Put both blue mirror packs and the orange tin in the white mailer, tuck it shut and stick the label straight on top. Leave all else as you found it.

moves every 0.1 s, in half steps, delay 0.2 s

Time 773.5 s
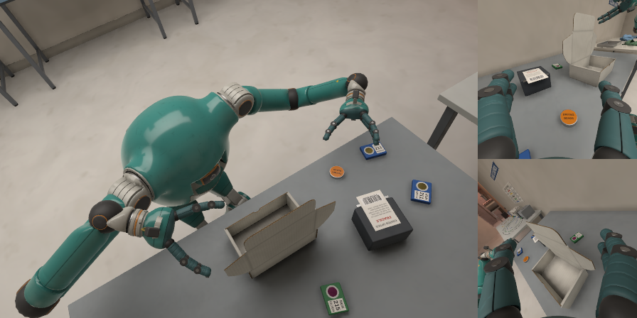C554 R460659313595529486475541413126t500425646i512574647m488574647e349680288 L559699403473507404404510528126t500575645i512426647m488426647e520735491

hold
R500494500e491488506 L500494500
R499480501e491476506 L500480500e501490490
R499464501e499468501 L499462501499500499500e502478484
R499452501499500499500e504462499 L500452500e501466487
R499446501e506456497 L500446500e504458490
R499448501e503456500 L500448500e503458492
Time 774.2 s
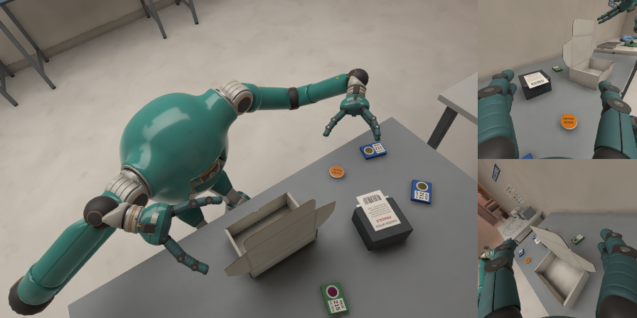C554 R460652313595528486475541412126t500425646i512574647m488574647e349673289 L558691404473507404405511527126t500575645i512426647m488426647e521730489

R500456500e501458501 L500456500e500460494
R500460500e499462501 L500458500e499462496
R500462500e499464501 L500462500e497462494
R501468499e499466501 L500468500e494464494
R503480497e500476500 L501482499e489468497
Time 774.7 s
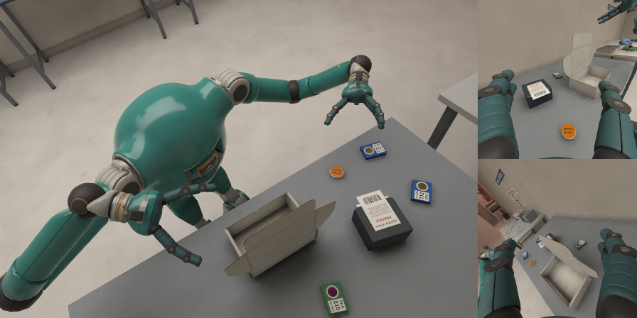C554 R460639313595528486475541412126t500425646i512574647m488574647e349661289 L558678404473507404405511528126t500575645i512426647m488426647e521719487

R503496497501500501500e503494497 L501498499501500501500e492484497
Re504500499 L500504500
L500504500
hold
R500500500
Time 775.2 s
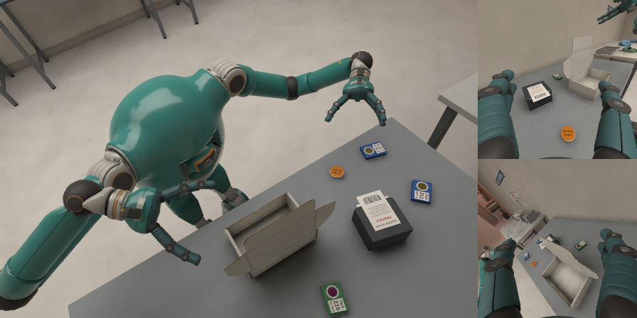C554 R460637313595529486475541413126t500425646i512574647m488574647e349658289 L559677403473507404404510528126t500575645i512426647m488426647e519715486

B499501499
B495504494
B488510486
B480518477
B473524468
B467529461
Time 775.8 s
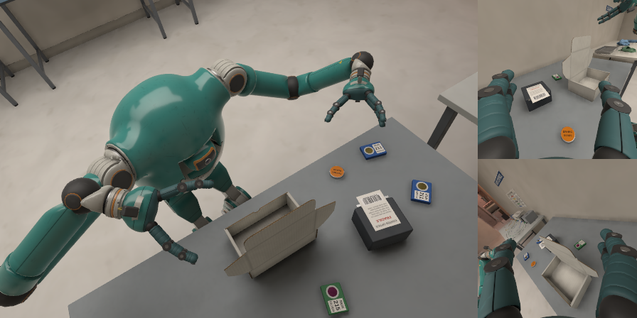C554 R457637315594529484472542413126t500425646i512574647m488574647e343658298 L557677403470508405405510530126t500575645i512426647m488426647e521714488

B464533457
B462535455
B462535454
B463533456
B466530460
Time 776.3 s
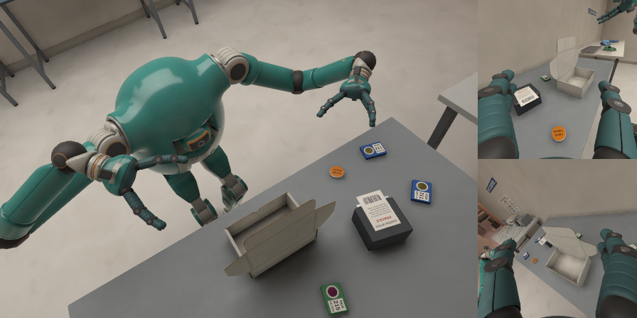C554 R440637333591529471461541418126t500425646i512574647m488574647e327658329 L552677406457507410411511543126t500575645i512426647m488426647e527714494

B471526465
B477521472
B484514481
B492507491
hold
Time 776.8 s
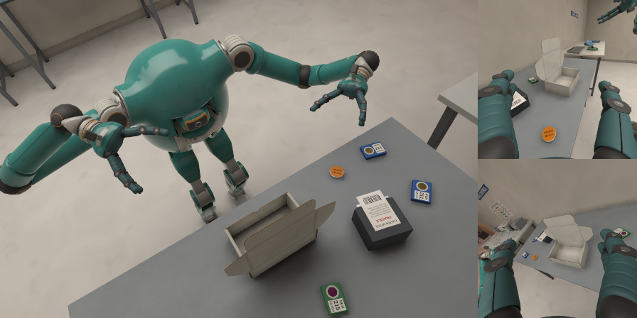C554 R425636356586529457448541425126t500425646i512574647m488574647e312658369 L547677411444507417418511556126t500575645i512426647m488426647e536714501

hold
hold
hold
hold
hold
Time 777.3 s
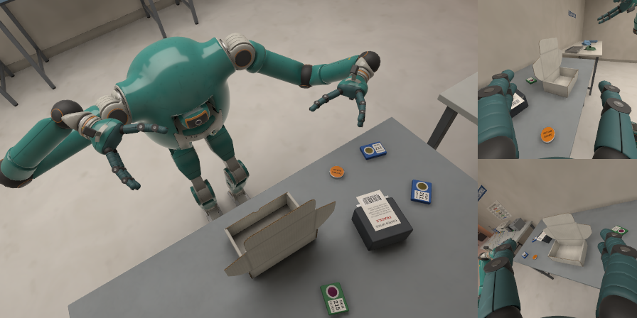C554 R424637356585529456448541425126t500425646i512574647m488574647e312658370 L547677410443507418419510557126t500575645i512426647m488426647e536714501

hold
R503504490499496502500t500505500i500495500m500495500 L508504502504494500500t500495500i500505500m500505500
R508510475497490505500t500512500i500488500m500488500 L520508505512488499500t500488500i500512500m500512500
R516522450495484511500 L532518507520480496500t500488500i500512500m500512500
R520534428492478516500t500510499i500490499m500490499 L542528510527472495500t500490500i500511500m500511500
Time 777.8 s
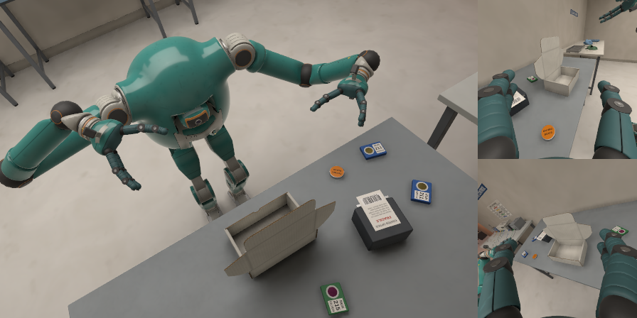C554 R425638354586530459450540423121t500430646i512568647m488568647e312659370 L549678411447511416416508554121t500570646i512431647m488431647e537713503

R523544418491474518500t500507500i500489500m500489500 L550536512534466495500t500493500i500504500m500504500
R526548417489474517500t500506500i500489500m500489500 L556540512536464495500t500494500i500504500m500504500
R528550418488474519500t500506500i500488500m500488500e530492470 L557544511534464495500t500499500i500501500m500501500
R529552423488472519500t500506500i500489500m500489500 L555548510533466496500t500497502i500509501m500509501
R533558425488470519500t500507500i500489500m500489500 L553550511533468496500t500500499i500503500m500503500
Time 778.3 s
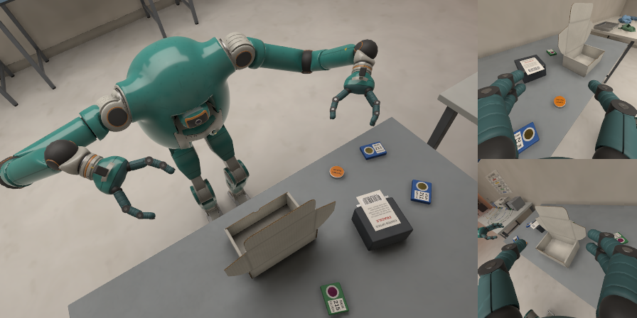C554 R431648335588540475462527412094t500442646i512553647m488553647e314657368 L562687413472537411405501531099t500558646i512441647m488441647e538706513

R543570423486464524500t500508500i500488500m500488500 L559558511538464496500t500494500i500505500m500505500
R553578421484460528500t500509500i500488500m500488500 L563568513540460495500t500481499i500513500m500513500
R561580423484458528500t500509500i500488500m500488500 L558574513541462494500t500498500i500502500m500502500
R562576428485460526500t500509500i500488500m500488500 L547574512540464495500t500505499i500496499m500496499e519462494
R559566435487466522500t500509500i500489500m500489500 L532564507533470496500
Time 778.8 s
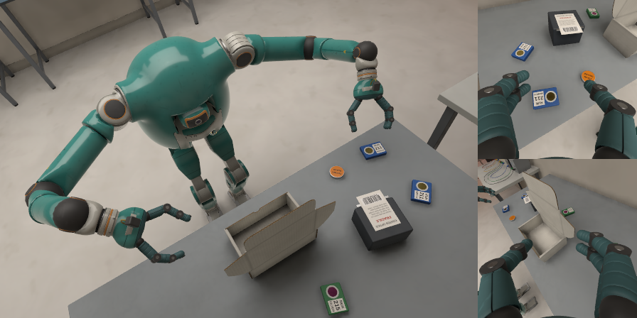C554 R442666314582556498491511401066t500453646i512536647m488536647e336668352 L578705417503567426400500497078t500547646i512452647m488452647e542695520

R551552447488472521500t500511500i500494500m500494500 L518552504524478496500
R533530465490478515500t500512500i500495500m500495500 L507532504514488498500
R516516481493486510500t500512500 L500514500505494498500
Rt500504499i500495499m500495499 L498504499
Rt500512496i500489497m500489497 L498500499500500500500
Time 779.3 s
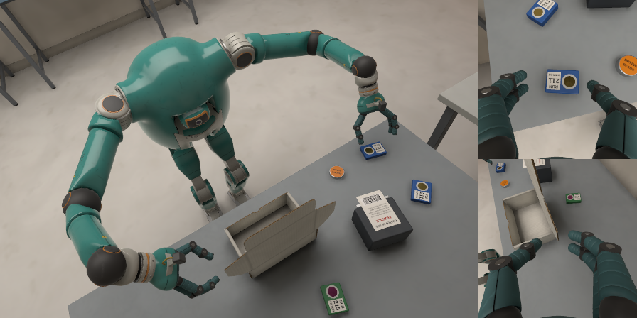C554 R456681300568571515520501402036t500470646i512524647m488524647e369667343 L585719419519582446403507477094t500556645i512445646m488445646e545687517

Rt500504499i500498499m500498499
Rt500511497i500495498m500495498
Rt500498502i500506502m500506502
hold
L499506497
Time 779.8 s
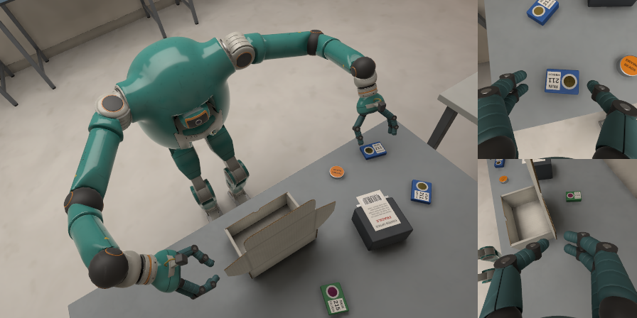C554 R456681300568572514520501402020t500481643i512518645m488518645e369667343 L585719419519582446403507476094t500556645i512445646m488445646e545688517

L498518490500502500500t500498500i500502500m500502500
Ri500501500m500501500 L497530483500504500500t500494500
L496540480500506500500t500491501i500505501m500505501
L496540485t500498501i500502501m500502501
L498532490t500497501i500504501m500504501
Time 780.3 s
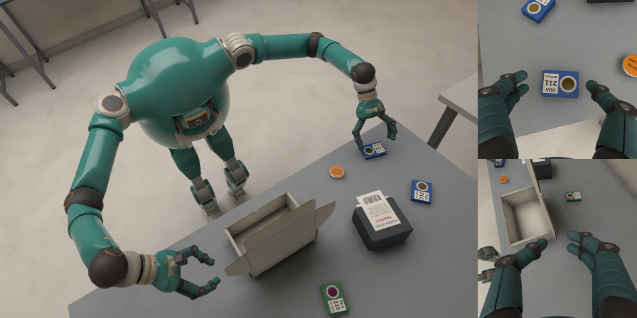C554 R456681300568572514519501402030t500476646i512523647m488523647e369667343 L584724416518582446403507479089t500553645i512447646m488447646e546689516

R500500500 L499524497t500494500i500506500m500506500
L500518500i500506500m500506500
L500512500t500503499i500499499m500499499
Li500496500m500496500
hold
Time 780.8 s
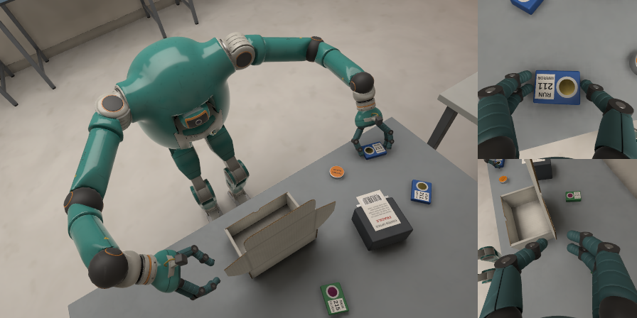C554 R456681300568572514519501402030t500476646i512523647m488523647e369667343 L584732415517582445402507480075t500546646i512453647m488453647e545693514

Lt500496500i500505500m500505500
Lt500493500i500511500m500511500
hold
Lt500497500i500505500m500505500
Lt500502500i500499500m500501500
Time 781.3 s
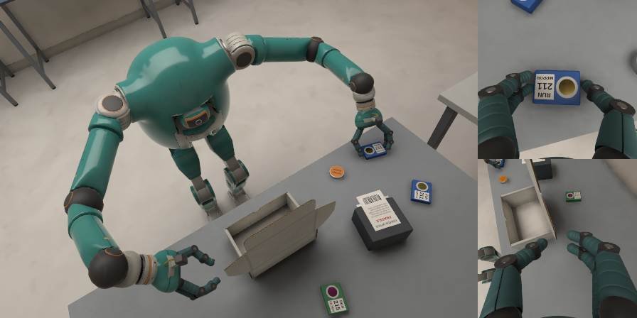C554 R456681300568572514519501402030t500476646i512523647m488523647e369667343 L584732415517582445402507480071t500546646i512458647m488457647e545693514

Lt500498500i500501500m500503500
Lt500493500i500504500m500505500
Li500505499m500506499
Lt500490499i500507499m500509499
Li500506499m500510499
Lt500491499m500511499
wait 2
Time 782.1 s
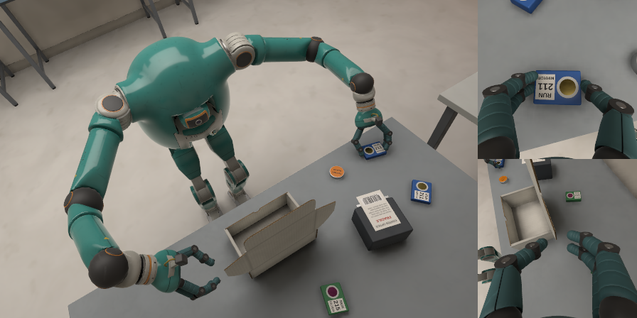C554 R456681300568572514519501402030t500476646i512523647m488523647e369667343 L584732415517582445402507480067t500544645i512463646m488457647e545693514

L500490500
L498476499
L493462496501500503500e505488494
L483452489502498505500
L458442468504496511500
L432438448505494516500
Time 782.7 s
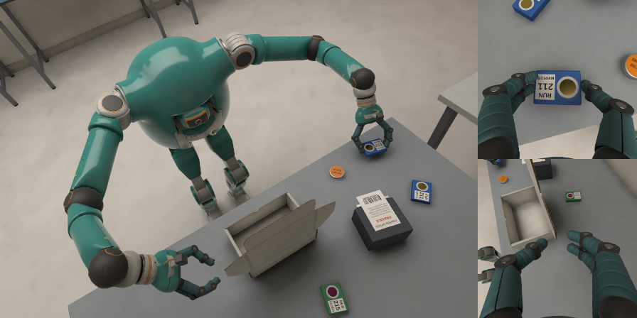C554 R456681300568572514519500402030t500476646i512523647m488523647e369667343 L582724413516583446402505479067t500544645i512463646m488457647e546690513

L419440433506492514500
L414450426505490513500e522488419
L411458422504492511500e517500408
L410464420504492509500e510502398
L412466416502492505500e502504392
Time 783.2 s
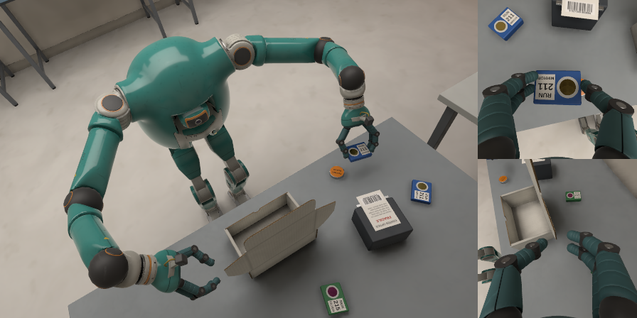C554 R456681300568572514519501402030t500476646i512523647m488523647e369667343 L560710396510587451404495472067t500544645i512463646m488457647e552685494

L410470415501492503500e495502388
L408478416502492501500e486506384
L409482414500492500500e476506383
L408488416499492497500e466502385
L407492418498492495500e457500389
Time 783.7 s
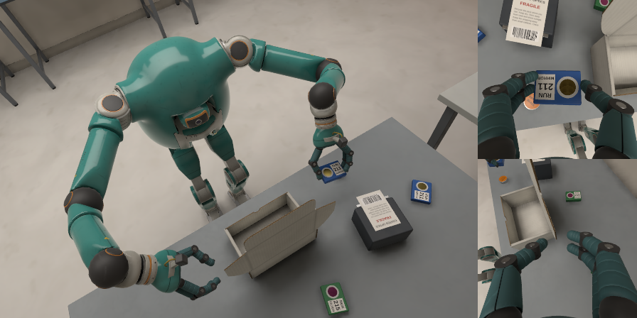C554 R456681300568572514519501402030t500476646i512523647m488523647e369667343 L535703373511588454407493464067t500544645i512463646m488457647e549686462

L404500419497492492500
L402506418498492490500e449478401
L403514421496492489500e443474407
L406518424496490489500e440470414
L414524435496492489500e439474425
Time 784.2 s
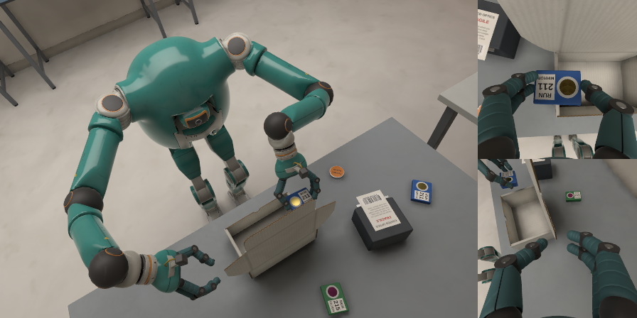C554 R456681300568572514519501402030t500476646i512523647m488523647e369667343 L509703350523586454410500457067t500544645i512463646m488457647e535682433

L427522446496492489500e446472442
L447520463496494494500e456480458
L469512478496496496500
L487508491
L496502498
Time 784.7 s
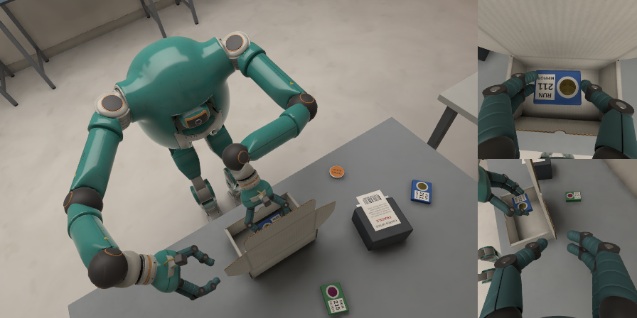C554 R456681300568572514519501402030t500476646i512523647m488523647e369667343 L491709337533582453414506450067t500544645i512463646m488457647e521676418

hold
L500500500
L500502500
L500516500
L500532500501502498500
L500546500
L499556502500504500500
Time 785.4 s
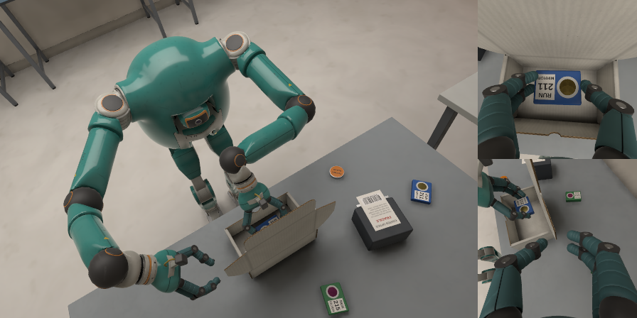C554 R456681300568572514519501402030t500476646i512523647m488523647e369667343 L491712337533582453413506450067t500544645i512463646m488457647e521678419

L499562502
L500558500
L501546498
L500534500
L500522500
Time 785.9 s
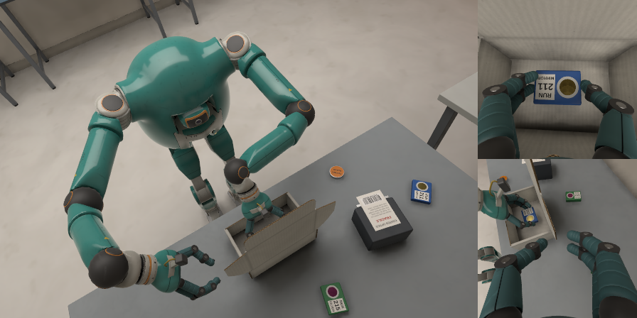C554 R456681300568572514519501402030t500476646i512523647m488523647e369667343 L491727337532582453412507452067t500544645i512463646m488457647e521686421

L502514501t500493500i500504500m500508500
Lt500498500i500501500m500503500
Lt500501500i500499500m500499500
Lt500502500i500498500m500498500
Lt500503500i500496500m500497500
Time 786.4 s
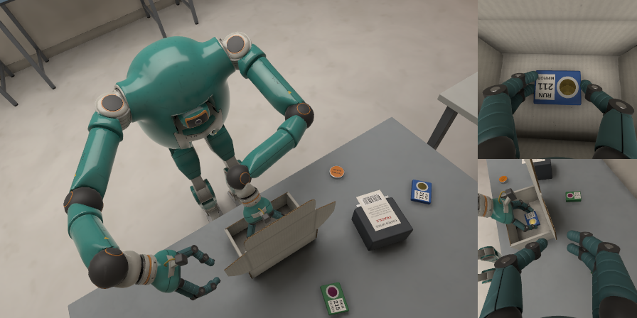C554 R456681300568572514519501402030t500476646i512523647m488523647e369667343 L491731337532582452412507452069t500546645i512463646m488456647e521687421

Lt500504500i500495500m500496500
Lt500506500i500489500m500494500
Lt500503500m500496500
hold
hold
hold
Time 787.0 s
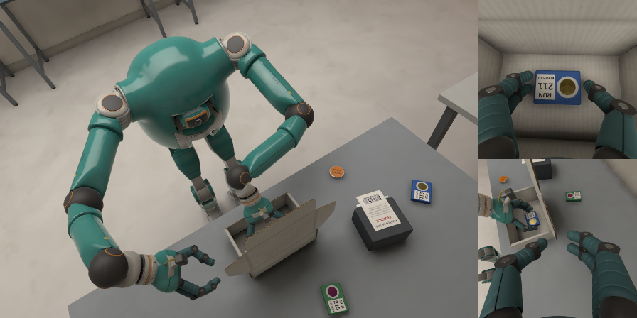C554 R456681300568572514519501402030t500476646i512523647m488523647e369667343 L491731337532582452412507452083t500551646i512452647m488451647e521687421

Li500499500
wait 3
L500486500
L500472500
L501456503
L505444507
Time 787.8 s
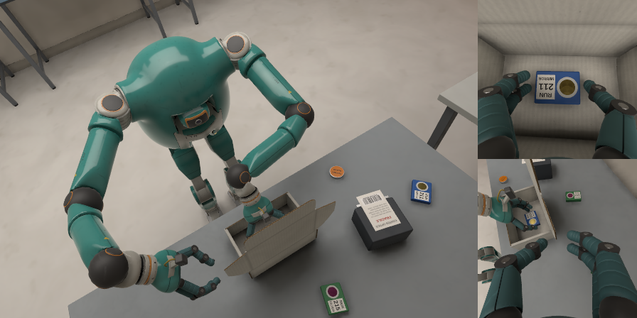C554 R456681300568572514519501402030t500476646i512523647m488523647e369667343 L491729337532582452412507452083t500551646i512450646m488451647e521687421

L522424520
L543410535
L566414546e554464540
L585432553503498499500e560474554
L600452554502492496500
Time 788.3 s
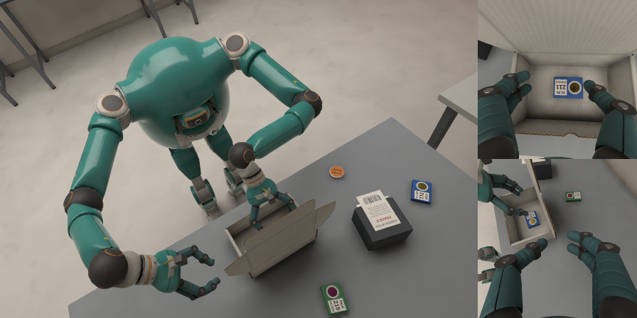C554 R456681300568572514519501402030t500476646i512523647m488523647e369667343 L498709343532582452412507452083t500551646i512450646m488451647e527678423

L608466552502484492500
L612478549503480490500
L614488545501480489500
L616496540501478489500
L618502536501476489500
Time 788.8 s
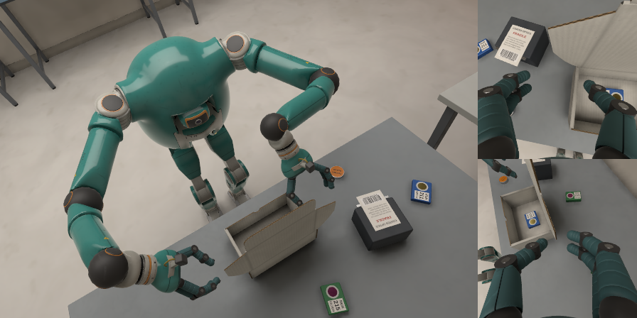C554 R456681300568572514519501402030t500476646i512523647m488523647e369667343 L530699358544580458420513441083t500551646i512450646m488450647e544670443

L619506535498476490500
L620512533497476492500
L621514527496474494500
L621518522496474496500t500504500i500496500m500496500
L622522520495474497500t500506500i500494500m500494500
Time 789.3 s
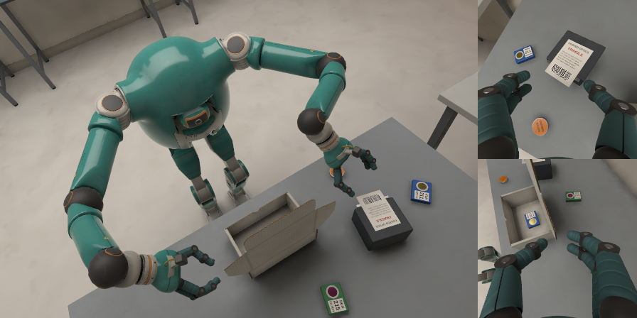C554 R456681300568572514519501402030t500476646i512523647m488523647e369667343 L564701367558575470437518424083t500551646i512450646m488450647e550669455

L621526518493474501500
L619530512492472503500
L615536508492470507500
L597546502492474507500
L575550497492478507500
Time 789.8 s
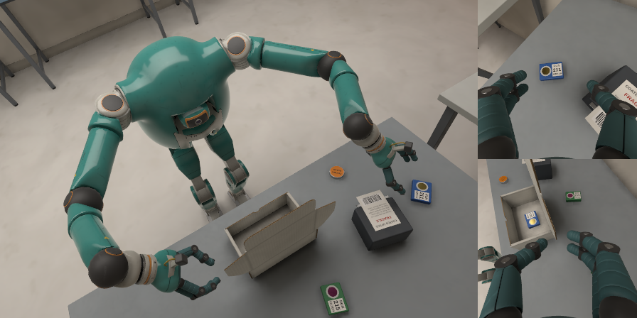C554 R456681300568572514519501402030t500476646i512523647m488523647e369667343 L597709371563575482460512409094t500556646i512445647m488445647e550671456

L543546495496488504500
L516534495
L502520496
hold
hold
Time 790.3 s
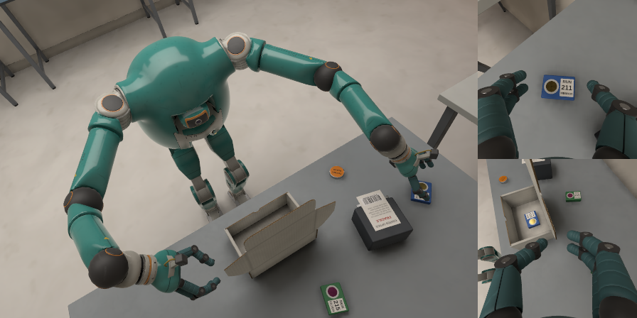C554 R456681300568572514519501402030t500476646i512523647m488523647e369667343 L609719371562577486469508405094t500556646i512445646m488445647e547674450

hold
hold
L503512499
L505526498500504500500t500496500i500504500m500504500
L505538498500506500500t500495500i500503500m500502500
L505544498500508500500t500491500i500505500m500504500
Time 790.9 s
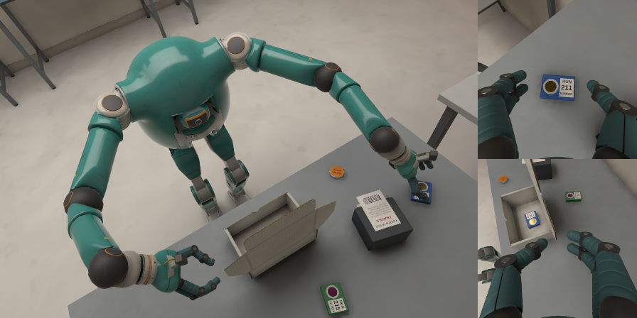C554 R456681300568572514519501402030t500476646i512523647m488523647e369667343 L609722371562577485467508406093t500556646i512445646m488445647e547676450

L503540499t500501500i500501500m500501500
L503530499t500498500i500503500m500503500
L501522498t500502500i500501500m500501500
L500514500t500499500i500503500m500502500
L500506500t500501500i500499500m500500499
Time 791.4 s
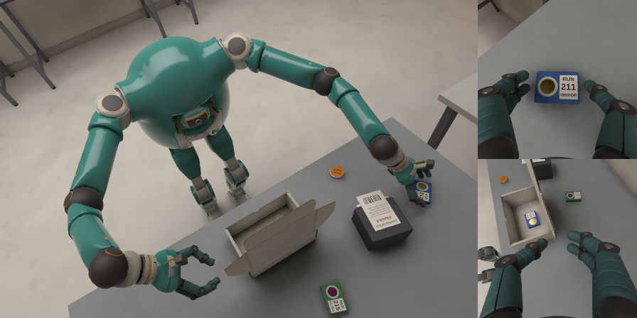C554 R456681300568572514519501402030t500476646i512523647m488523647e369667343 L610731370562577483464508407085t500551646i512449646m488449647e546680449

L500502500i500499500m500500499
Lm500499500
Lt500496500i500505500m500505500
Lt500488500i500512500m500512501
Lt500497500i500503500m500504500
Li500502500m500503500
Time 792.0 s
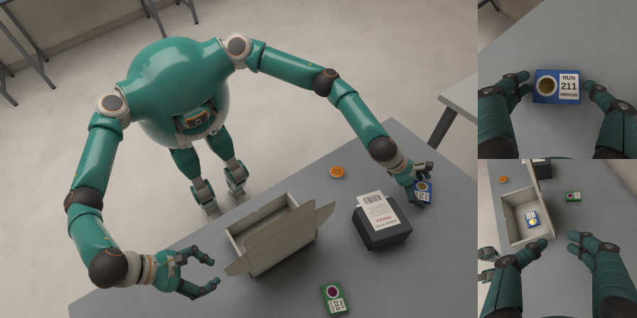C554 R456681300568572514519501402030t500476646i512523647m488523647e369667343 L610732370562577483464508407077t500548646i512453646m488453646e546680449

Lt500505500i500501500
Lt500499500i500505500m500504500
Lt500494500i500508500m500507500
Lt500495500i500504500m500505500
Lt500499500i500501500m500501500
Lt500497500i500501500m500504500
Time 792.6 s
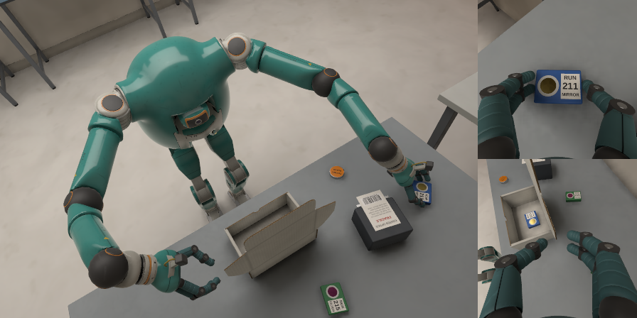C554 R456681300568572514519501402030t500476646i512523647m488523647e369667343 L610732370562577483464508407070t500546646i512461647m488458647e546680449

Lt500493500i500504500m500506500
Lt500491499i500505499m500508499
hold
Lt500491499i500505499m500511499
Lt500491499i500504500m500513499
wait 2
L500488500
L496476503500502500500m500511499
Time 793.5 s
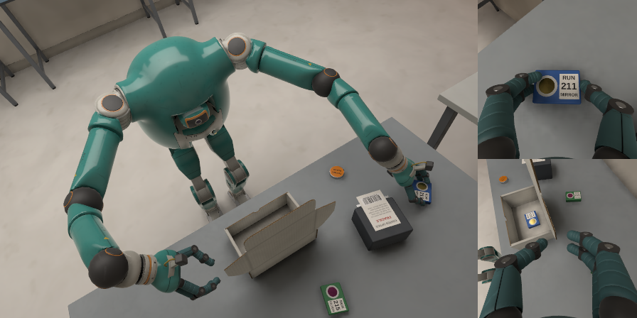C554 R456681300568572514519501402030t500476646i512523647m488523647e369667343 L610732370562577483464508407064t500544645i512469646m488457646e546680449

L481460506t500493500i500499500
L462452513500506500500t500494500m500510500
L435444519500520500500
L410440524501532503500t500493499m500512499
L395440522501538503500t500492499i500501500m500513499e523476576
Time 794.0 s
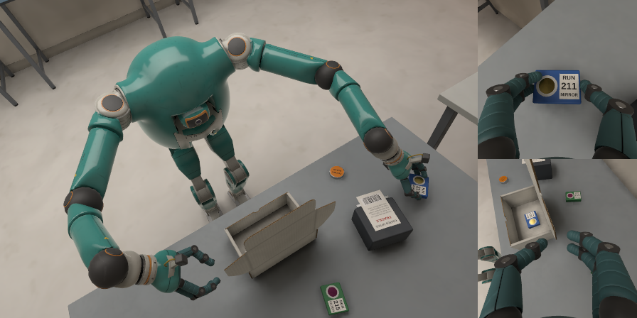C554 R456681300568572514519501402030t500476646i512523647m488523647e369667343 L601721373560577478457507410064t500544645i512468646m488457647e551675459

L386444513502542501500t500491499
L383452502502542501500
L381456492501540503500t500492500m500511499
L377464482499536502500
L378468471500532500500t500493500i500499500m500510499
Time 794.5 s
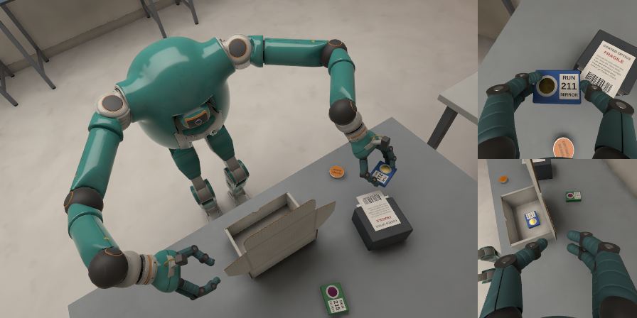C554 R456681300568572514519501402030t500476646i512523647m488523647e369667343 L573708375549577460430508429064t500544645i512469646m488457647e554670472

L379478460500528500500
L381486452500524500500m500512499
L382494446500516500500
L384500440t500492499i500501500m500513499
L386510437500502500500
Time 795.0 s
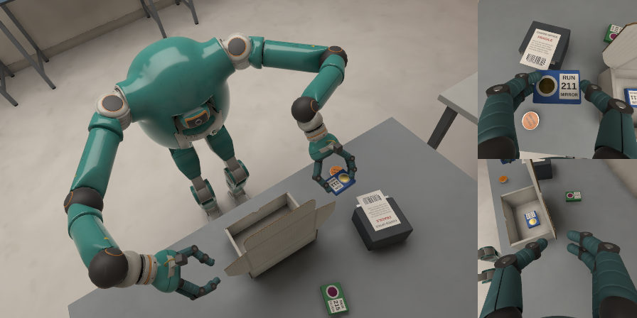C554 R456681300568572514519501402030t500476646i512523647m488523647e369667343 L537701364536577447413507451064t500544645i512468646m488457647e551671458

L388514433t500491499
L390520434t500492500m500511499
L393524433
L402528440t500493500i500499500
L416526449m500510499
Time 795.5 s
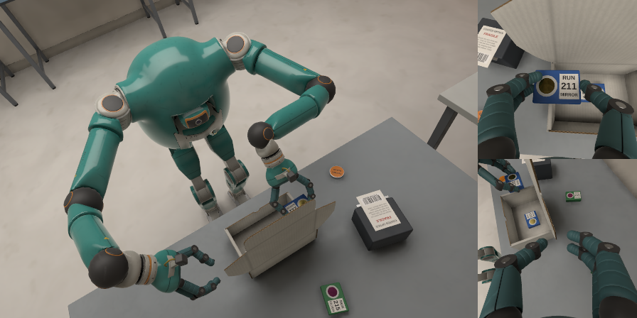C554 R456681300568572514519501402030t500476646i512523647m488523647e369667343 L506705346536577447413508452064t500544645i512469646m488457647e534676430

L438522463m500512499
L461514476m500513499
L482508491t500492499i500501500
L496502498
L500500500t500491499
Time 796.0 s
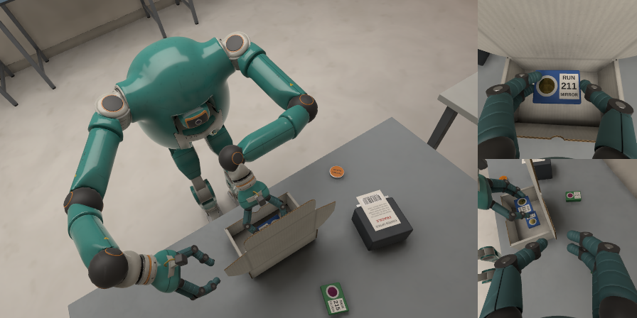C554 R456681300568572514519501402030t500476646i512523647m488523647e369667343 L491710337536577447413508452064t500544646i512469646m488457647e522678420

Lm500512499
L500502500t500493500i500499500m500511499
L500516500
L500532500t500494500m500510499
L500550500m500512499
L500560500t500492499i500501500m500513499
L500554500t500491499
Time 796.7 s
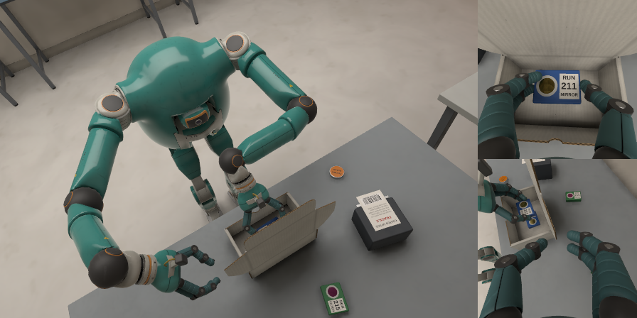C554 R456681300568572514519501402030t500476646i512523647m488523647e369667343 L491715337536577447413507452064t500544646i512469646m488457647e522681420

L500540500
L502526501m500512499
L502518501t500494500m500509500
L500508500t500498500m500503500
Lt500501500i500499500m500499500
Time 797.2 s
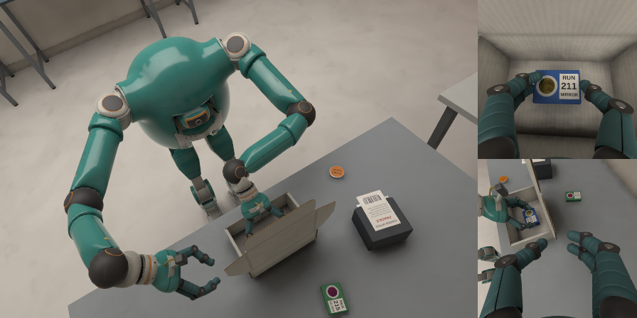C554 R456681300568572514519501402030t500476646i512523647m488523647e369667343 L491727338536577447413507452063t500544645i512469646m488457647e522686422

Lt500502500i500497500m500498500
Lt500503500i500496500m500497500
Lt500504500i500495500m500496500
Lt500507500i500484501m500492500
Lt500504500i500484501m500496500
Lm500499500
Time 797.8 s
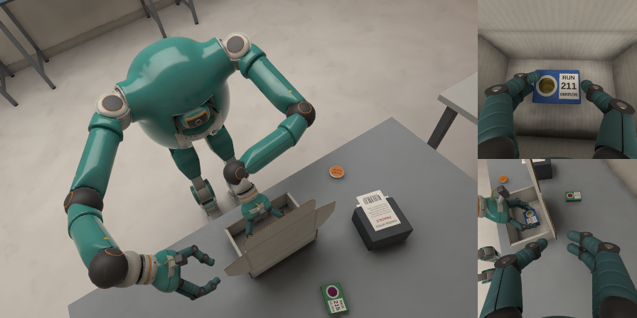C554 R456681300568572514519501402030t500476646i512523647m488523647e369667343 L491728338536577447413507452072t500548646i512465646m488452647e522686422

hold
hold
hold
L500486500
L500472500
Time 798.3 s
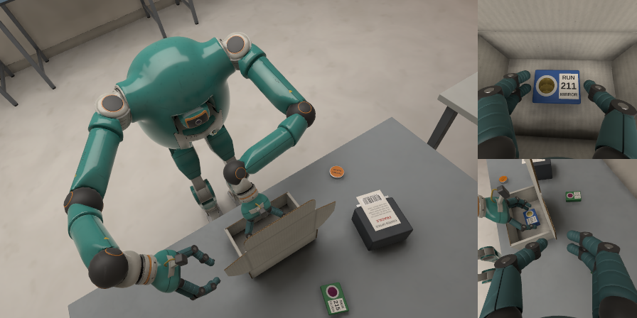C554 R456681300568572514519501402030t500476646i512523647m488523647e369667343 L491727338536577447413507452084t500551646i512451647m488450647e522686422

L504458502500498500500
L507448508t500494500i500504500m500504500
L521434521500496504500i500505500m500505500
L535428537499496506500
L551440554500496504500t500501500i500501500m500501500e550482543
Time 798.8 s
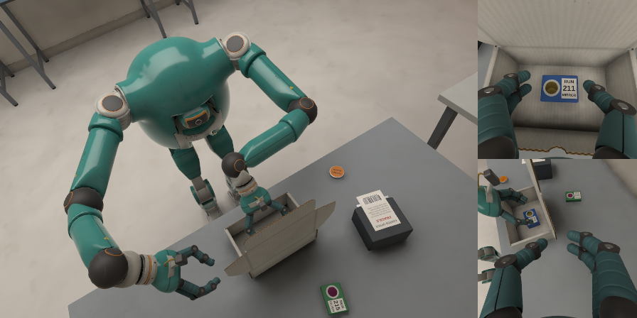C554 R456681300568572514519501402030t500476646i512523647m488523647e369667343 L493715340536577447413506451077t500547646i512453647m488452647e525680422

L561458566t500497500i500502500m500503500
L565476572t500503500i500501500m500501500
L565490575502500496500t500498500i500504500m500504500
L567502576503502495500t500499500i500501500m500501500
L569512577504504493500t500499500
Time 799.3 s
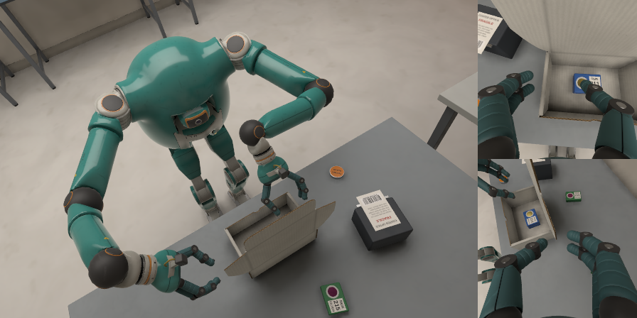C554 R456681300568572514519501402030t500476646i512523647m488523647e369667343 L509704358536578448414505449074t500546646i512456647m488455647e540676438

L568520574503504495500
L567526571502502496500
L568530570502502496500
L568534570
L569536568
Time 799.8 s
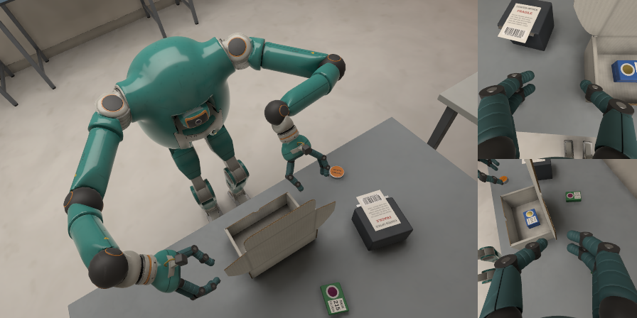C554 R456681300568572514519501402030t500476646i512523647m488523647e369667343 L528710378537577448413510452071t500545646i512457647m488456647e553674466

L568538565
L561538557
L550534547
L537524534
L523516521
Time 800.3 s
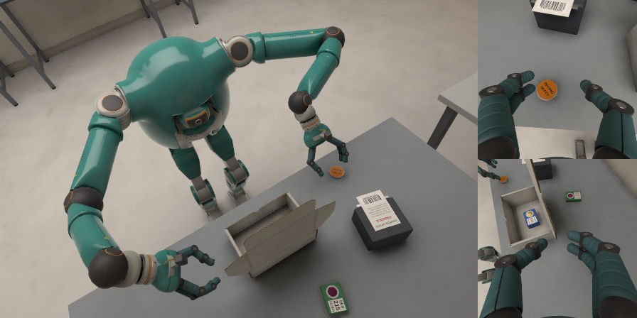C554 R456681300568572514519501402030t500476646i512523647m488523647e369667343 L545720394537577448413510452071t500545646i512457647m488456647e555666492

L511508510
hold
hold
hold
L502512496
L504524493t500496500i500504500m500504500
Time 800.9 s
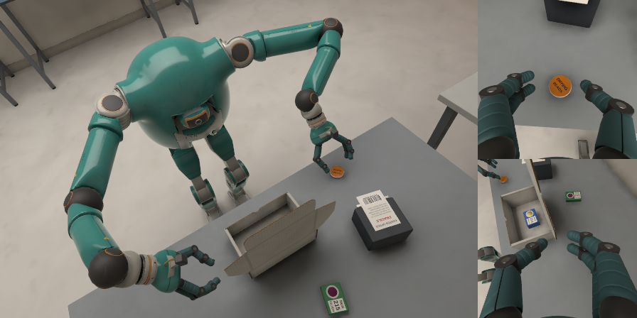C554 R456681300568572514519501402030t500476646i512523647m488523647e369667343 L549722397537577448413510452071t500545646i512457647m488456647e554664496

L504532491t500495500i500505500m500505500
L502534492
L500528496i500502500m500502500
L501518498t500494499i500505499m500505499
Lt500499500i500501500m500501500
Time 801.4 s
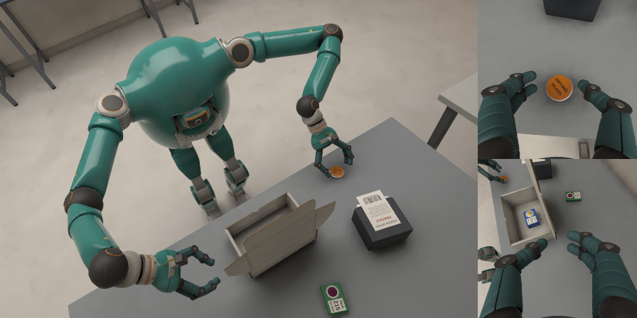C554 R456681300568572514519501402030t500476646i512523647m488523647e369667343 L549729396537577448413510452063t500541646i512461647m488461647e555670494

L500502500
hold
Li500499500
hold
L500502500
L500506500
L500508500
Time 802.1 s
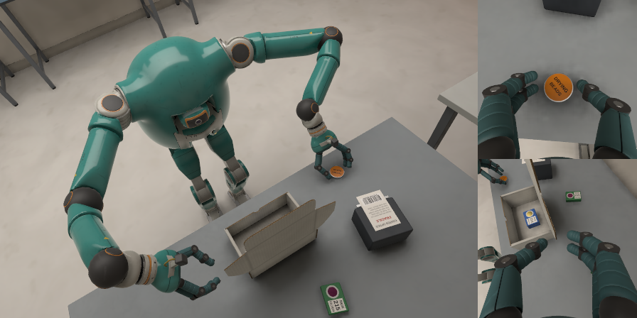C554 R456681300568572514519501402030t500476646i512523647m488523647e369667343 L549731396537577448413510452060t500539646i512462647m488462647e554671494

L500508500
L500506500
L500500500
hold
Lt500501500
hold
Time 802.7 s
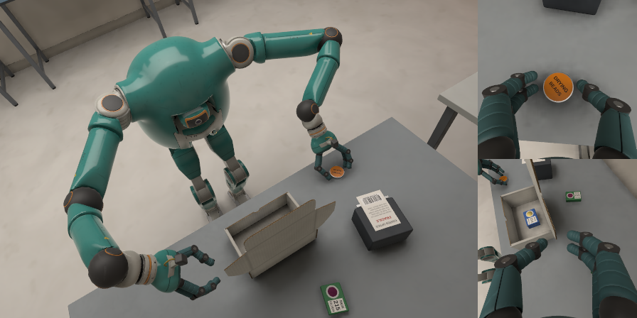C554 R456681300568572514519501402030t500476646i512523647m488523647e369667343 L549732396537577448413510452061t500539645i512462647m488462647e554672494

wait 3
L500498500t500496500i500504500m500504500
Lt500488500i500512500m500512500
Lt500496500i500503500m500503500
Lt500493499i500506499m500506499
Lt500495500i500505500m500505500
Lt500496500i500503500m500503500
Lt500494499i500504499m500505499
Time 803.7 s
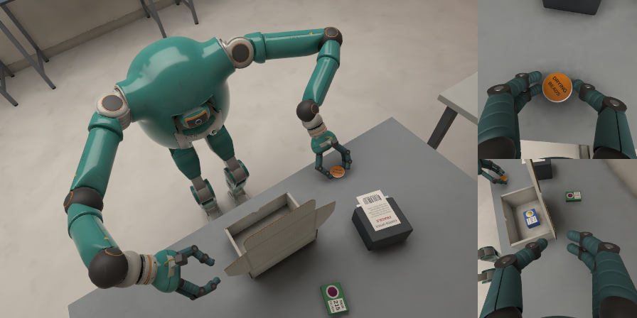C554 R456681300568572514519501402030t500476646i512523647m488523647e369667343 L549732396537577448413510452047t500533645i512468647m488468647e554671494

Lt500492498i500504499m500508498
Li500504499
Lt500491498i500505499m500510498
hold
Lm500511498
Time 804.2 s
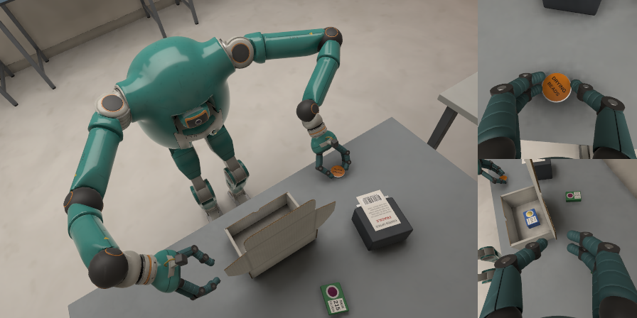C554 R456681300568572514519501402030t500476646i512523647m488523647e369667343 L549732396537577448413510452040t500529645i512474646m488469647e554671494

hold
hold
L498490499
L496480496
L482478482
L465482467
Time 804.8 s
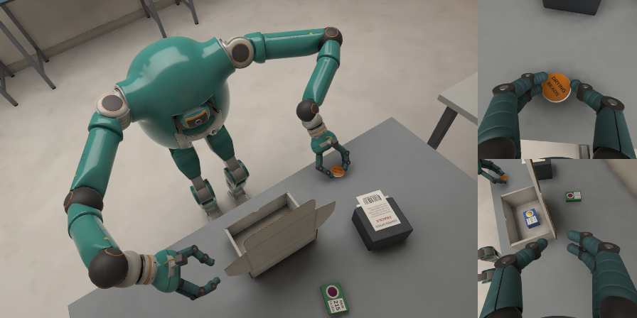C554 R456681300568572514519501402030t500476646i512523647m488523647e369667343 L549730395537577448413510452038t500529645i512478645m488469647e555671493

L448478447
L438468436
L435456432
L438446431
L441442430503500504500
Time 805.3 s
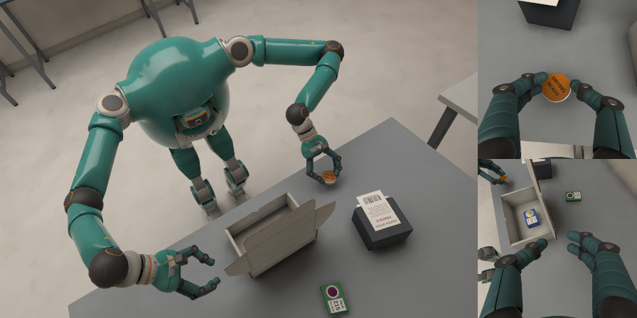C554 R456681300568572514519501402030t500476646i512523647m488523647e369667343 L536723383537577448413510452038t500529645i512478645m488469647e553679474

L443442431503500508500
L440446432501502507500
L436456430500502504500
L431472428499500497500
L425486427497498492500
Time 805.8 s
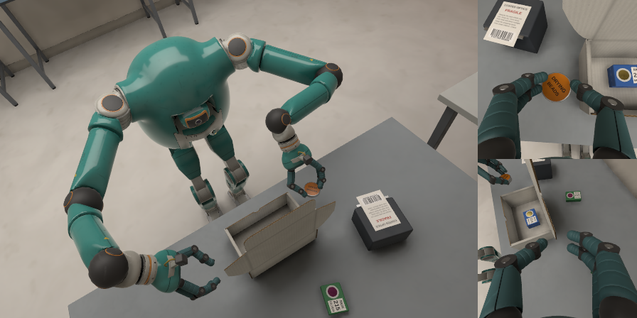C554 R456681300568572514519501402030t500476646i512523647m488523647e369667343 L520708364534579449412507453038t500529645i512478645m488469647e545678447

L422500428497498492500e439482412
L424512433e440474423
L431520441
L440524450
L457520465
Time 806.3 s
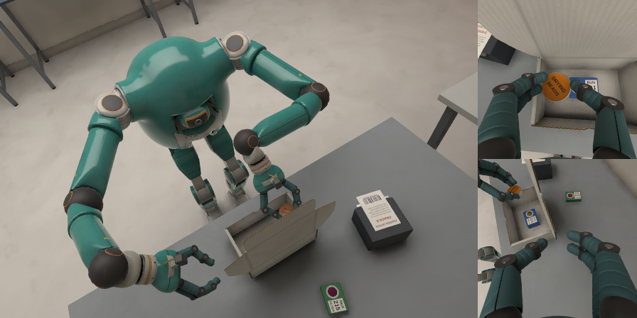C554 R456681300568572514519501402030t500476646i512523647m488523647e369667343 L499707344538577449413511452038t500529645i512478645m488469647e528675424

L473512478
L487506489
hold
hold
hold
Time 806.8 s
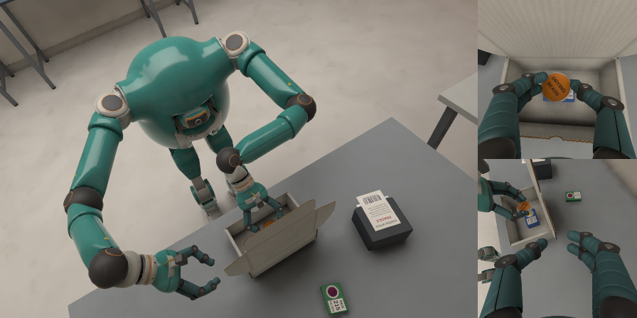C554 R456681300568572514519501402030t500476646i512523647m488523647e369667343 L490711337538577449413511452038t500529645i512478645m488469647e521676419

L500512500
L496526498
L496542498
L500548500
L500542500
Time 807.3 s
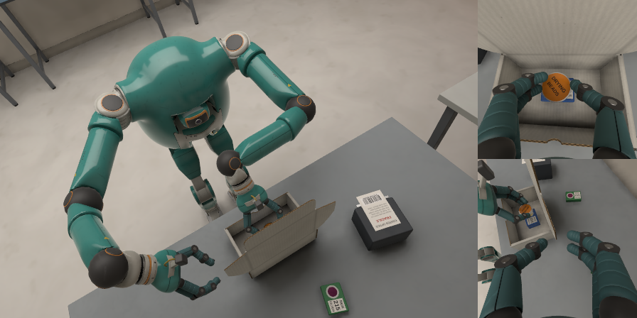C554 R456681300568572514519501402030t500476646i512523647m488523647e369667343 L490716337538577449413511452038t500529645i512478645m488469647e521679419

L500528500
L500518500
L500512500t500494499m500509498
L500506500t500498500m500503500
Lt500501500i500499500m500499500
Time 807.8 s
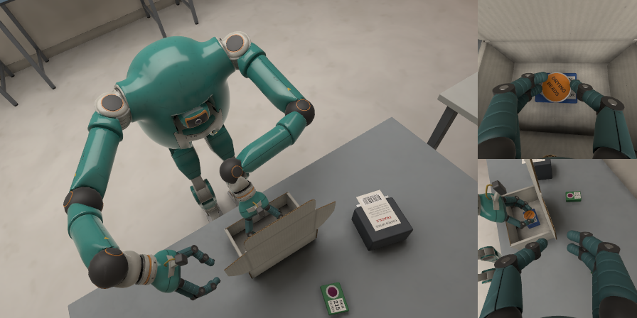C554 R456681300568572514519501402030t500476646i512523647m488523647e369667343 L490724337538577449413510452038t500529645i512478645m488469647e521682420

Lt500502500i500498500m500498500
Lt500503500i500496500m500497500
Lt500504500i500495500m500496500
Lt500508500i500489501m500492500
Li500489502m500491500
Lm500495500
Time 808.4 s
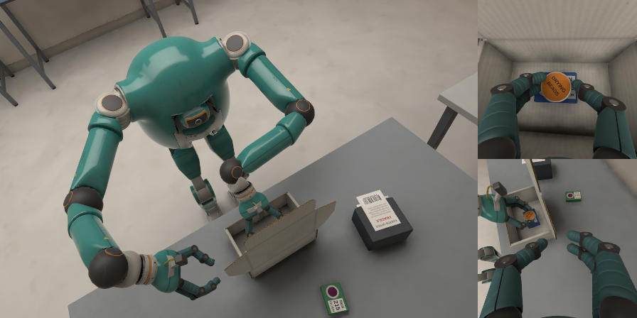C554 R456681300568572514519501402030t500476646i512523647m488523647e369667343 L490724337538577449413511452045t500532646i512475645m488466647e521682420

Li500495501m500501500
Lm500504500
hold
hold
L500486500i500499500
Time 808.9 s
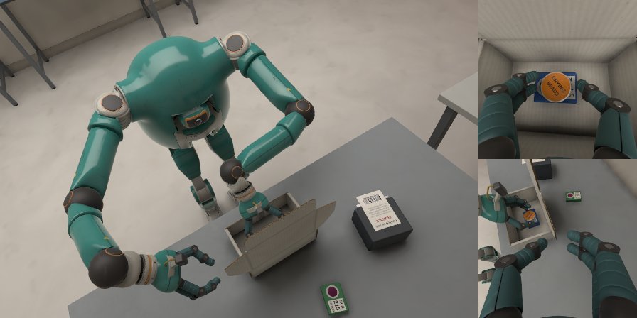C554 R456681300568572514519501402030t500476646i512523647m488523647e369667343 L490724337538577449413511452059t500539645i512463647m488461647e521682420

L501470503500502500500t500496500i500504500m500504500
L505456507503514504500t500488500i500512500m500512500
L517448515506528510500t500488500i500512500m500512500
L544440537506540514500t500495500i500503500m500504500
L569434559505548516500t500495499i500504499m500504499
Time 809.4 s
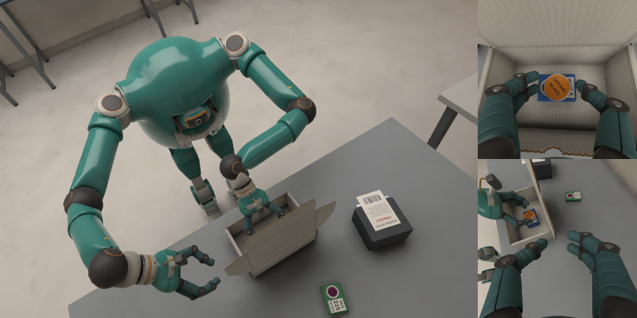C554 R455681300568572514519501402030t500476646i512523647m488523647e369667343 L491717338532579447409509459046t500532646i512469647m488468647e526678423

L587436568502550514500t500496500i500504500m500504500
L595440565498550513500t500497499i500503499m500503499
L599446558497550510500t500495499i500505499m500505499e561478620
L598448546494548508500t500499500i500501500m500501500e540482598
L591452528491548504500t500497500i500503500m500503500e523488567
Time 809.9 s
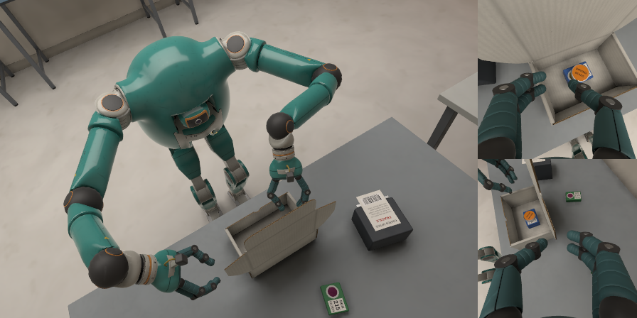C554 R456681300568572514519501402030t500476646i512523647m488523647e369667343 L509702352500582443400498498033t500525645i512475647m488475647e547670447

L586454511489548504500t500500501i500500501m500500501
L578460492490550502500t500496499i500503499m500503499
L567464473489550499500t500501500i500499500m500499500
L548470457487546498500
L533478452488540496500t500503501m500499501
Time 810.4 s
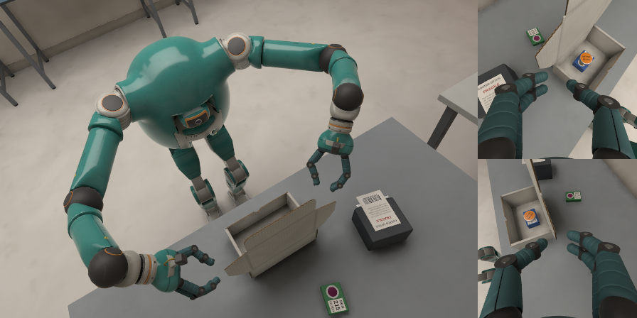C554 R456681300568572514519501402030t500476646i512523647m488523647e369667343 L535687357466576444412495546026t500522645i512478646m488478646e551667458

L520488461493528496500
L509494473496516498500
hold
L502500496499502497500
hold
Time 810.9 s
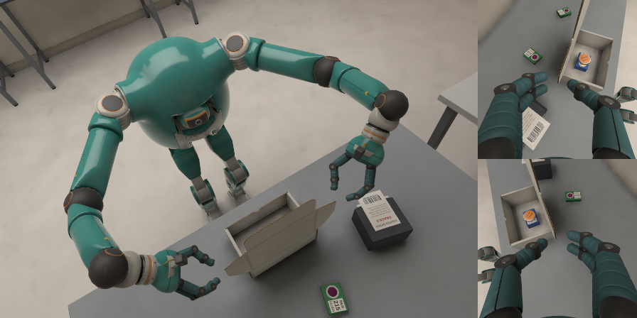C554 R456681300568572514519501402030t500476646i512523647m488523647e369667343 L541683347452572450428500569030t500524645i512477646m488477647e545664443

hold
R505502503 L496506498500498500500
R513506506500502500500t500504500i500495500m500495500 L495512497t500496500i500503501m500505500
R520510510t500505500i500494500m500494500 L491516496502498501500t500495500i500504501m500506500
R525512512502502501500t500505500 L484520492t500495500i500505500m500506500
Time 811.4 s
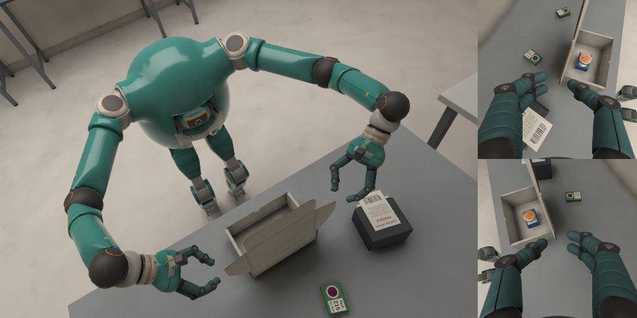C554 R456681300568572514519501402030t500476646i512523647m488523647e369667343 L540683347453572449428501569030t500524646i512477646m488477647e545665443

R529514514t500505500i500495500m500495500 L479520489t500495500i500506500m500505500
R529516514t500503499i500497499m500497499 L478518487t500497499i500503499m500503499
R526516515t500503500i500498500m500498500 L476516486t500494498i500505498m500505498
R526516515t500503499i500497499m500497499 L474516485t500499499i500502499m500502499
R521512511t500499500i500501500m500501500 L479512488t500496499i500503499m500504499
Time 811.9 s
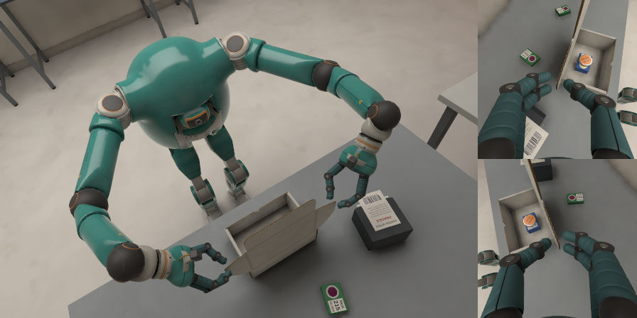C554 R463685304568572514518502402016t500483645i512516647m488516647e372670343 L535688344453572450427500569016t500517645i512483646m488485647e544668442

R514508507t500500501i500500501m500500501 L486508493i500503500
Ri500501500m500501500 L493504496i500502500
R502502501 Lt500503501i500497501m500497501
Lt500503502i500498501
Rt500505499i500496500m500496500 Lt500499502i500502501m500502501
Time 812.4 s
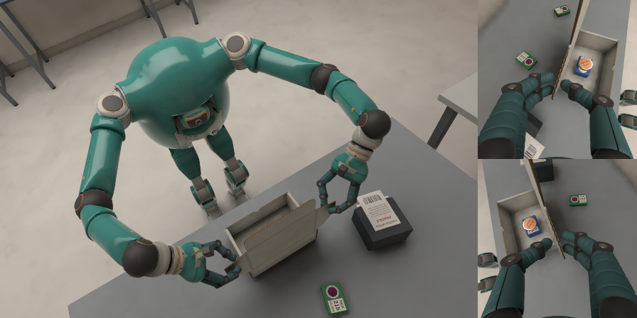C554 R468688306568572514518502402015t500484646i512515647m488515647e374671343 L531691342453572450427500569008t500513644i512487645m488488645e543669441

Rt500506499 Lt500497501
Rt500506499i500496500m500496500 Lt500495500i500504500
Rt500505500i500495500m500495500 Lt500494500i500505500m500505500
Rt500504500i500495500m500495500 Lt500495500i500505500m500505500
Rt500499500i500495500m500500499 Lt500500499i500505500m500501500
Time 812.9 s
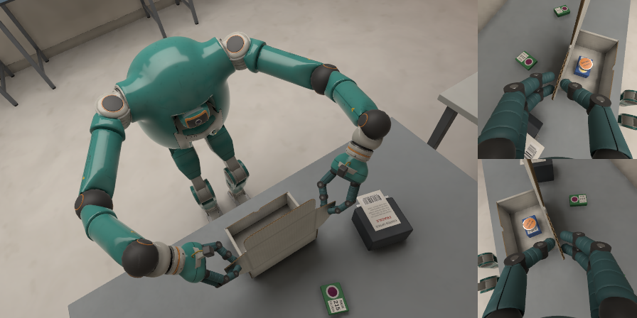C554 R468688306568572514518502402005t500489645i512512646m488512647e374671343 L531691342453572450427500569006t500512646i512489647m488489647e543669441

Ri500495500m500500499 Lt500501499i500505500m500500499
Rt500503498i500499499m500496498 Lt500495498i500501499m500504498
Rt500507497i500498498m500493498 Lt500491497i500502498m500506498
Rt500507498
Lt500494498
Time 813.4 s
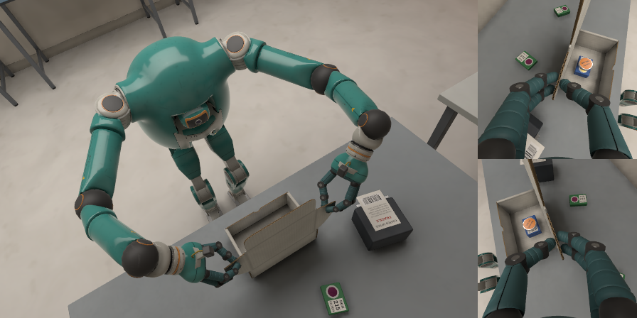C554 R468688306568572514518502402002t500489645i512506647m488512646e374671343 L531691342453572450427500569002t500511645i512494647m488490647e543669441

Li500503499
Ri500498499 Lm500507498
hold
hold
R498500504502506501500 L498500504501494503500
R496500507504514502500 L496500507503486504500
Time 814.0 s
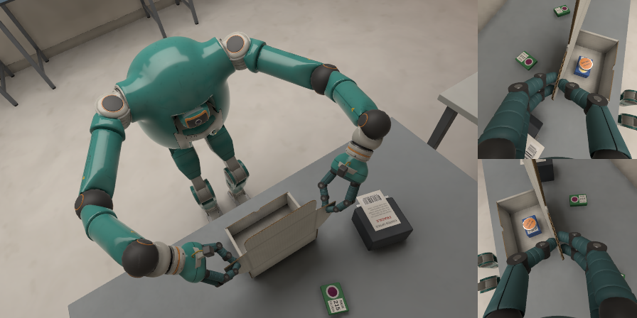C554 R468688306568572514518502402000t500492645i512507646m488511647e374671343 L531691342453572450427500569000t500509646i512494646m488490647e543669441

R496500512508528502500 L493500510506474505500
R496500518513538502500 L487500513509462509500
R496500522514544503500 L481500515509454513500
R498500526515550501500 L479500514508450515500
R503500526515552501500 L476500513508448515500
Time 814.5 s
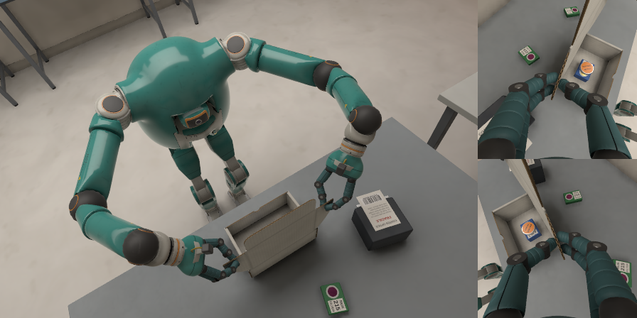C554 R467688309569573503495509401000t500492645i512506645m488512647e366672344 L529691344462573443413493550000t500509646i512494646m488489648e548670450

R507500526516550499500 L473500509508448515500i500501500m500508497
R512500526517550497500 L471500504507448517500
R514500525515550496500 L470500501507448517500
R515500523515550496500i500499500m500491497 L472502497505448516500
R516500521513550495500 L473502496503450517500
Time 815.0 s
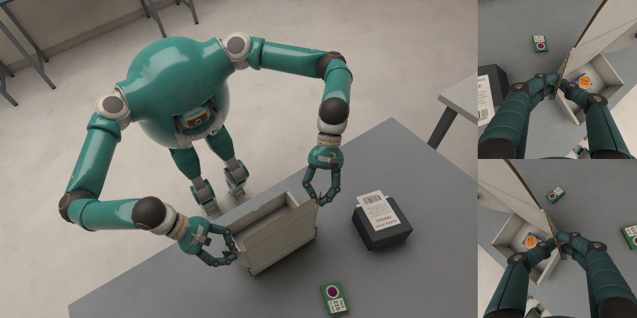C554 R467688315565574481450522416000t500492645i512506645m488512647e362671344 L524691347482574435402479502000t500509646i512494646m488489647e550668455

R518502522512550495500 L471504495501452516500
R517502524511546492500 L470506496500454513500
R510506525506534492500 L474508503497464510500
R505510527502522492500 L478512509495478506500
R495516529496506494500 L479520519493492501500
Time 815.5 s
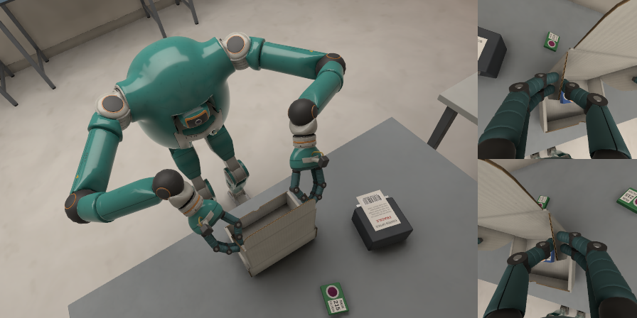C554 R471688321556574462421534449000t500492645i512507646m488511647e368671344 L517691347503574433415467460000t500509646i512494646m488489647e548668450

R487524531492494494500 L482526527491504496500i500501499m500508497
R483530530490488493500 L483532530490512493500
R483534530489486495500 L484536528490514493500
R485538526488486496500 L485538526490514493500
R486540524487486496500 L488542525488514492500
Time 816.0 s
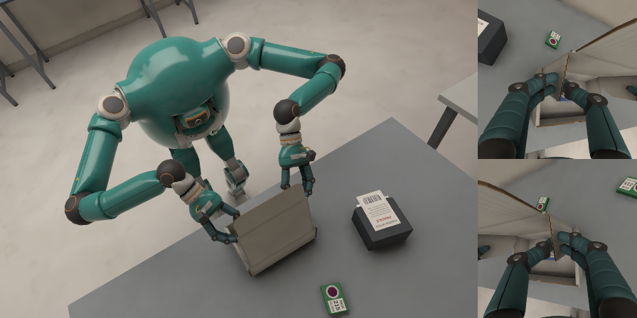C554 R468693329561567457423536447000t500491645i512507646m488510647e360677345 L512696354505567426414465462000t500509646i512494645m488490647e551673458

R488544521487486496500 L489544521489514490500
R491546518487484496500 L491546518489514490500
R493544514487484496500 L491544513489514490500i500501501
R494540513488486496500 L495540511491514491500
R496528507492490498500i500498500m500496498 L497528505495510493500
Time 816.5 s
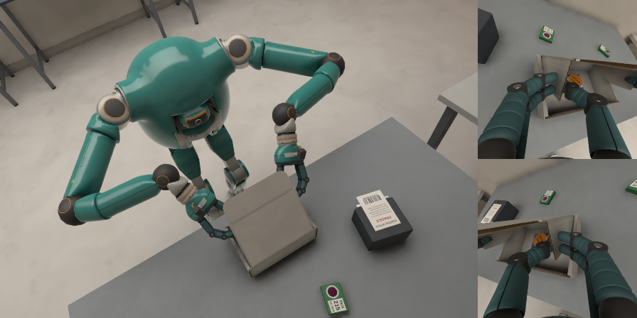C554 R464703335569558457432532433000t500491646i512508646m488509646e350684349 L508706361500558419408469477000t500509646i512493645m488491647e552680468

R500518504494494499500t500504498i500498500m500497499 L499518502496506496500
R502510501t500502499i500499500m500499500 L498510499
Rt500499500i500501500m500501500
Rt500498500i500502500m500502500
Rt500497500i500503500m500504500
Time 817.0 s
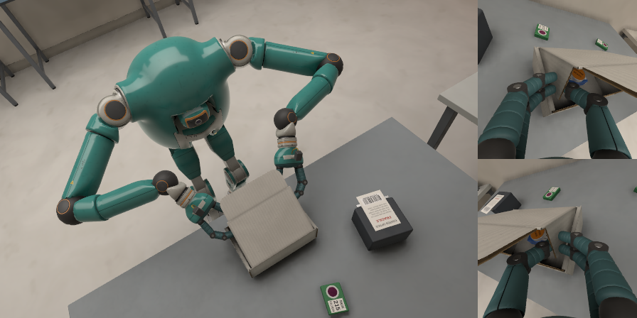C554 R463708337573554458437529428002t500490646i512509646m488509646e347686351 L507711362498554416405472484001t500509646i512492646m488491647e552682472

Rt500496500i500504500m500505500
R503502499t500495500i500505500m500506500
Ri500505501m500505500
Ri500504501m500504500
Ri500503501
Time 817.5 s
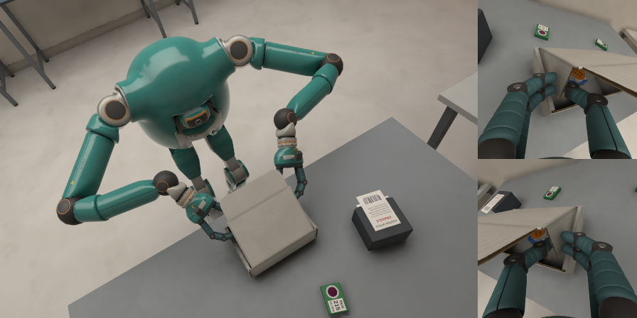C554 R463708337573554458437528428013t500485646i512515646m488515646e347686351 L507711362498554416405472484001t500509646i512492646m488491647e552683472

Ri500501500
Ri500499500
Rm500499501
hold
Rm500498501
R499500502t500495500i500504500m500503500
R493492510t500494499i500506499m500505499
R484482519t500495500m500505499
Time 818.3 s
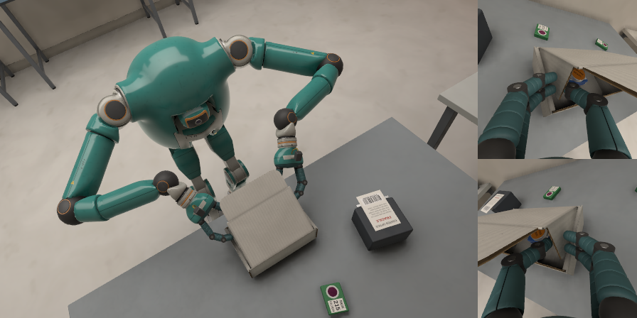C554 R463708337573554458437528428017t500484646i512517647m488518647e347686351 L507711362498554416405472484001t500509646i512492646m488491647e552683472

R477476524501498503500i500502500m500502499 Li500503499m500505498
R472476524500496504500t500499500m500499500
R454478513500492513500i500499500
R434478498500484527500t500495500i500503500m500503500
R423464480501478538500t500487500i500512500m500513500
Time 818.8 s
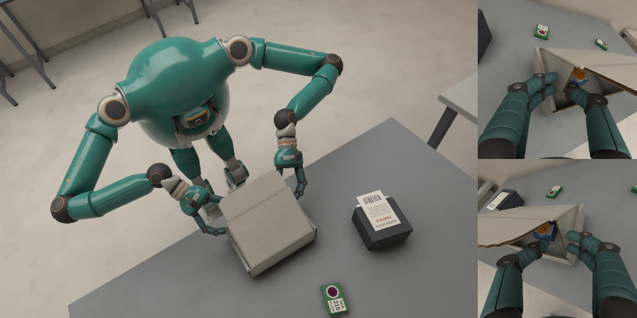C554 R457703342572556460438526426027t500478646i512522647m488522646e341679351 L507711362498554416405472484001t500510646i512493646m488491647e552683472

R428448460501474547500t500479500i500520500m500521500
R469434442503474553500t500474500i500526500m500526500
R516428436506476556500t500472500i500528500m500528500
R558432451508480555500t500479500i500524500m500524500
R583440468507484553500t500485499
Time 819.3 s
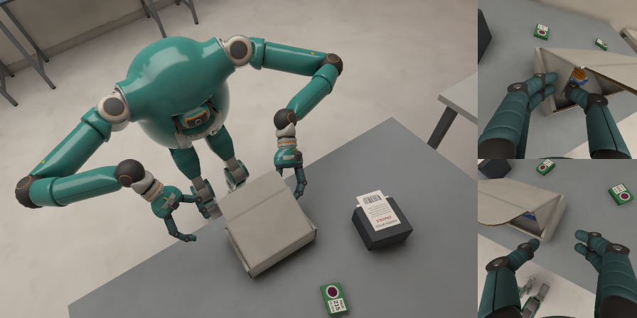C554 R442690333551582474449504414072t500455646i512543647m488544647e344658348 L507711362498554416405472484001t500510646i512493646m488491647e552683471

R592452494505488547500
R590468527505490538500e658450509
R566490537503494526500e603454518
R534508530e544476511
R512512517 L501502498
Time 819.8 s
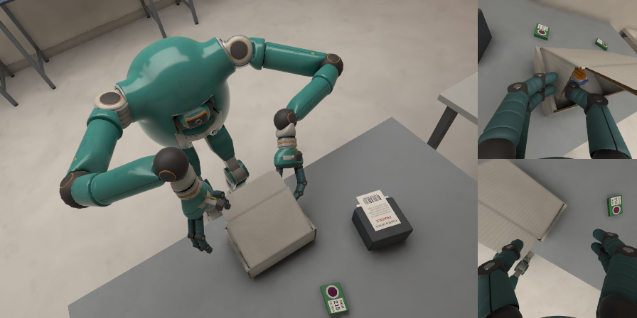C554 R463678331515598486463492407110t500436645i512563647m488563647e386645345 L507711362498554416405472484001t500510646i512493646m488491647e552683471

hold
R502500501
hold
hold
R498504504 Lt500497499i500501500m500502499
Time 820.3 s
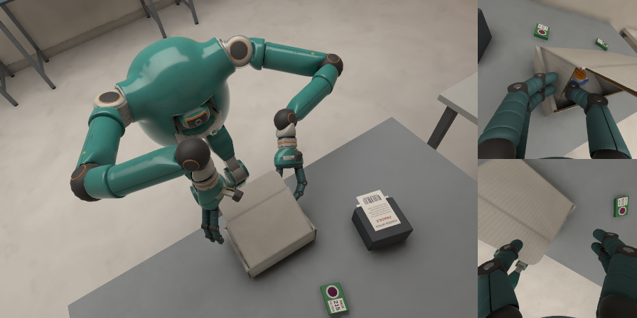C554 R465679334513598485463490407110t500436645i512563647m488563647e387645346 L507711362498554416405472484001t500510646i512493646m488491647e552683472

R496508509 Lt500501500i500499500m500499500
R493512514500498500500 Lt500502500i500498500m500498500
R492512516 Lt500503500i500497500m500497500
R494510513 Lt500504500i500496500m500496500
R496506507 Lt500508499i500491500m500492500
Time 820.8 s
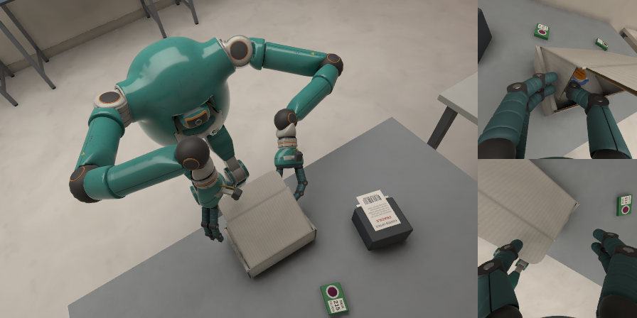C554 R464681337513598485464490407110t500436645i512563647m488563647e385646345 L508711362498554416405472484005t500512646i512491646m488489647e552683472

R498506504502498501500 L496494509t500509499i500489500m500491500
L491484522i500491501
R499504502 L489478530501500498500
R498504504 L490476533
R499504502t500500501 L500474536500504496500
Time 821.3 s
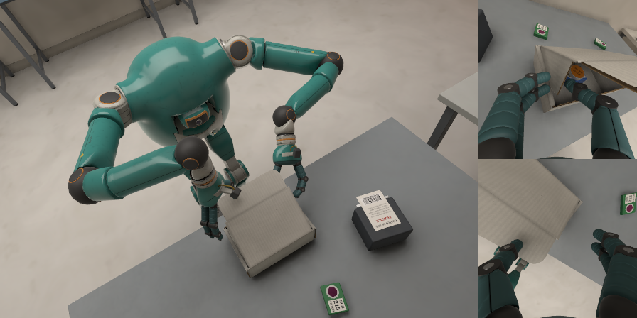C554 R463682338513598486465491407110t500436645i512563647m488563647e384647345 L506708366498555416405472484025t500522645i512480647m488480647e553681474

R499504502 L519472543502510492500i500499500
R498508504 L538460541504516487500
R497512505 L555444534504520482500
R496520509 L557440502505522480500
R494528513 L550448458507520481500i500499500m500499500e499456479
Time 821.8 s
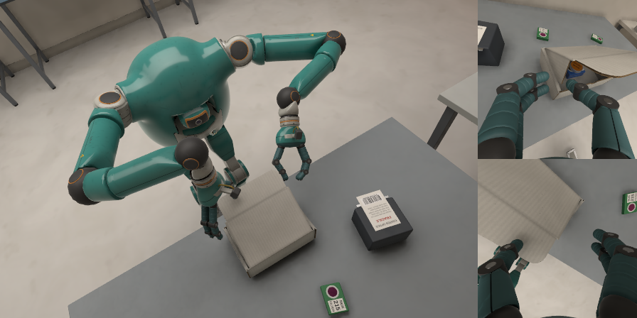C554 R463684339513598486465491407110t500436646i512563647m488563647e384648345 L513698376494557418402482494026t500522645i512479647m488479647e555664488

R492538512t500500499 L535464421507518486500t500509500i500491500m500491500
R491546513 L519480404508514488500t500517500i500483500m500483500
R491554513 L506498398510512489500
R492548512 L498500396509510491500
R493550510 L493508398508508493500
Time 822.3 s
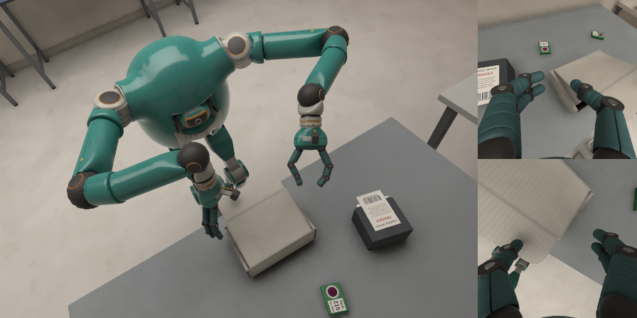C554 R461695343513598486465491407110t500436645i512563647m488563647e381653344 L521690356489563423401495510052t500535646i512466647m488467647e554662470

R495552506 L487514400508508493500
R498548504 L483520400507506495500
R499540502 L480524401507506495500
R500526500 L476530405509506496500
R500512500 L471536410511506496500
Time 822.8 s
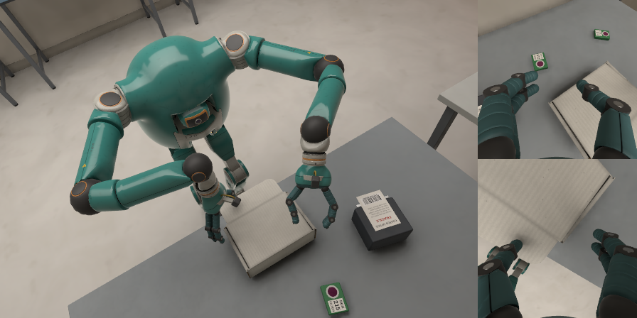C554 R460706344513598486465491407110t500435645i512563647m488563647e379658343 L517694331487569429401499517059t500539645i512462647m488463647e546665446

Rt500501501 L466544416511506496500
L460552424511506496500
Rt500501501 L461560445511504496500
L461562470511504496500
L472552488508504497500
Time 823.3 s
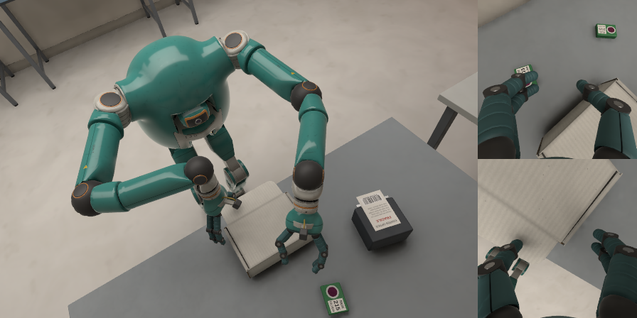C554 R460709345513598486465491407110t500435646i512563647m488563647e379660343 L506708307485578439403500524059t500539645i512462647m488463647e521667417

L484538501505502498500
L493524505
Rt500501500 L496510503502500501500
hold
hold
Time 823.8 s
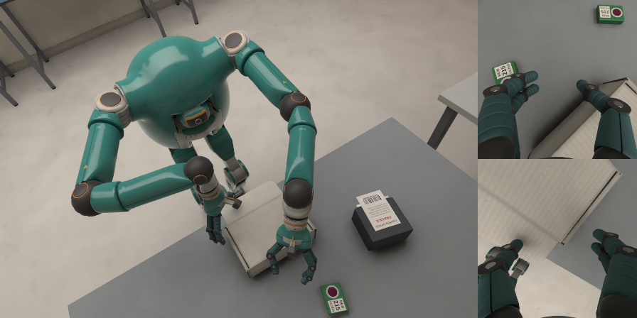C554 R460709345513598486465491407110t500436646i512563647m488563647e379660343 L502717307485581443404500527059t500539645i512462647m488463647e517670414

R500502500 L499500502
R497510501498502499500 L497510510500502500500
R495518502498504499500 L496522518
R497528501 L493520519500502500500
R500534500 L492512516
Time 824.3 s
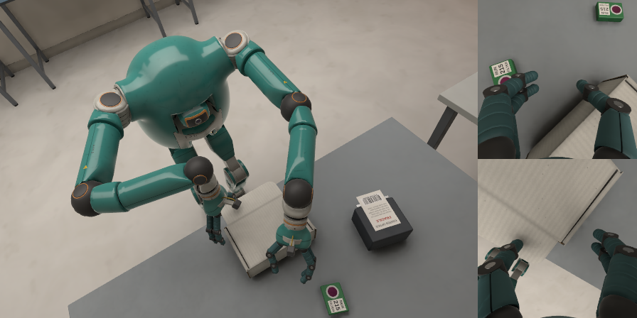C554 R459711345513598485463491408110t500436646i512563647m488563647e378661343 L501719309484581444404500527059t500539645i512462647m488463647e519671416

R501540498499500502500t500501500
R502548496 L499504502
R503552495t500502500
R503546495
R496524504t500504501
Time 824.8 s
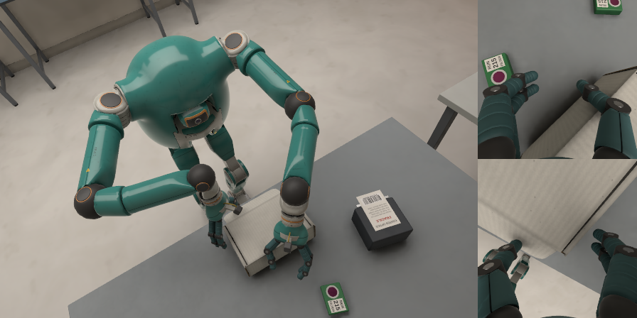C554 R459720345513598486463492407112t500434645i512563647m488563647e378666343 L500720311484581444404500528059t500539645i512462647m488463647e521673418

R488500516
R482474527t500506502
R480454535
R484448528
R491452518t500501501
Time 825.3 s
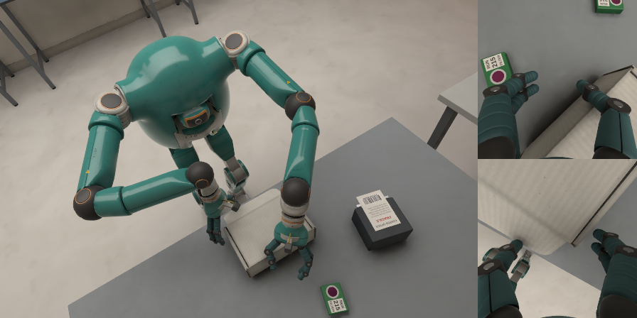C554 R456717350513598485463491408108t500438646i512563647m488563647e376664343 L500721311484581444404500528059t500539645i512462647m488463647e521673418

R496470507t500498500
hold
Rt500498499
hold
R503496499
R504480496500502500500
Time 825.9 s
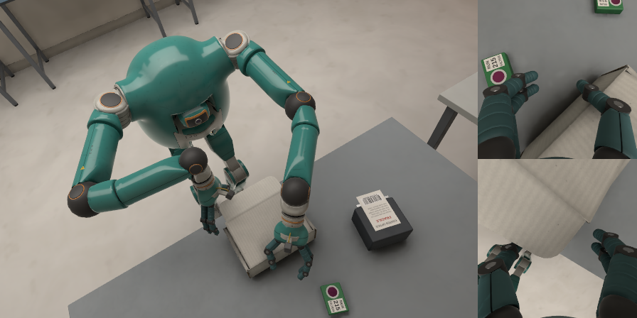C554 R455710352512598485463490408109t500437646i512563647m488563647e375661343 L500720311484581444404500528059t500539645i512462647m488463647e521673418

R507468490
R508478484500502500500
R511498479
R515508474
R517510470
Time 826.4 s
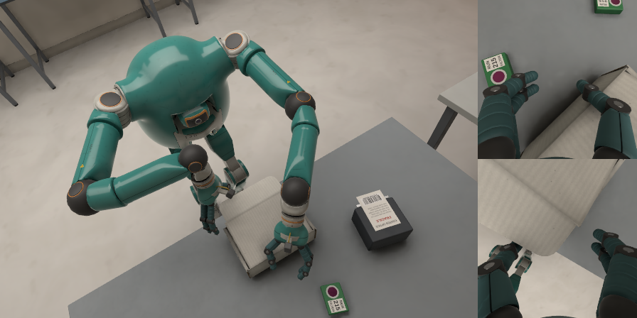C554 R456705350512598485462490408110t500436645i512563647m488563647e377658343 L500720311484581444404500528059t500539645i512462647m488463647e521673418

R517510466
R519512462
R520514459t500504502 Lt500503500
R520512459t500505502 Lt500504500
R520510461t500506502 Lt500505500
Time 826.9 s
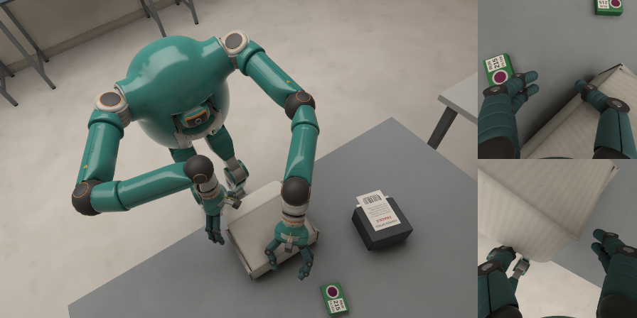C554 R461708342512598485463491408113t500432644i512563647m488563647e380660343 L500720311484581443404500527057t500536645i512462647m488463647e521672418

R518506464t500506502
R515502470t500506502 Lt500505501
R512500475
R506500483t500504501
R499500497
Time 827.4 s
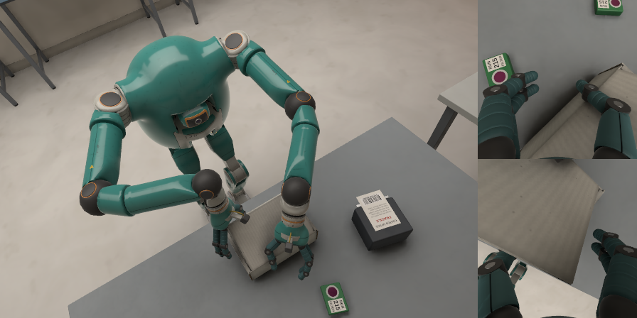C554 R466710333512598485462491408110t500436646i512563647m488563647e384661344 L500720311483581444404500528059t500539646i512462647m488463647e521672418

R487498522 Lt500503500
R474494547t500502500
R469484558
R470470556t500500499
R477454542t500498499 Lt500501500
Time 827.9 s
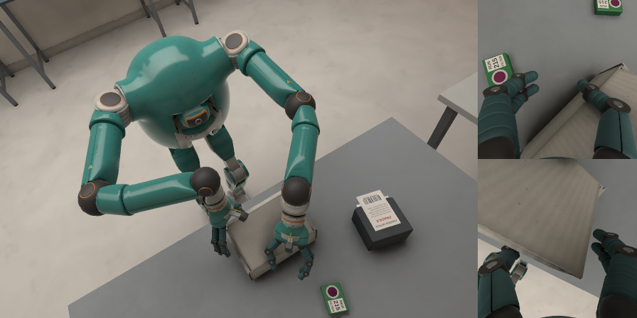C554 R462709339512598484462490408107t500439646i512563647m488563647e380660343 L500720311483581444404499528061t500541646i512462647m488463647e521672418

R485446526t500497499 Lt500500499
R494464513 Lt500499499
R498488504502500501500t500498500
Lt500499500
Lt500499500
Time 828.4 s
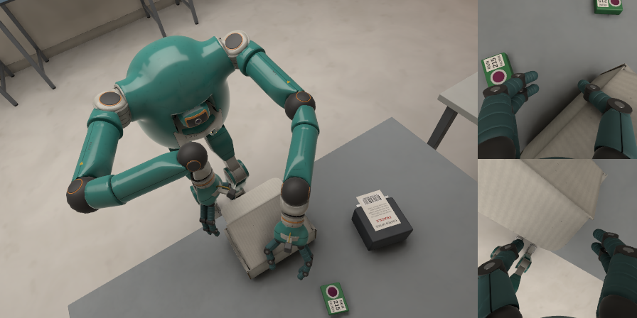C554 R458698347512598484462490408109t500437645i512563647m488563647e378655343 L500720311483581444404500528061t500541645i512462647m488463647e521673418

R502494496
R510456480
R518422464500498500500
R521442461
R519484467 Lt500499501
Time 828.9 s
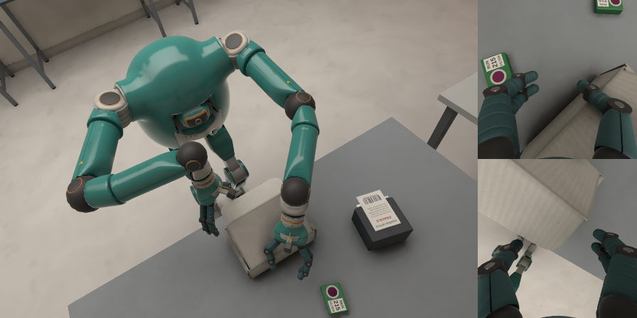C554 R459695345512598485462491408110t500436646i512563647m488563647e379653344 L500720311483581444404500528060t500540645i512462647m488463647e521673418

R512508477 L500500500
R505518489
R501528498
R500534500
R501534498
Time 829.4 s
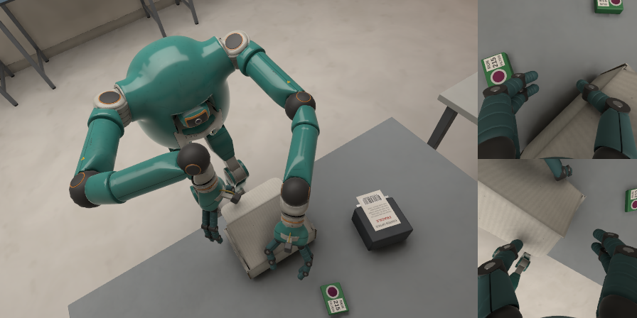C554 R463690338512598485462491408110t500436646i512563647m488563647e383652344 L500720311484581444404500528059t500539646i512462647m488463647e521673418

R503534495
R506532492
R507530490t500501500
R507526486
R508524484 Lt500501499
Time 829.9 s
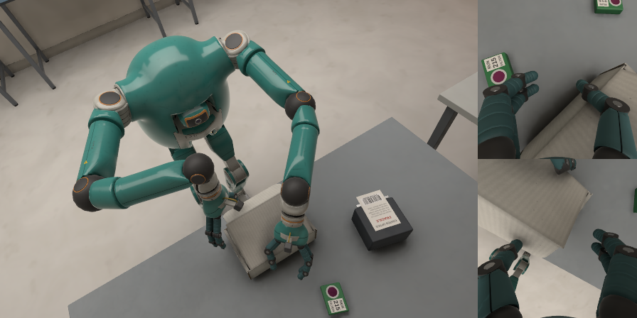C554 R463699337512598485463491408111t500435645i512563647m488563647e383656344 L500720311484581444404500528059t500538646i512462647m488463647e521673418

R508522484
R507522486t500503501 Lt500502499
R505520489
R504520493t500504501
R502520496
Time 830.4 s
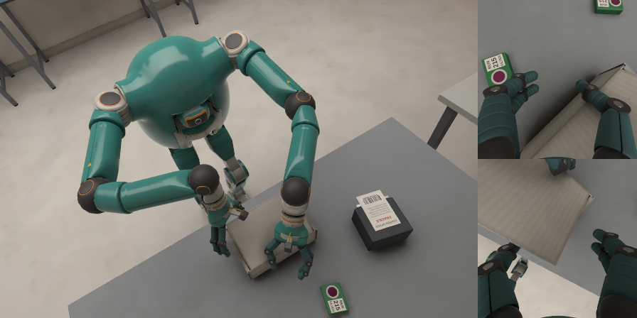C554 R465704334512598486463491408112t500434645i512563647m488563647e384658344 L500720311484581444404500528058t500538645i512462647m488463647e521673418

R500522500t500505502 Lt500503501
R499522502t500506502
R499518502
R500510500
Rt500505501
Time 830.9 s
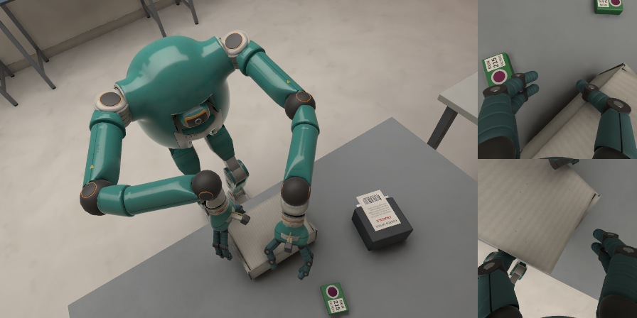C554 R465709334513598486463491408111t500434645i512563647m488563647e384661344 L500720311484581444404500528059t500539645i512462647m488463647e521673418

hold
R499500497t500505501
R498500499
R494498508
R487492518
R484480523 L500502500
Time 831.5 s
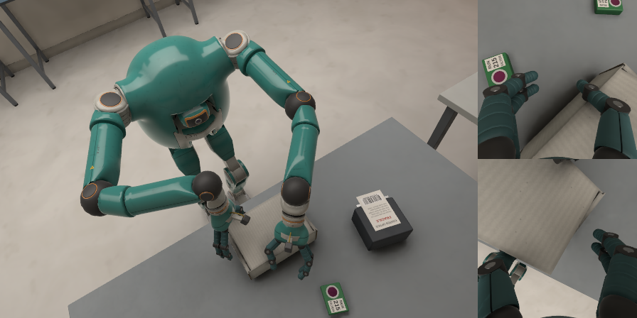C554 R465711334513598486463491408110t500436646i512563647m488563647e383662344 L500720311483581444404500528060t500539646i512462647m488463647e521672418

R488462525t500501500 L504498497
R494440513t500497499 L508490493498496499500
R504428496 L512482488
R517448470t500497499 L514472489499498497500t500499500
R525478454 L517460497501500494500
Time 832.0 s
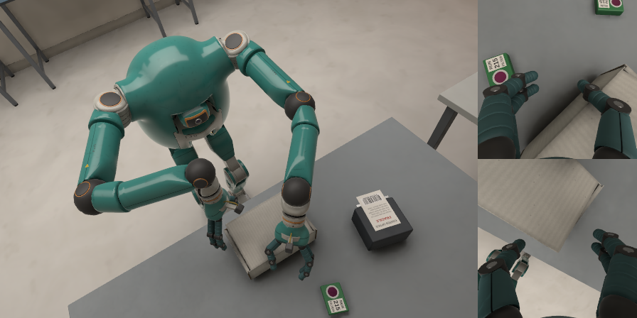C554 R462700339513598485462491408108t500438646i512563647m488563647e382656344 L501719310484581443404500526061t500541646i512462647m488463647e520671417

R526504453 L531444513498506486500
R520520463 L553434533498514477500t500496500i500504500m500504500
R512532481 L573446556497518470500t500488500i500512500m500512500
R504540497 L586468574495522464500t500488500
R496542507 L588486588495526460500t500497499i500502499m500502499
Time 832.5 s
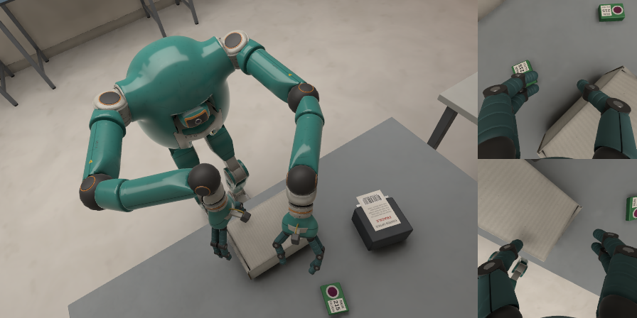C554 R468698328512598485462491408110t500436645i512563647m488563647e388656345 L511705314492582443406514533057t500538646i512464647m488464647e529663423

R493544510 L583494595496528458500t500494498i500505499m500505499
R494538508 L572500603495528457500t500498500i500502500m500502500
R496532504499498502500 L562506609494530454500t500493499i500505499m500505499
R498522504 L559514610494532454500t500495499i500504499m500504499
R501516503 L561524606493530456500t500499500i500501500m500501500
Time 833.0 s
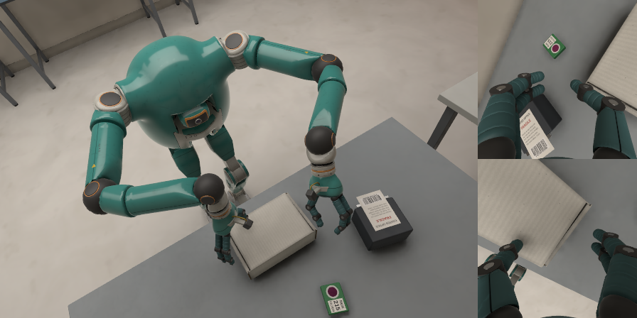C554 R467708330513598485462491408110t500436645i512563647m488563647e386661344 L532702336507579439426546550038t500528645i512473646m488473646e546660445

R500510500 L566538597494528459500t500502501m500499501
L571546587494526463500
R500502500 L569548568495522470500
Rt500500501 L560544550495516478500
L539532529497512483500
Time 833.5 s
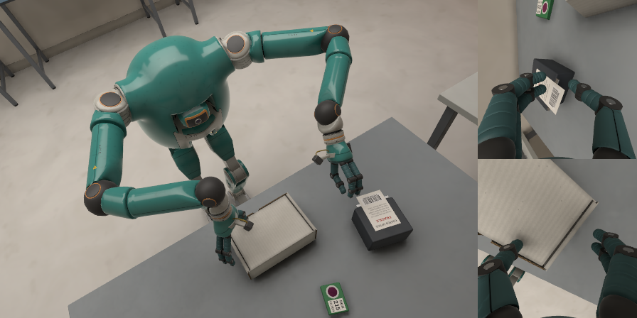C554 R467712330512598485463491408110t500436645i512563647m488563647e386662344 L553711366519567428470573561035t500526645i512475646m488474647e555658482

L522518515497508487500
hold
hold
L501500498
hold
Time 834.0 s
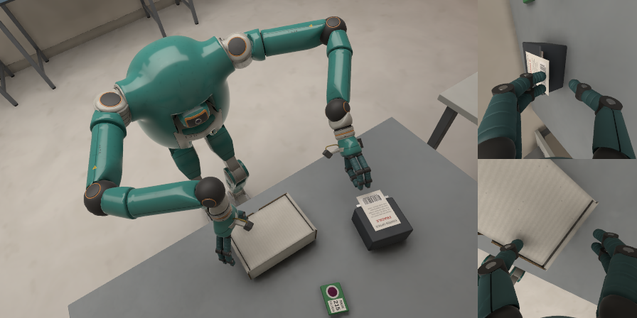C554 R467711330512598486463491408110t500436646i512563647m488563647e386662344 L560717372520563425484578561035t500527646i512475646m488474647e555658487

Rt500499500
Rt500499499
R500498500 L503502495t500495500i500504500m500505500
R500488500 L508504488
R504474497496498498500 L513506478500502500500t500495500i500504500m500505500
R508464488496494494500 L520506468t500496500i500504500m500505500
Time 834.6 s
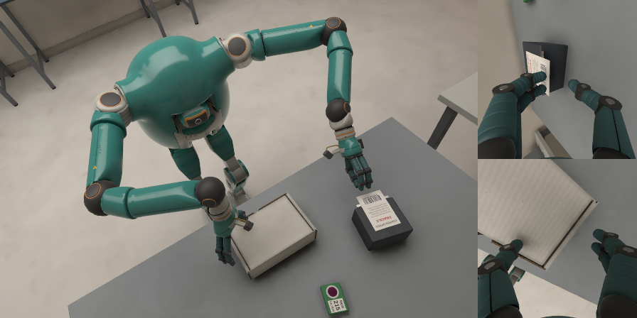C554 R467711330512598485463491408110t500435645i512563647m488563647e386662344 L561717371520563425484578561029t500523646i512477646m488477647e555659486

R512466475495488488500t500501500 L520506465t500499500i500500501m500501500
R519474462493482483500 L513506469t500495499i500503500m500503499e500502469
R522480455490478479500e482496496 L508502475t500499500i500501500m500501500e499500475
R524482452488474479500 L505498480t500496499i500503499m500503499
R527480451488474479500 L504498487t500501500i500501500m500499500
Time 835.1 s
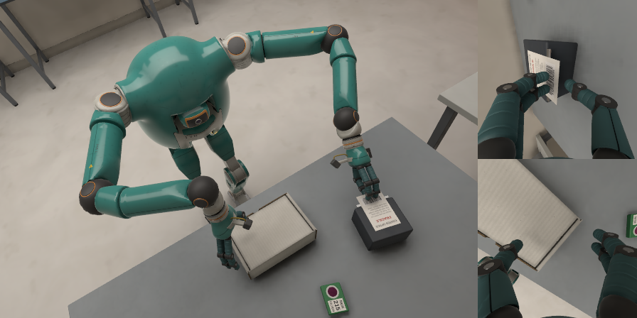C554 R471703322526595482474489404110t500436645i512563647m488563647e383659344 L565719362520563425484578561020t500518645i512480647m488482646e555661478

R527484451489474477500 Li500501500m500500501
R527484451489474477500 L501502498m500500501
R524482452488476479500
R523484458489478481500
R518490469492484485500
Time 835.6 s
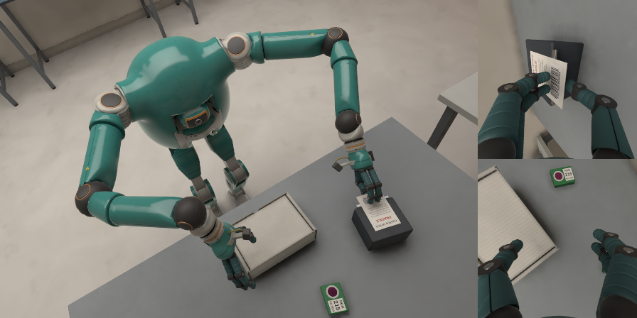C554 R478698310548586481493482402110t500436645i512563647m488563647e380661343 L566718360520563425484578561020t500519645i512481646m488482647e555661476

R512494481496490489500
hold
hold
R500500500
Lt500496500i500504500m500506499
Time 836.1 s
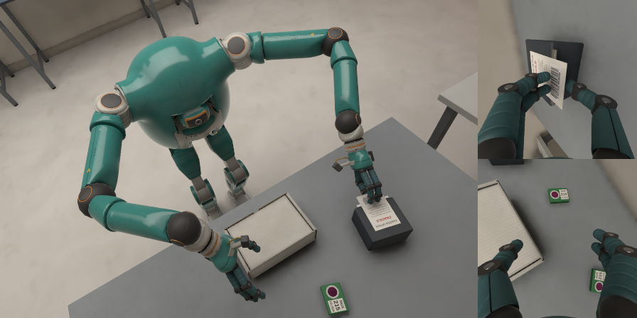C554 R482695304558580483502478402110t500436645i512563647m488563647e381663343 L566719360520563425484578561020t500519645i512482646m488482647e555661476

hold
Li500504500m500505500
Lt500496500i500504500m500505500
Lt500496500i500504500m500499500
Lt500496500i500504500
Lt500496500i500505500
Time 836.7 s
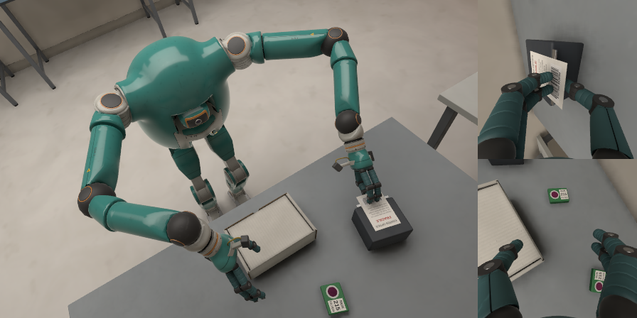C554 R482695304558580483502478402110t500436645i512563647m488563647e381663343 L566718360520563425484578561011t500514645i512486646m488487647e555661476

Lt500496501i500499500
Lt500496500
Lt500495500i500500499
Lt500498499i500504499m500501500
Lt500496498i500507498m500504499
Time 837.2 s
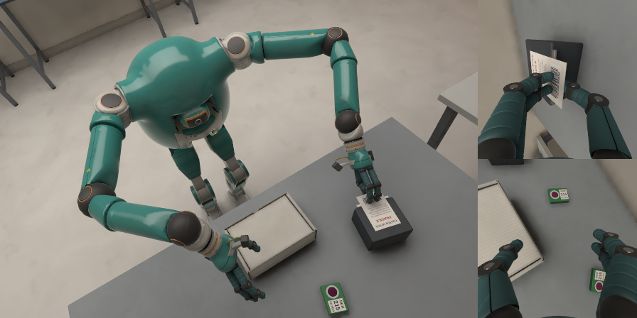C554 R482695304558580483502478402110t500436645i512563647m488563647e381663343 L566719361520563425484578561007t500509646i512486647m488485647e555661477

Lm500505498
Lt500496498
Lm500503499
hold
Lt500498499
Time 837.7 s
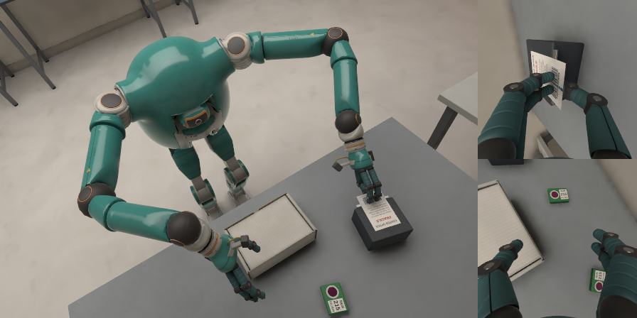C554 R482695304558580483502478402110t500436645i512563647m488563647e381663343 L566718360520563425484578561002t500507644i512488647m488488646e555661476

L500498500
L500488500
L500478500
L499468502
L499460502
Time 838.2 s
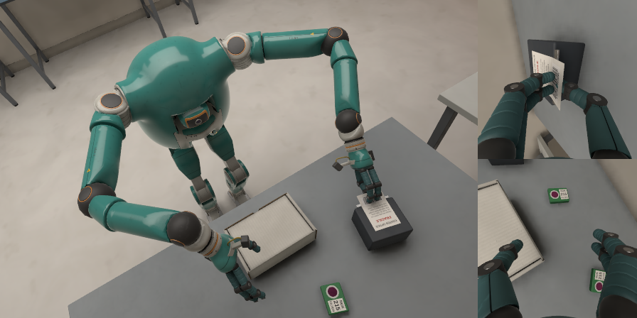C554 R482695304558580483502478402110t500436645i512563647m488563647e381663343 L566717360520563425484578561000t500506644i512489646m488489646e555660477

L499458502t500498499
L498452504
L498440508
L496438509
L488448505
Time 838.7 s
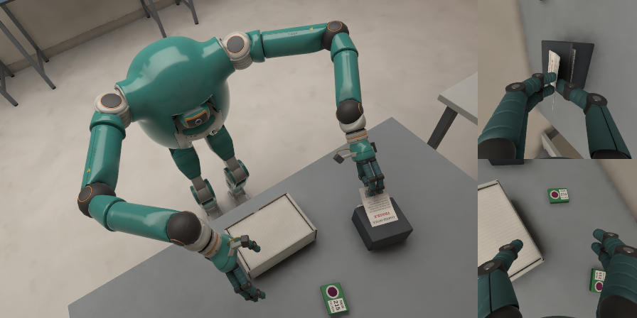C554 R482695304558580483502478402110t500436645i512563647m488563647e381663343 L566705361520563425484578561000t500505644i512491646m488489645e555654479

L477462497501498503500
L462472488501496503500
L441474480499496502500m500502500
L423474475501494503500
L410472473501494503500e494490450
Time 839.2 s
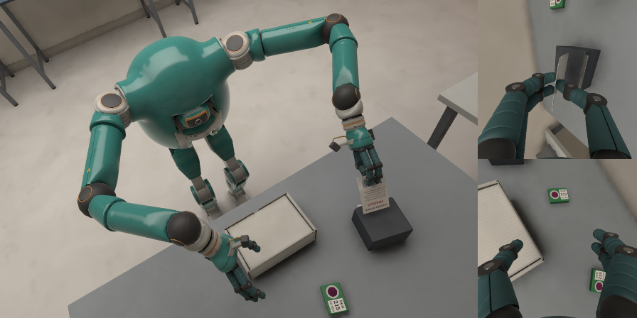C554 R482695304558580483502478402110t500436645i512563647m488563647e381663343 L559693360520563425482577561000t500505644i512491646m488489645e554651477

L402474472502492501500
L400476473502490501500i500502499
L397482473499488502500t500498500
L397484473499488502500
L394486474500488500500i500502500
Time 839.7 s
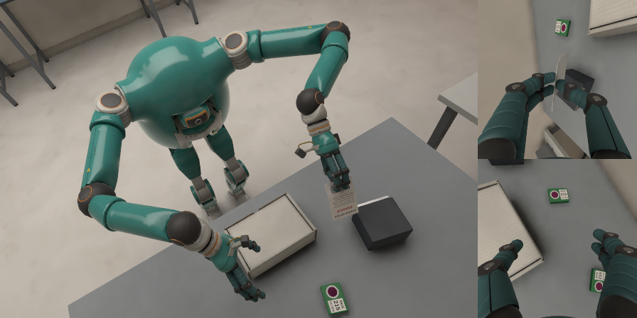C554 R482695304558580483502478402110t500436645i512563647m488563647e381663343 L533686353525564428477577560000t500505644i512491645m488490646e551650460

L393490472500488500500m500502499
L393496472498488499500t500498499m500503499
L398506472498488499500i500503499
L404522473498488499500t500497499
L423536475498492499500
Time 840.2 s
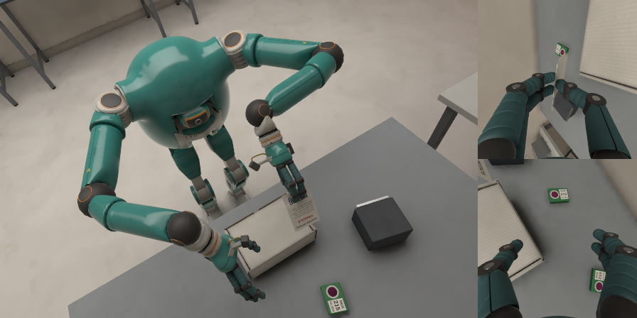C554 R482695304558580483502478402110t500436645i512563647m488563647e381663343 L507683347533564430471577556000t500505644i512491646m488490646e542650439

L448546483500494500500
L473546491500496500500i500504499
L488542496
L496538500
L496540503
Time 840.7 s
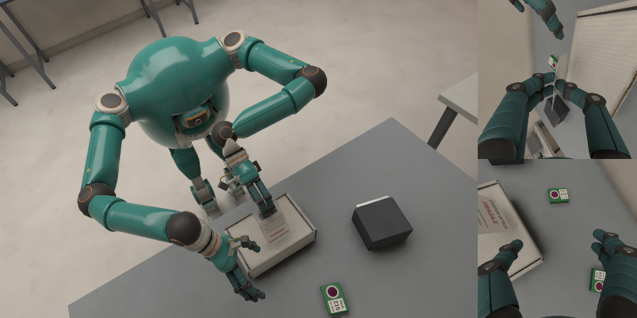C554 R482695304558580483502478402110t500436645i512563647m488563647e381663343 L489694341539563432467578553000t500505644i512491646m488490646e528656422

L495540506m500503499
L493536510
L494532513
L494528513
L495524511
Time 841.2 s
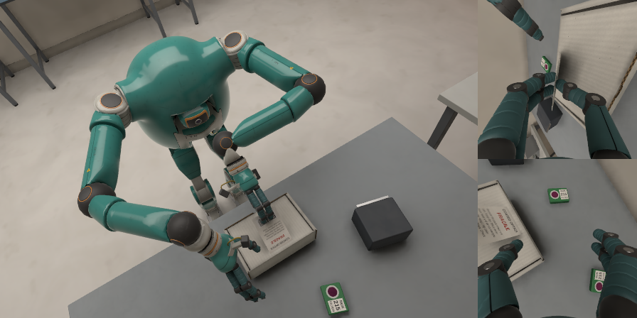C554 R482695304558580483502478402110t500436645i512563647m488563647e381663343 L487704343538563432467578553000t500505644i512492646m488490646e528662422

L494518508
L495512506
hold
hold
hold
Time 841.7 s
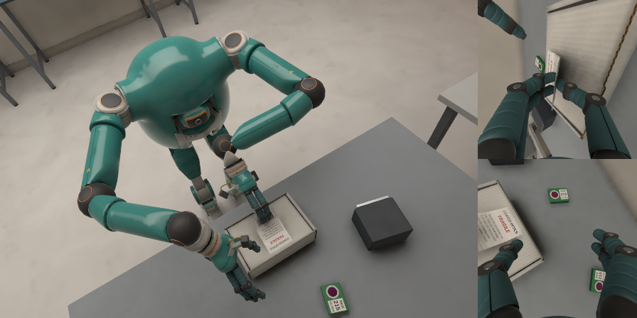C554 R482695304558580483502478402110t500436645i512563647m488563647e381663343 L486709346538563432467578553000t500505644i512492646m488490646e528664422

R509506509
R520512519
R532518529500498500500
R539524537
R538526537
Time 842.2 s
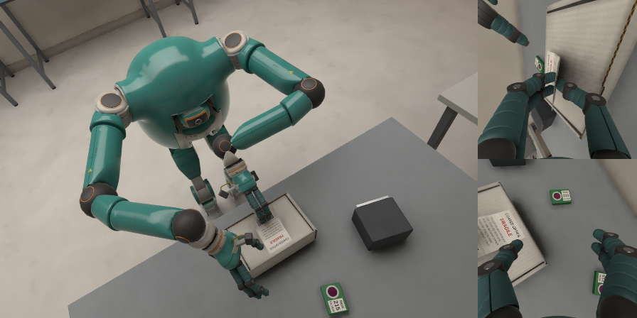C554 R486698308558580483502478402110t500436645i512563647m488563647e383664344 L486709346538563432467578553000t500505644i512492646m488490646e528664422

R531526531500498500500
R517528520
R507530513
R502522505
R501514503
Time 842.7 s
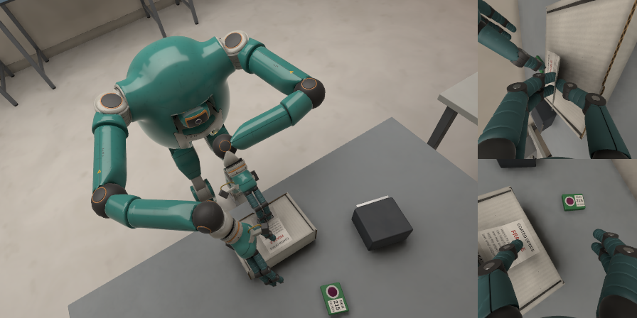C554 R493705315558580484503478403110t500436645i512563647m488563647e387668345 L486709346538563432467578553000t500505644i512492646m488490646e528664422

R499508502
R500504500
hold
R500500500
hold
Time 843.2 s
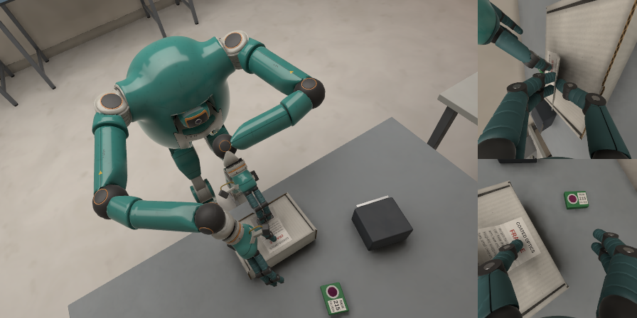C554 R493707315558580484503478402110t500436645i512563647m488563647e387669345 L486709346538563432467578553000t500505644i512492646m488490646e528664422

R500504500
R500508500
R500512500
R500512500
R500514500
hold
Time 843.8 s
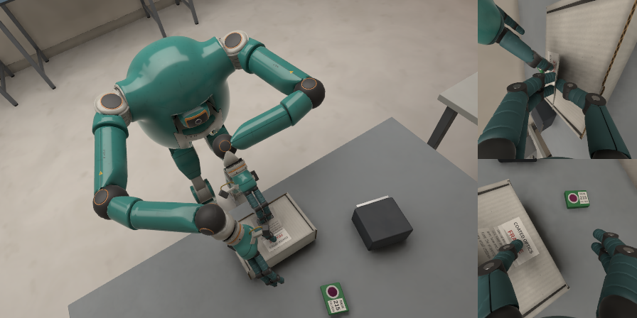C554 R493708315558580484503478402110t500436645i512563647m488563647e387670345 L486709346538563432467578553000t500505645i512491646m488490646e528664422

Rt500499501
hold
hold
Lt500498499i500502499m500501499
L500500500t500501500i500501500m500500501
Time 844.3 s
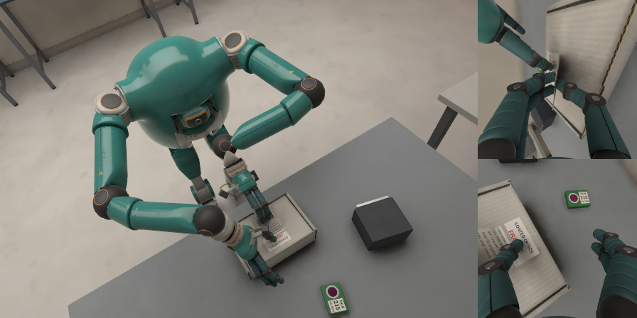C554 R493709315559580485503480402109t500437646i512563647m488563647e387670345 L486709346538563432467578553000t500505645i512491646m488490646e528664422

R502514501 Lt500502500i500498500m500498500
Rt500498500 Lt500503500i500497500m500497500
Lt500504500i500495500m500495500
Lt500509500i500494500m500494500
Rt500498499 Lt500510500m500497500
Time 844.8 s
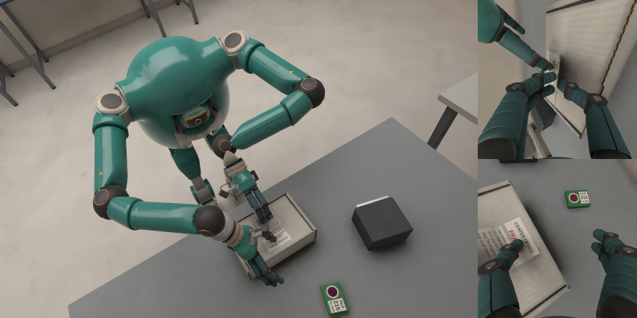C554 R493709315559580485503480402109t500437646i512563647m488563647e387670345 L486709346538563432467578553003t500509645i512489646m488488646e528664422

Lt500510500
Rt500497499
Lt500504500
Lt500502501
L500500500t500500501
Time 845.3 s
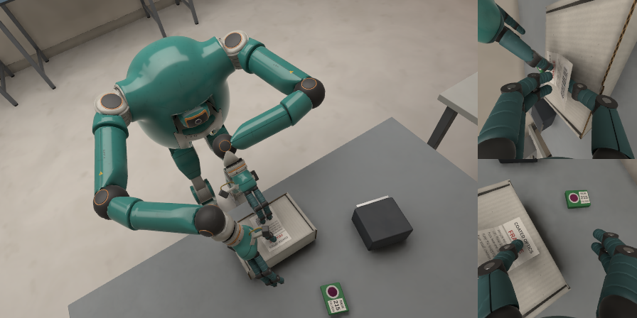C554 R493709315559580485503480402109t500436645i512563647m488563647e387670345 L486709346538563432467578553019t500521645i512485647m488484646e528664422

Lt500499501
L499500502t500498500
Rt500497500 Lt500497500
L499500502
L498498504t500497500
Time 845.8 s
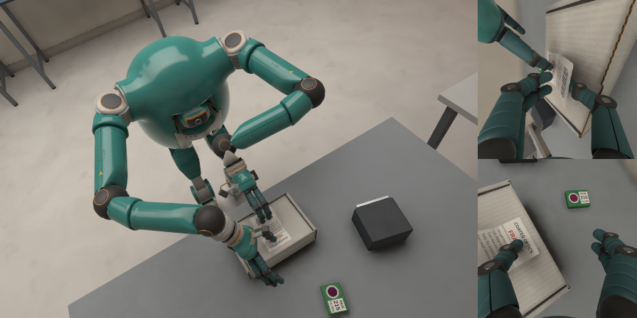C554 R493709315559580485503480402109t500436645i512563647m488563647e387670345 L486709346538563432467578553018t500520646i512484647m488484646e528664422

L498498504
Rt500497500 L497498505t500497499
L497498505
R500514500495500502500 L498498504
L496498504t500498499
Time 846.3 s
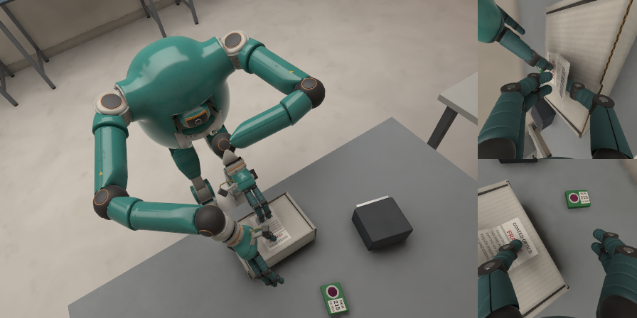C554 R493709315559580485503480402112t500434645i512563647m488563647e387670345 L485709347538563432467578553016t500518646i512484647m488484646e528664422

Rt500501500 L496498504
L496498504
Rt500503501 L496498507
Rt500504501 L496496507
Rt500505501 L496498504t500498498
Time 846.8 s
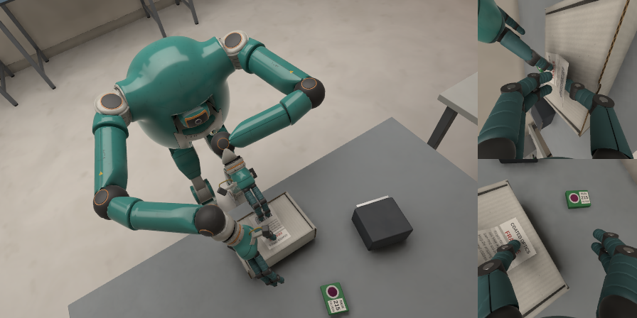C554 R493709316559580486503480402114t500432645i512563647m488563647e387670345 L485708348538563432467578553016t500517646i512484647m488484646e528664422

Rt500506502 L499498502t500500499
Rt500507502 Lt500501500
hold
Rt500508502 L501502498t500501501
hold
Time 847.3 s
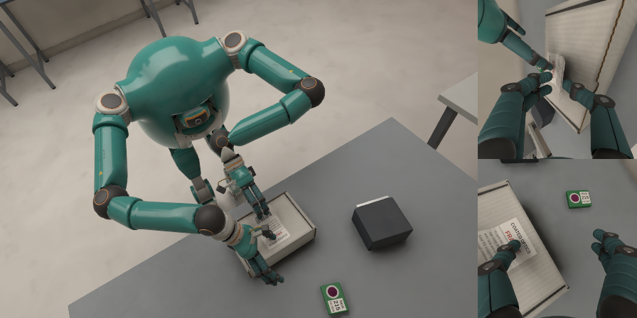C554 R493709316559580486503480402113t500433645i512563647m488563647e387670345 L484708349538563432467578553015t500516645i512484647m488484646e528664422

Rt500509502
L502504496
Rt500509502
Rt500509502
Rt500510502
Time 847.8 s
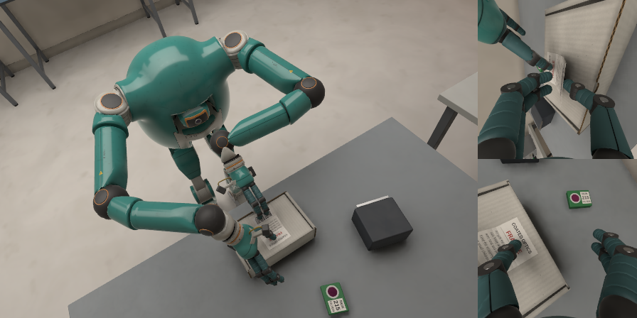C554 R493709316559580486504480402112t500434645i512563647m488563647e387670345 L484708349538563432467578553015t500517646i512484647m488484646e528664422

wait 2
Rt500510502 L498500504
L496498509t500504500i500495500m500495501
L492494516t500513500i500487500m500487501
R501510494 L489490526t500521500i500479500m500479500
R503500495492500503500 L496484540t500526500i500474500m500474500
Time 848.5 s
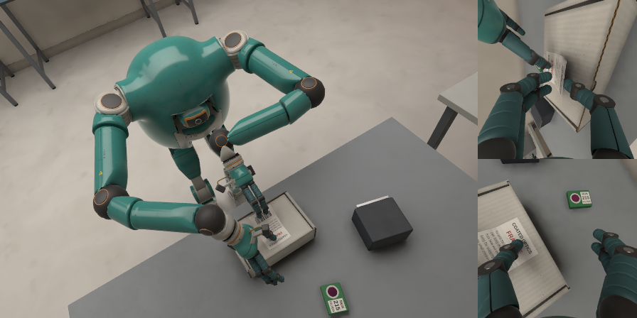C554 R493709316559580486504480402109t500436646i512563647m488563647e387670345 L483708350538563432467578553019t500519646i512482647m488482646e528664422

R506490496489498504500t500507501 L508478551t500527500i500472500m500472500e519464516
R522488509t500503501 L528470556t500525500i500473500m500473500e530446533
R534494521496500500500t500495499 L543466557t500517499e542454550
R528506516t500493499 L559464552
R510526507t500493499 L571468546
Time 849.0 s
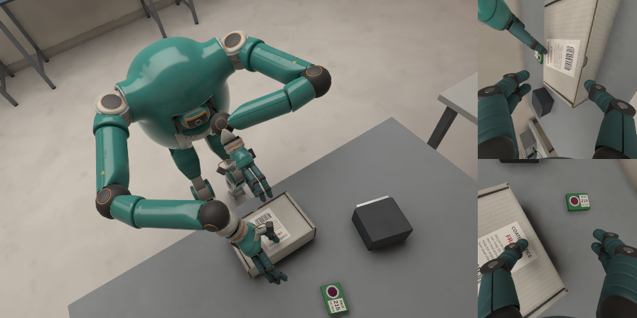C554 R497706318558580483505475403103t500443647i512563647m488563647e391668346 L488700364538562432467578553098t500558646i512443647m488443647e535654430

R501516498 L574466539
Rt500495499 L574474535t500501500
R497506501 L571478528e536490585
R494496508t500494499 L561482521
R480492530t500494499 L546486516
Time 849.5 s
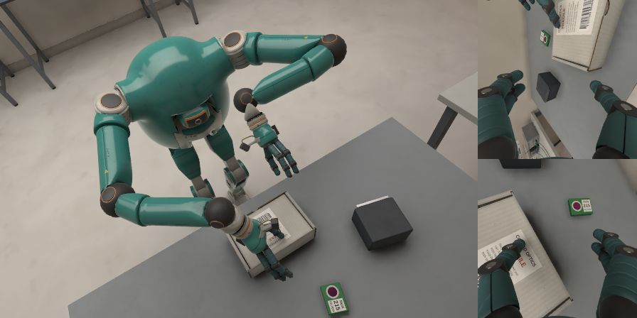C554 R498708319558580483504476403107t500439646i512563647m488563647e392669346 L507692375538563432467578553105t500561645i512440647m488440647e549649453

R468494547t500497499 L530488512
R475510537t500501500 L514496507
R491520513
R499518502
L501502498
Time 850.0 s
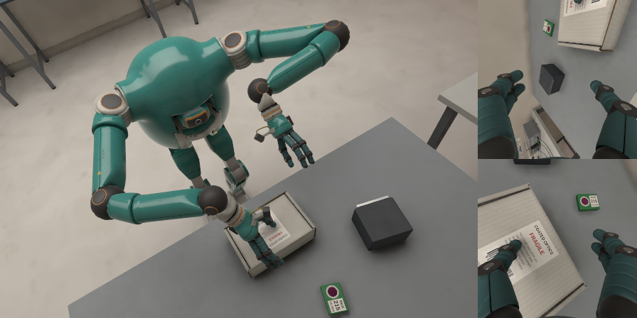C554 R493708326558580482504475403111t500434645i512563647m488563647e386669344 L515690378538563432467578553105t500562645i512440647m488440647e552647463

R499504497t500501501
R495492493
R474490480
R458494472
R468510480
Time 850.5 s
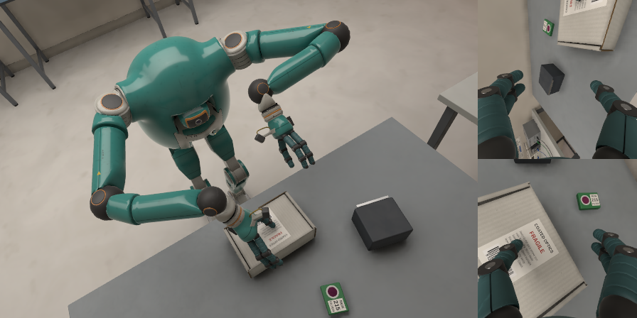C554 R491707325557580483505476403110t500436646i512563647m488563647e383669344 L515690378538563432467578553105t500562645i512440647m488440647e552647463

R488520492
R499518497
hold
R500504500t500500499
R495494506
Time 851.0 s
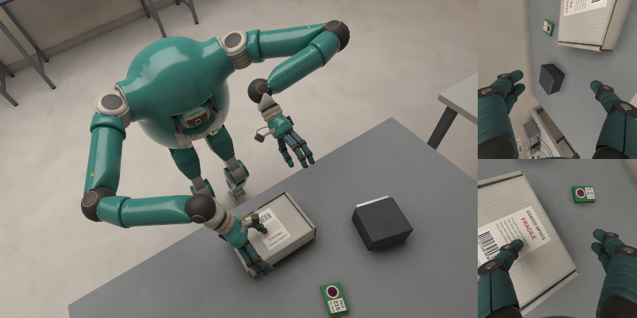C554 R487708322558579483504476403110t500436646i512563647m488563647e379670344 L515690378538563432467578553105t500562645i512440647m488440647e552647463

R481490529
R469494549
R477510538
R491522513
R499520502
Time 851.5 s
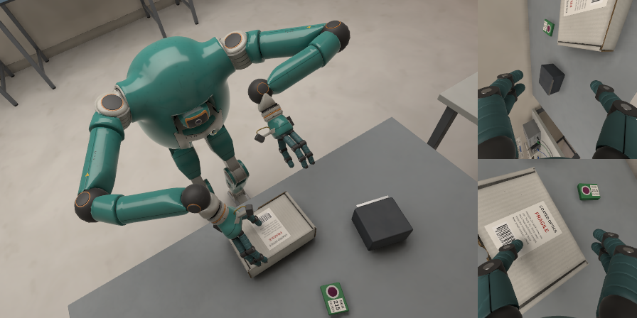C554 R482708330558580482504475403110t500436645i512563647m488563647e374669343 L515690378538563432467578553105t500562645i512440647m488440647e552647463

R500514500t500500501
R502502501t500499501
R507490504
R528488516t500498500
R543494526
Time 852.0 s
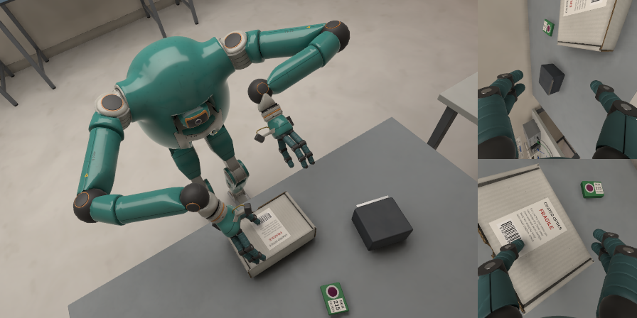C554 R482708330557580483505476403110t500436646i512563647m488563647e374669343 L515690378538563432467578553105t500562645i512440647m488440647e552647463

R532510520
R513522506
R502518501
R500516500
hold
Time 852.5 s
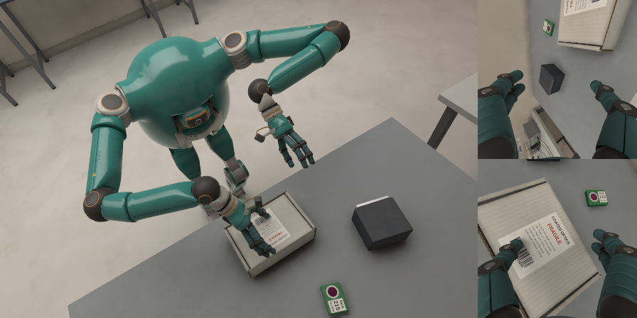C554 R488709334558580483504476403110t500436646i512563647m488563647e380670344 L514690378538563432467578553105t500562645i512440647m488440647e552647463

hold
hold
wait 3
L502498501
hold
Rt500498500
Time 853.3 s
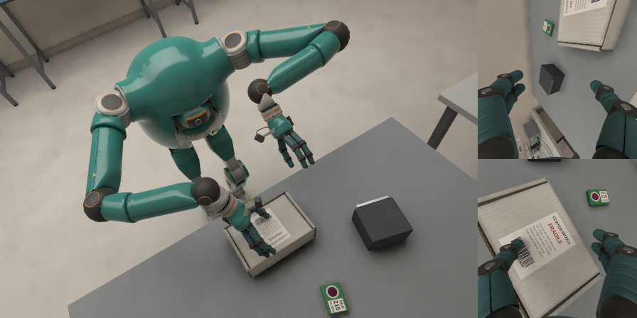C554 R488709334558580484505477403109t500437646i512563647m488563647e380671344 L515690378538563432467578553105t500562645i512440647m488440647e552647463

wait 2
R498506499
R496498498
R488480496
R477462493
R461450489t500501500
R446450487t500501500
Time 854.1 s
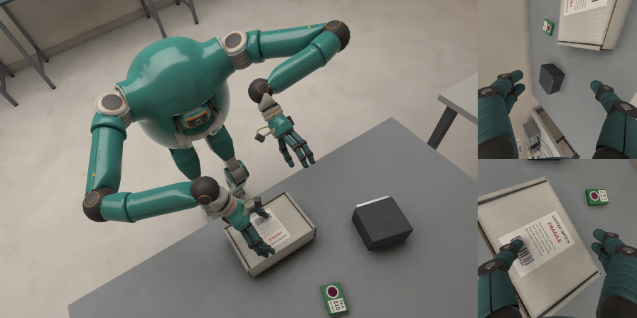C554 R487707334557580483505476403111t500435646i512563647m488563647e380669344 L515690378538563432467578553105t500562645i512440647m488440647e552647463

R439448483
R437450482
R439452483
R445456486
R459468488
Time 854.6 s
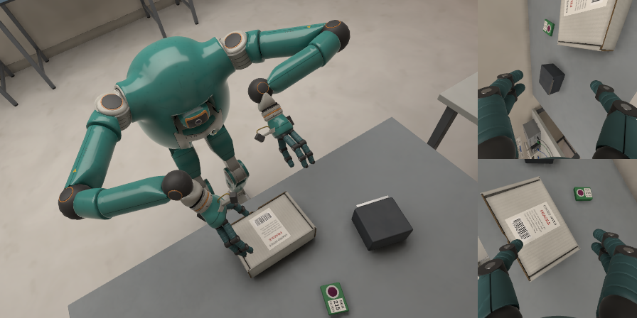C554 R471692330558580482505475403110t500436646i512563647m488563647e363661343 L515689378538563432467578553105t500562645i512440647m488440647e552647463

R474480494
R488492496
hold
hold
hold
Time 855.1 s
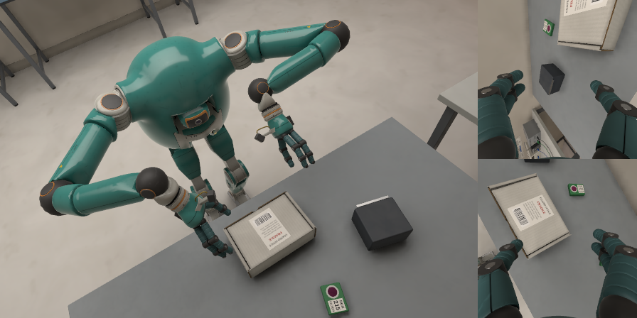C554 R463686328557580482505475403110t500436646i512563647m488563647e357658344 L515690378538563432467578553105t500562645i512440647m488440647e552647463

R500500500
hold
hold
hold
hold
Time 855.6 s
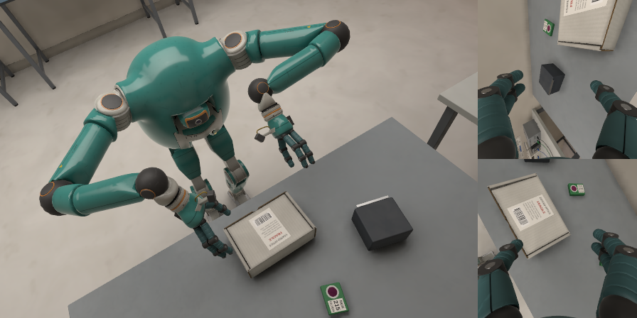C554 R463686328557580482505475403110t500436646i512563647m488563647e357658344 L515690378538563432467578553105t500562645i512440647m488440647e552647463

hold
hold
hold
hold
hold
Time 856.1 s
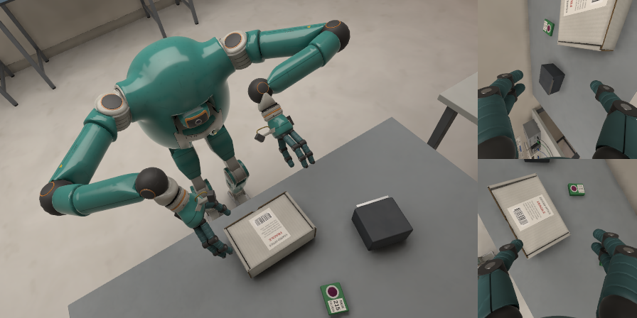C554 R463686328557580482505475403110t500436646i512563647m488563647e357658344 L515690378538563432467578553105t500562645i512440647m488440647e552647463

done
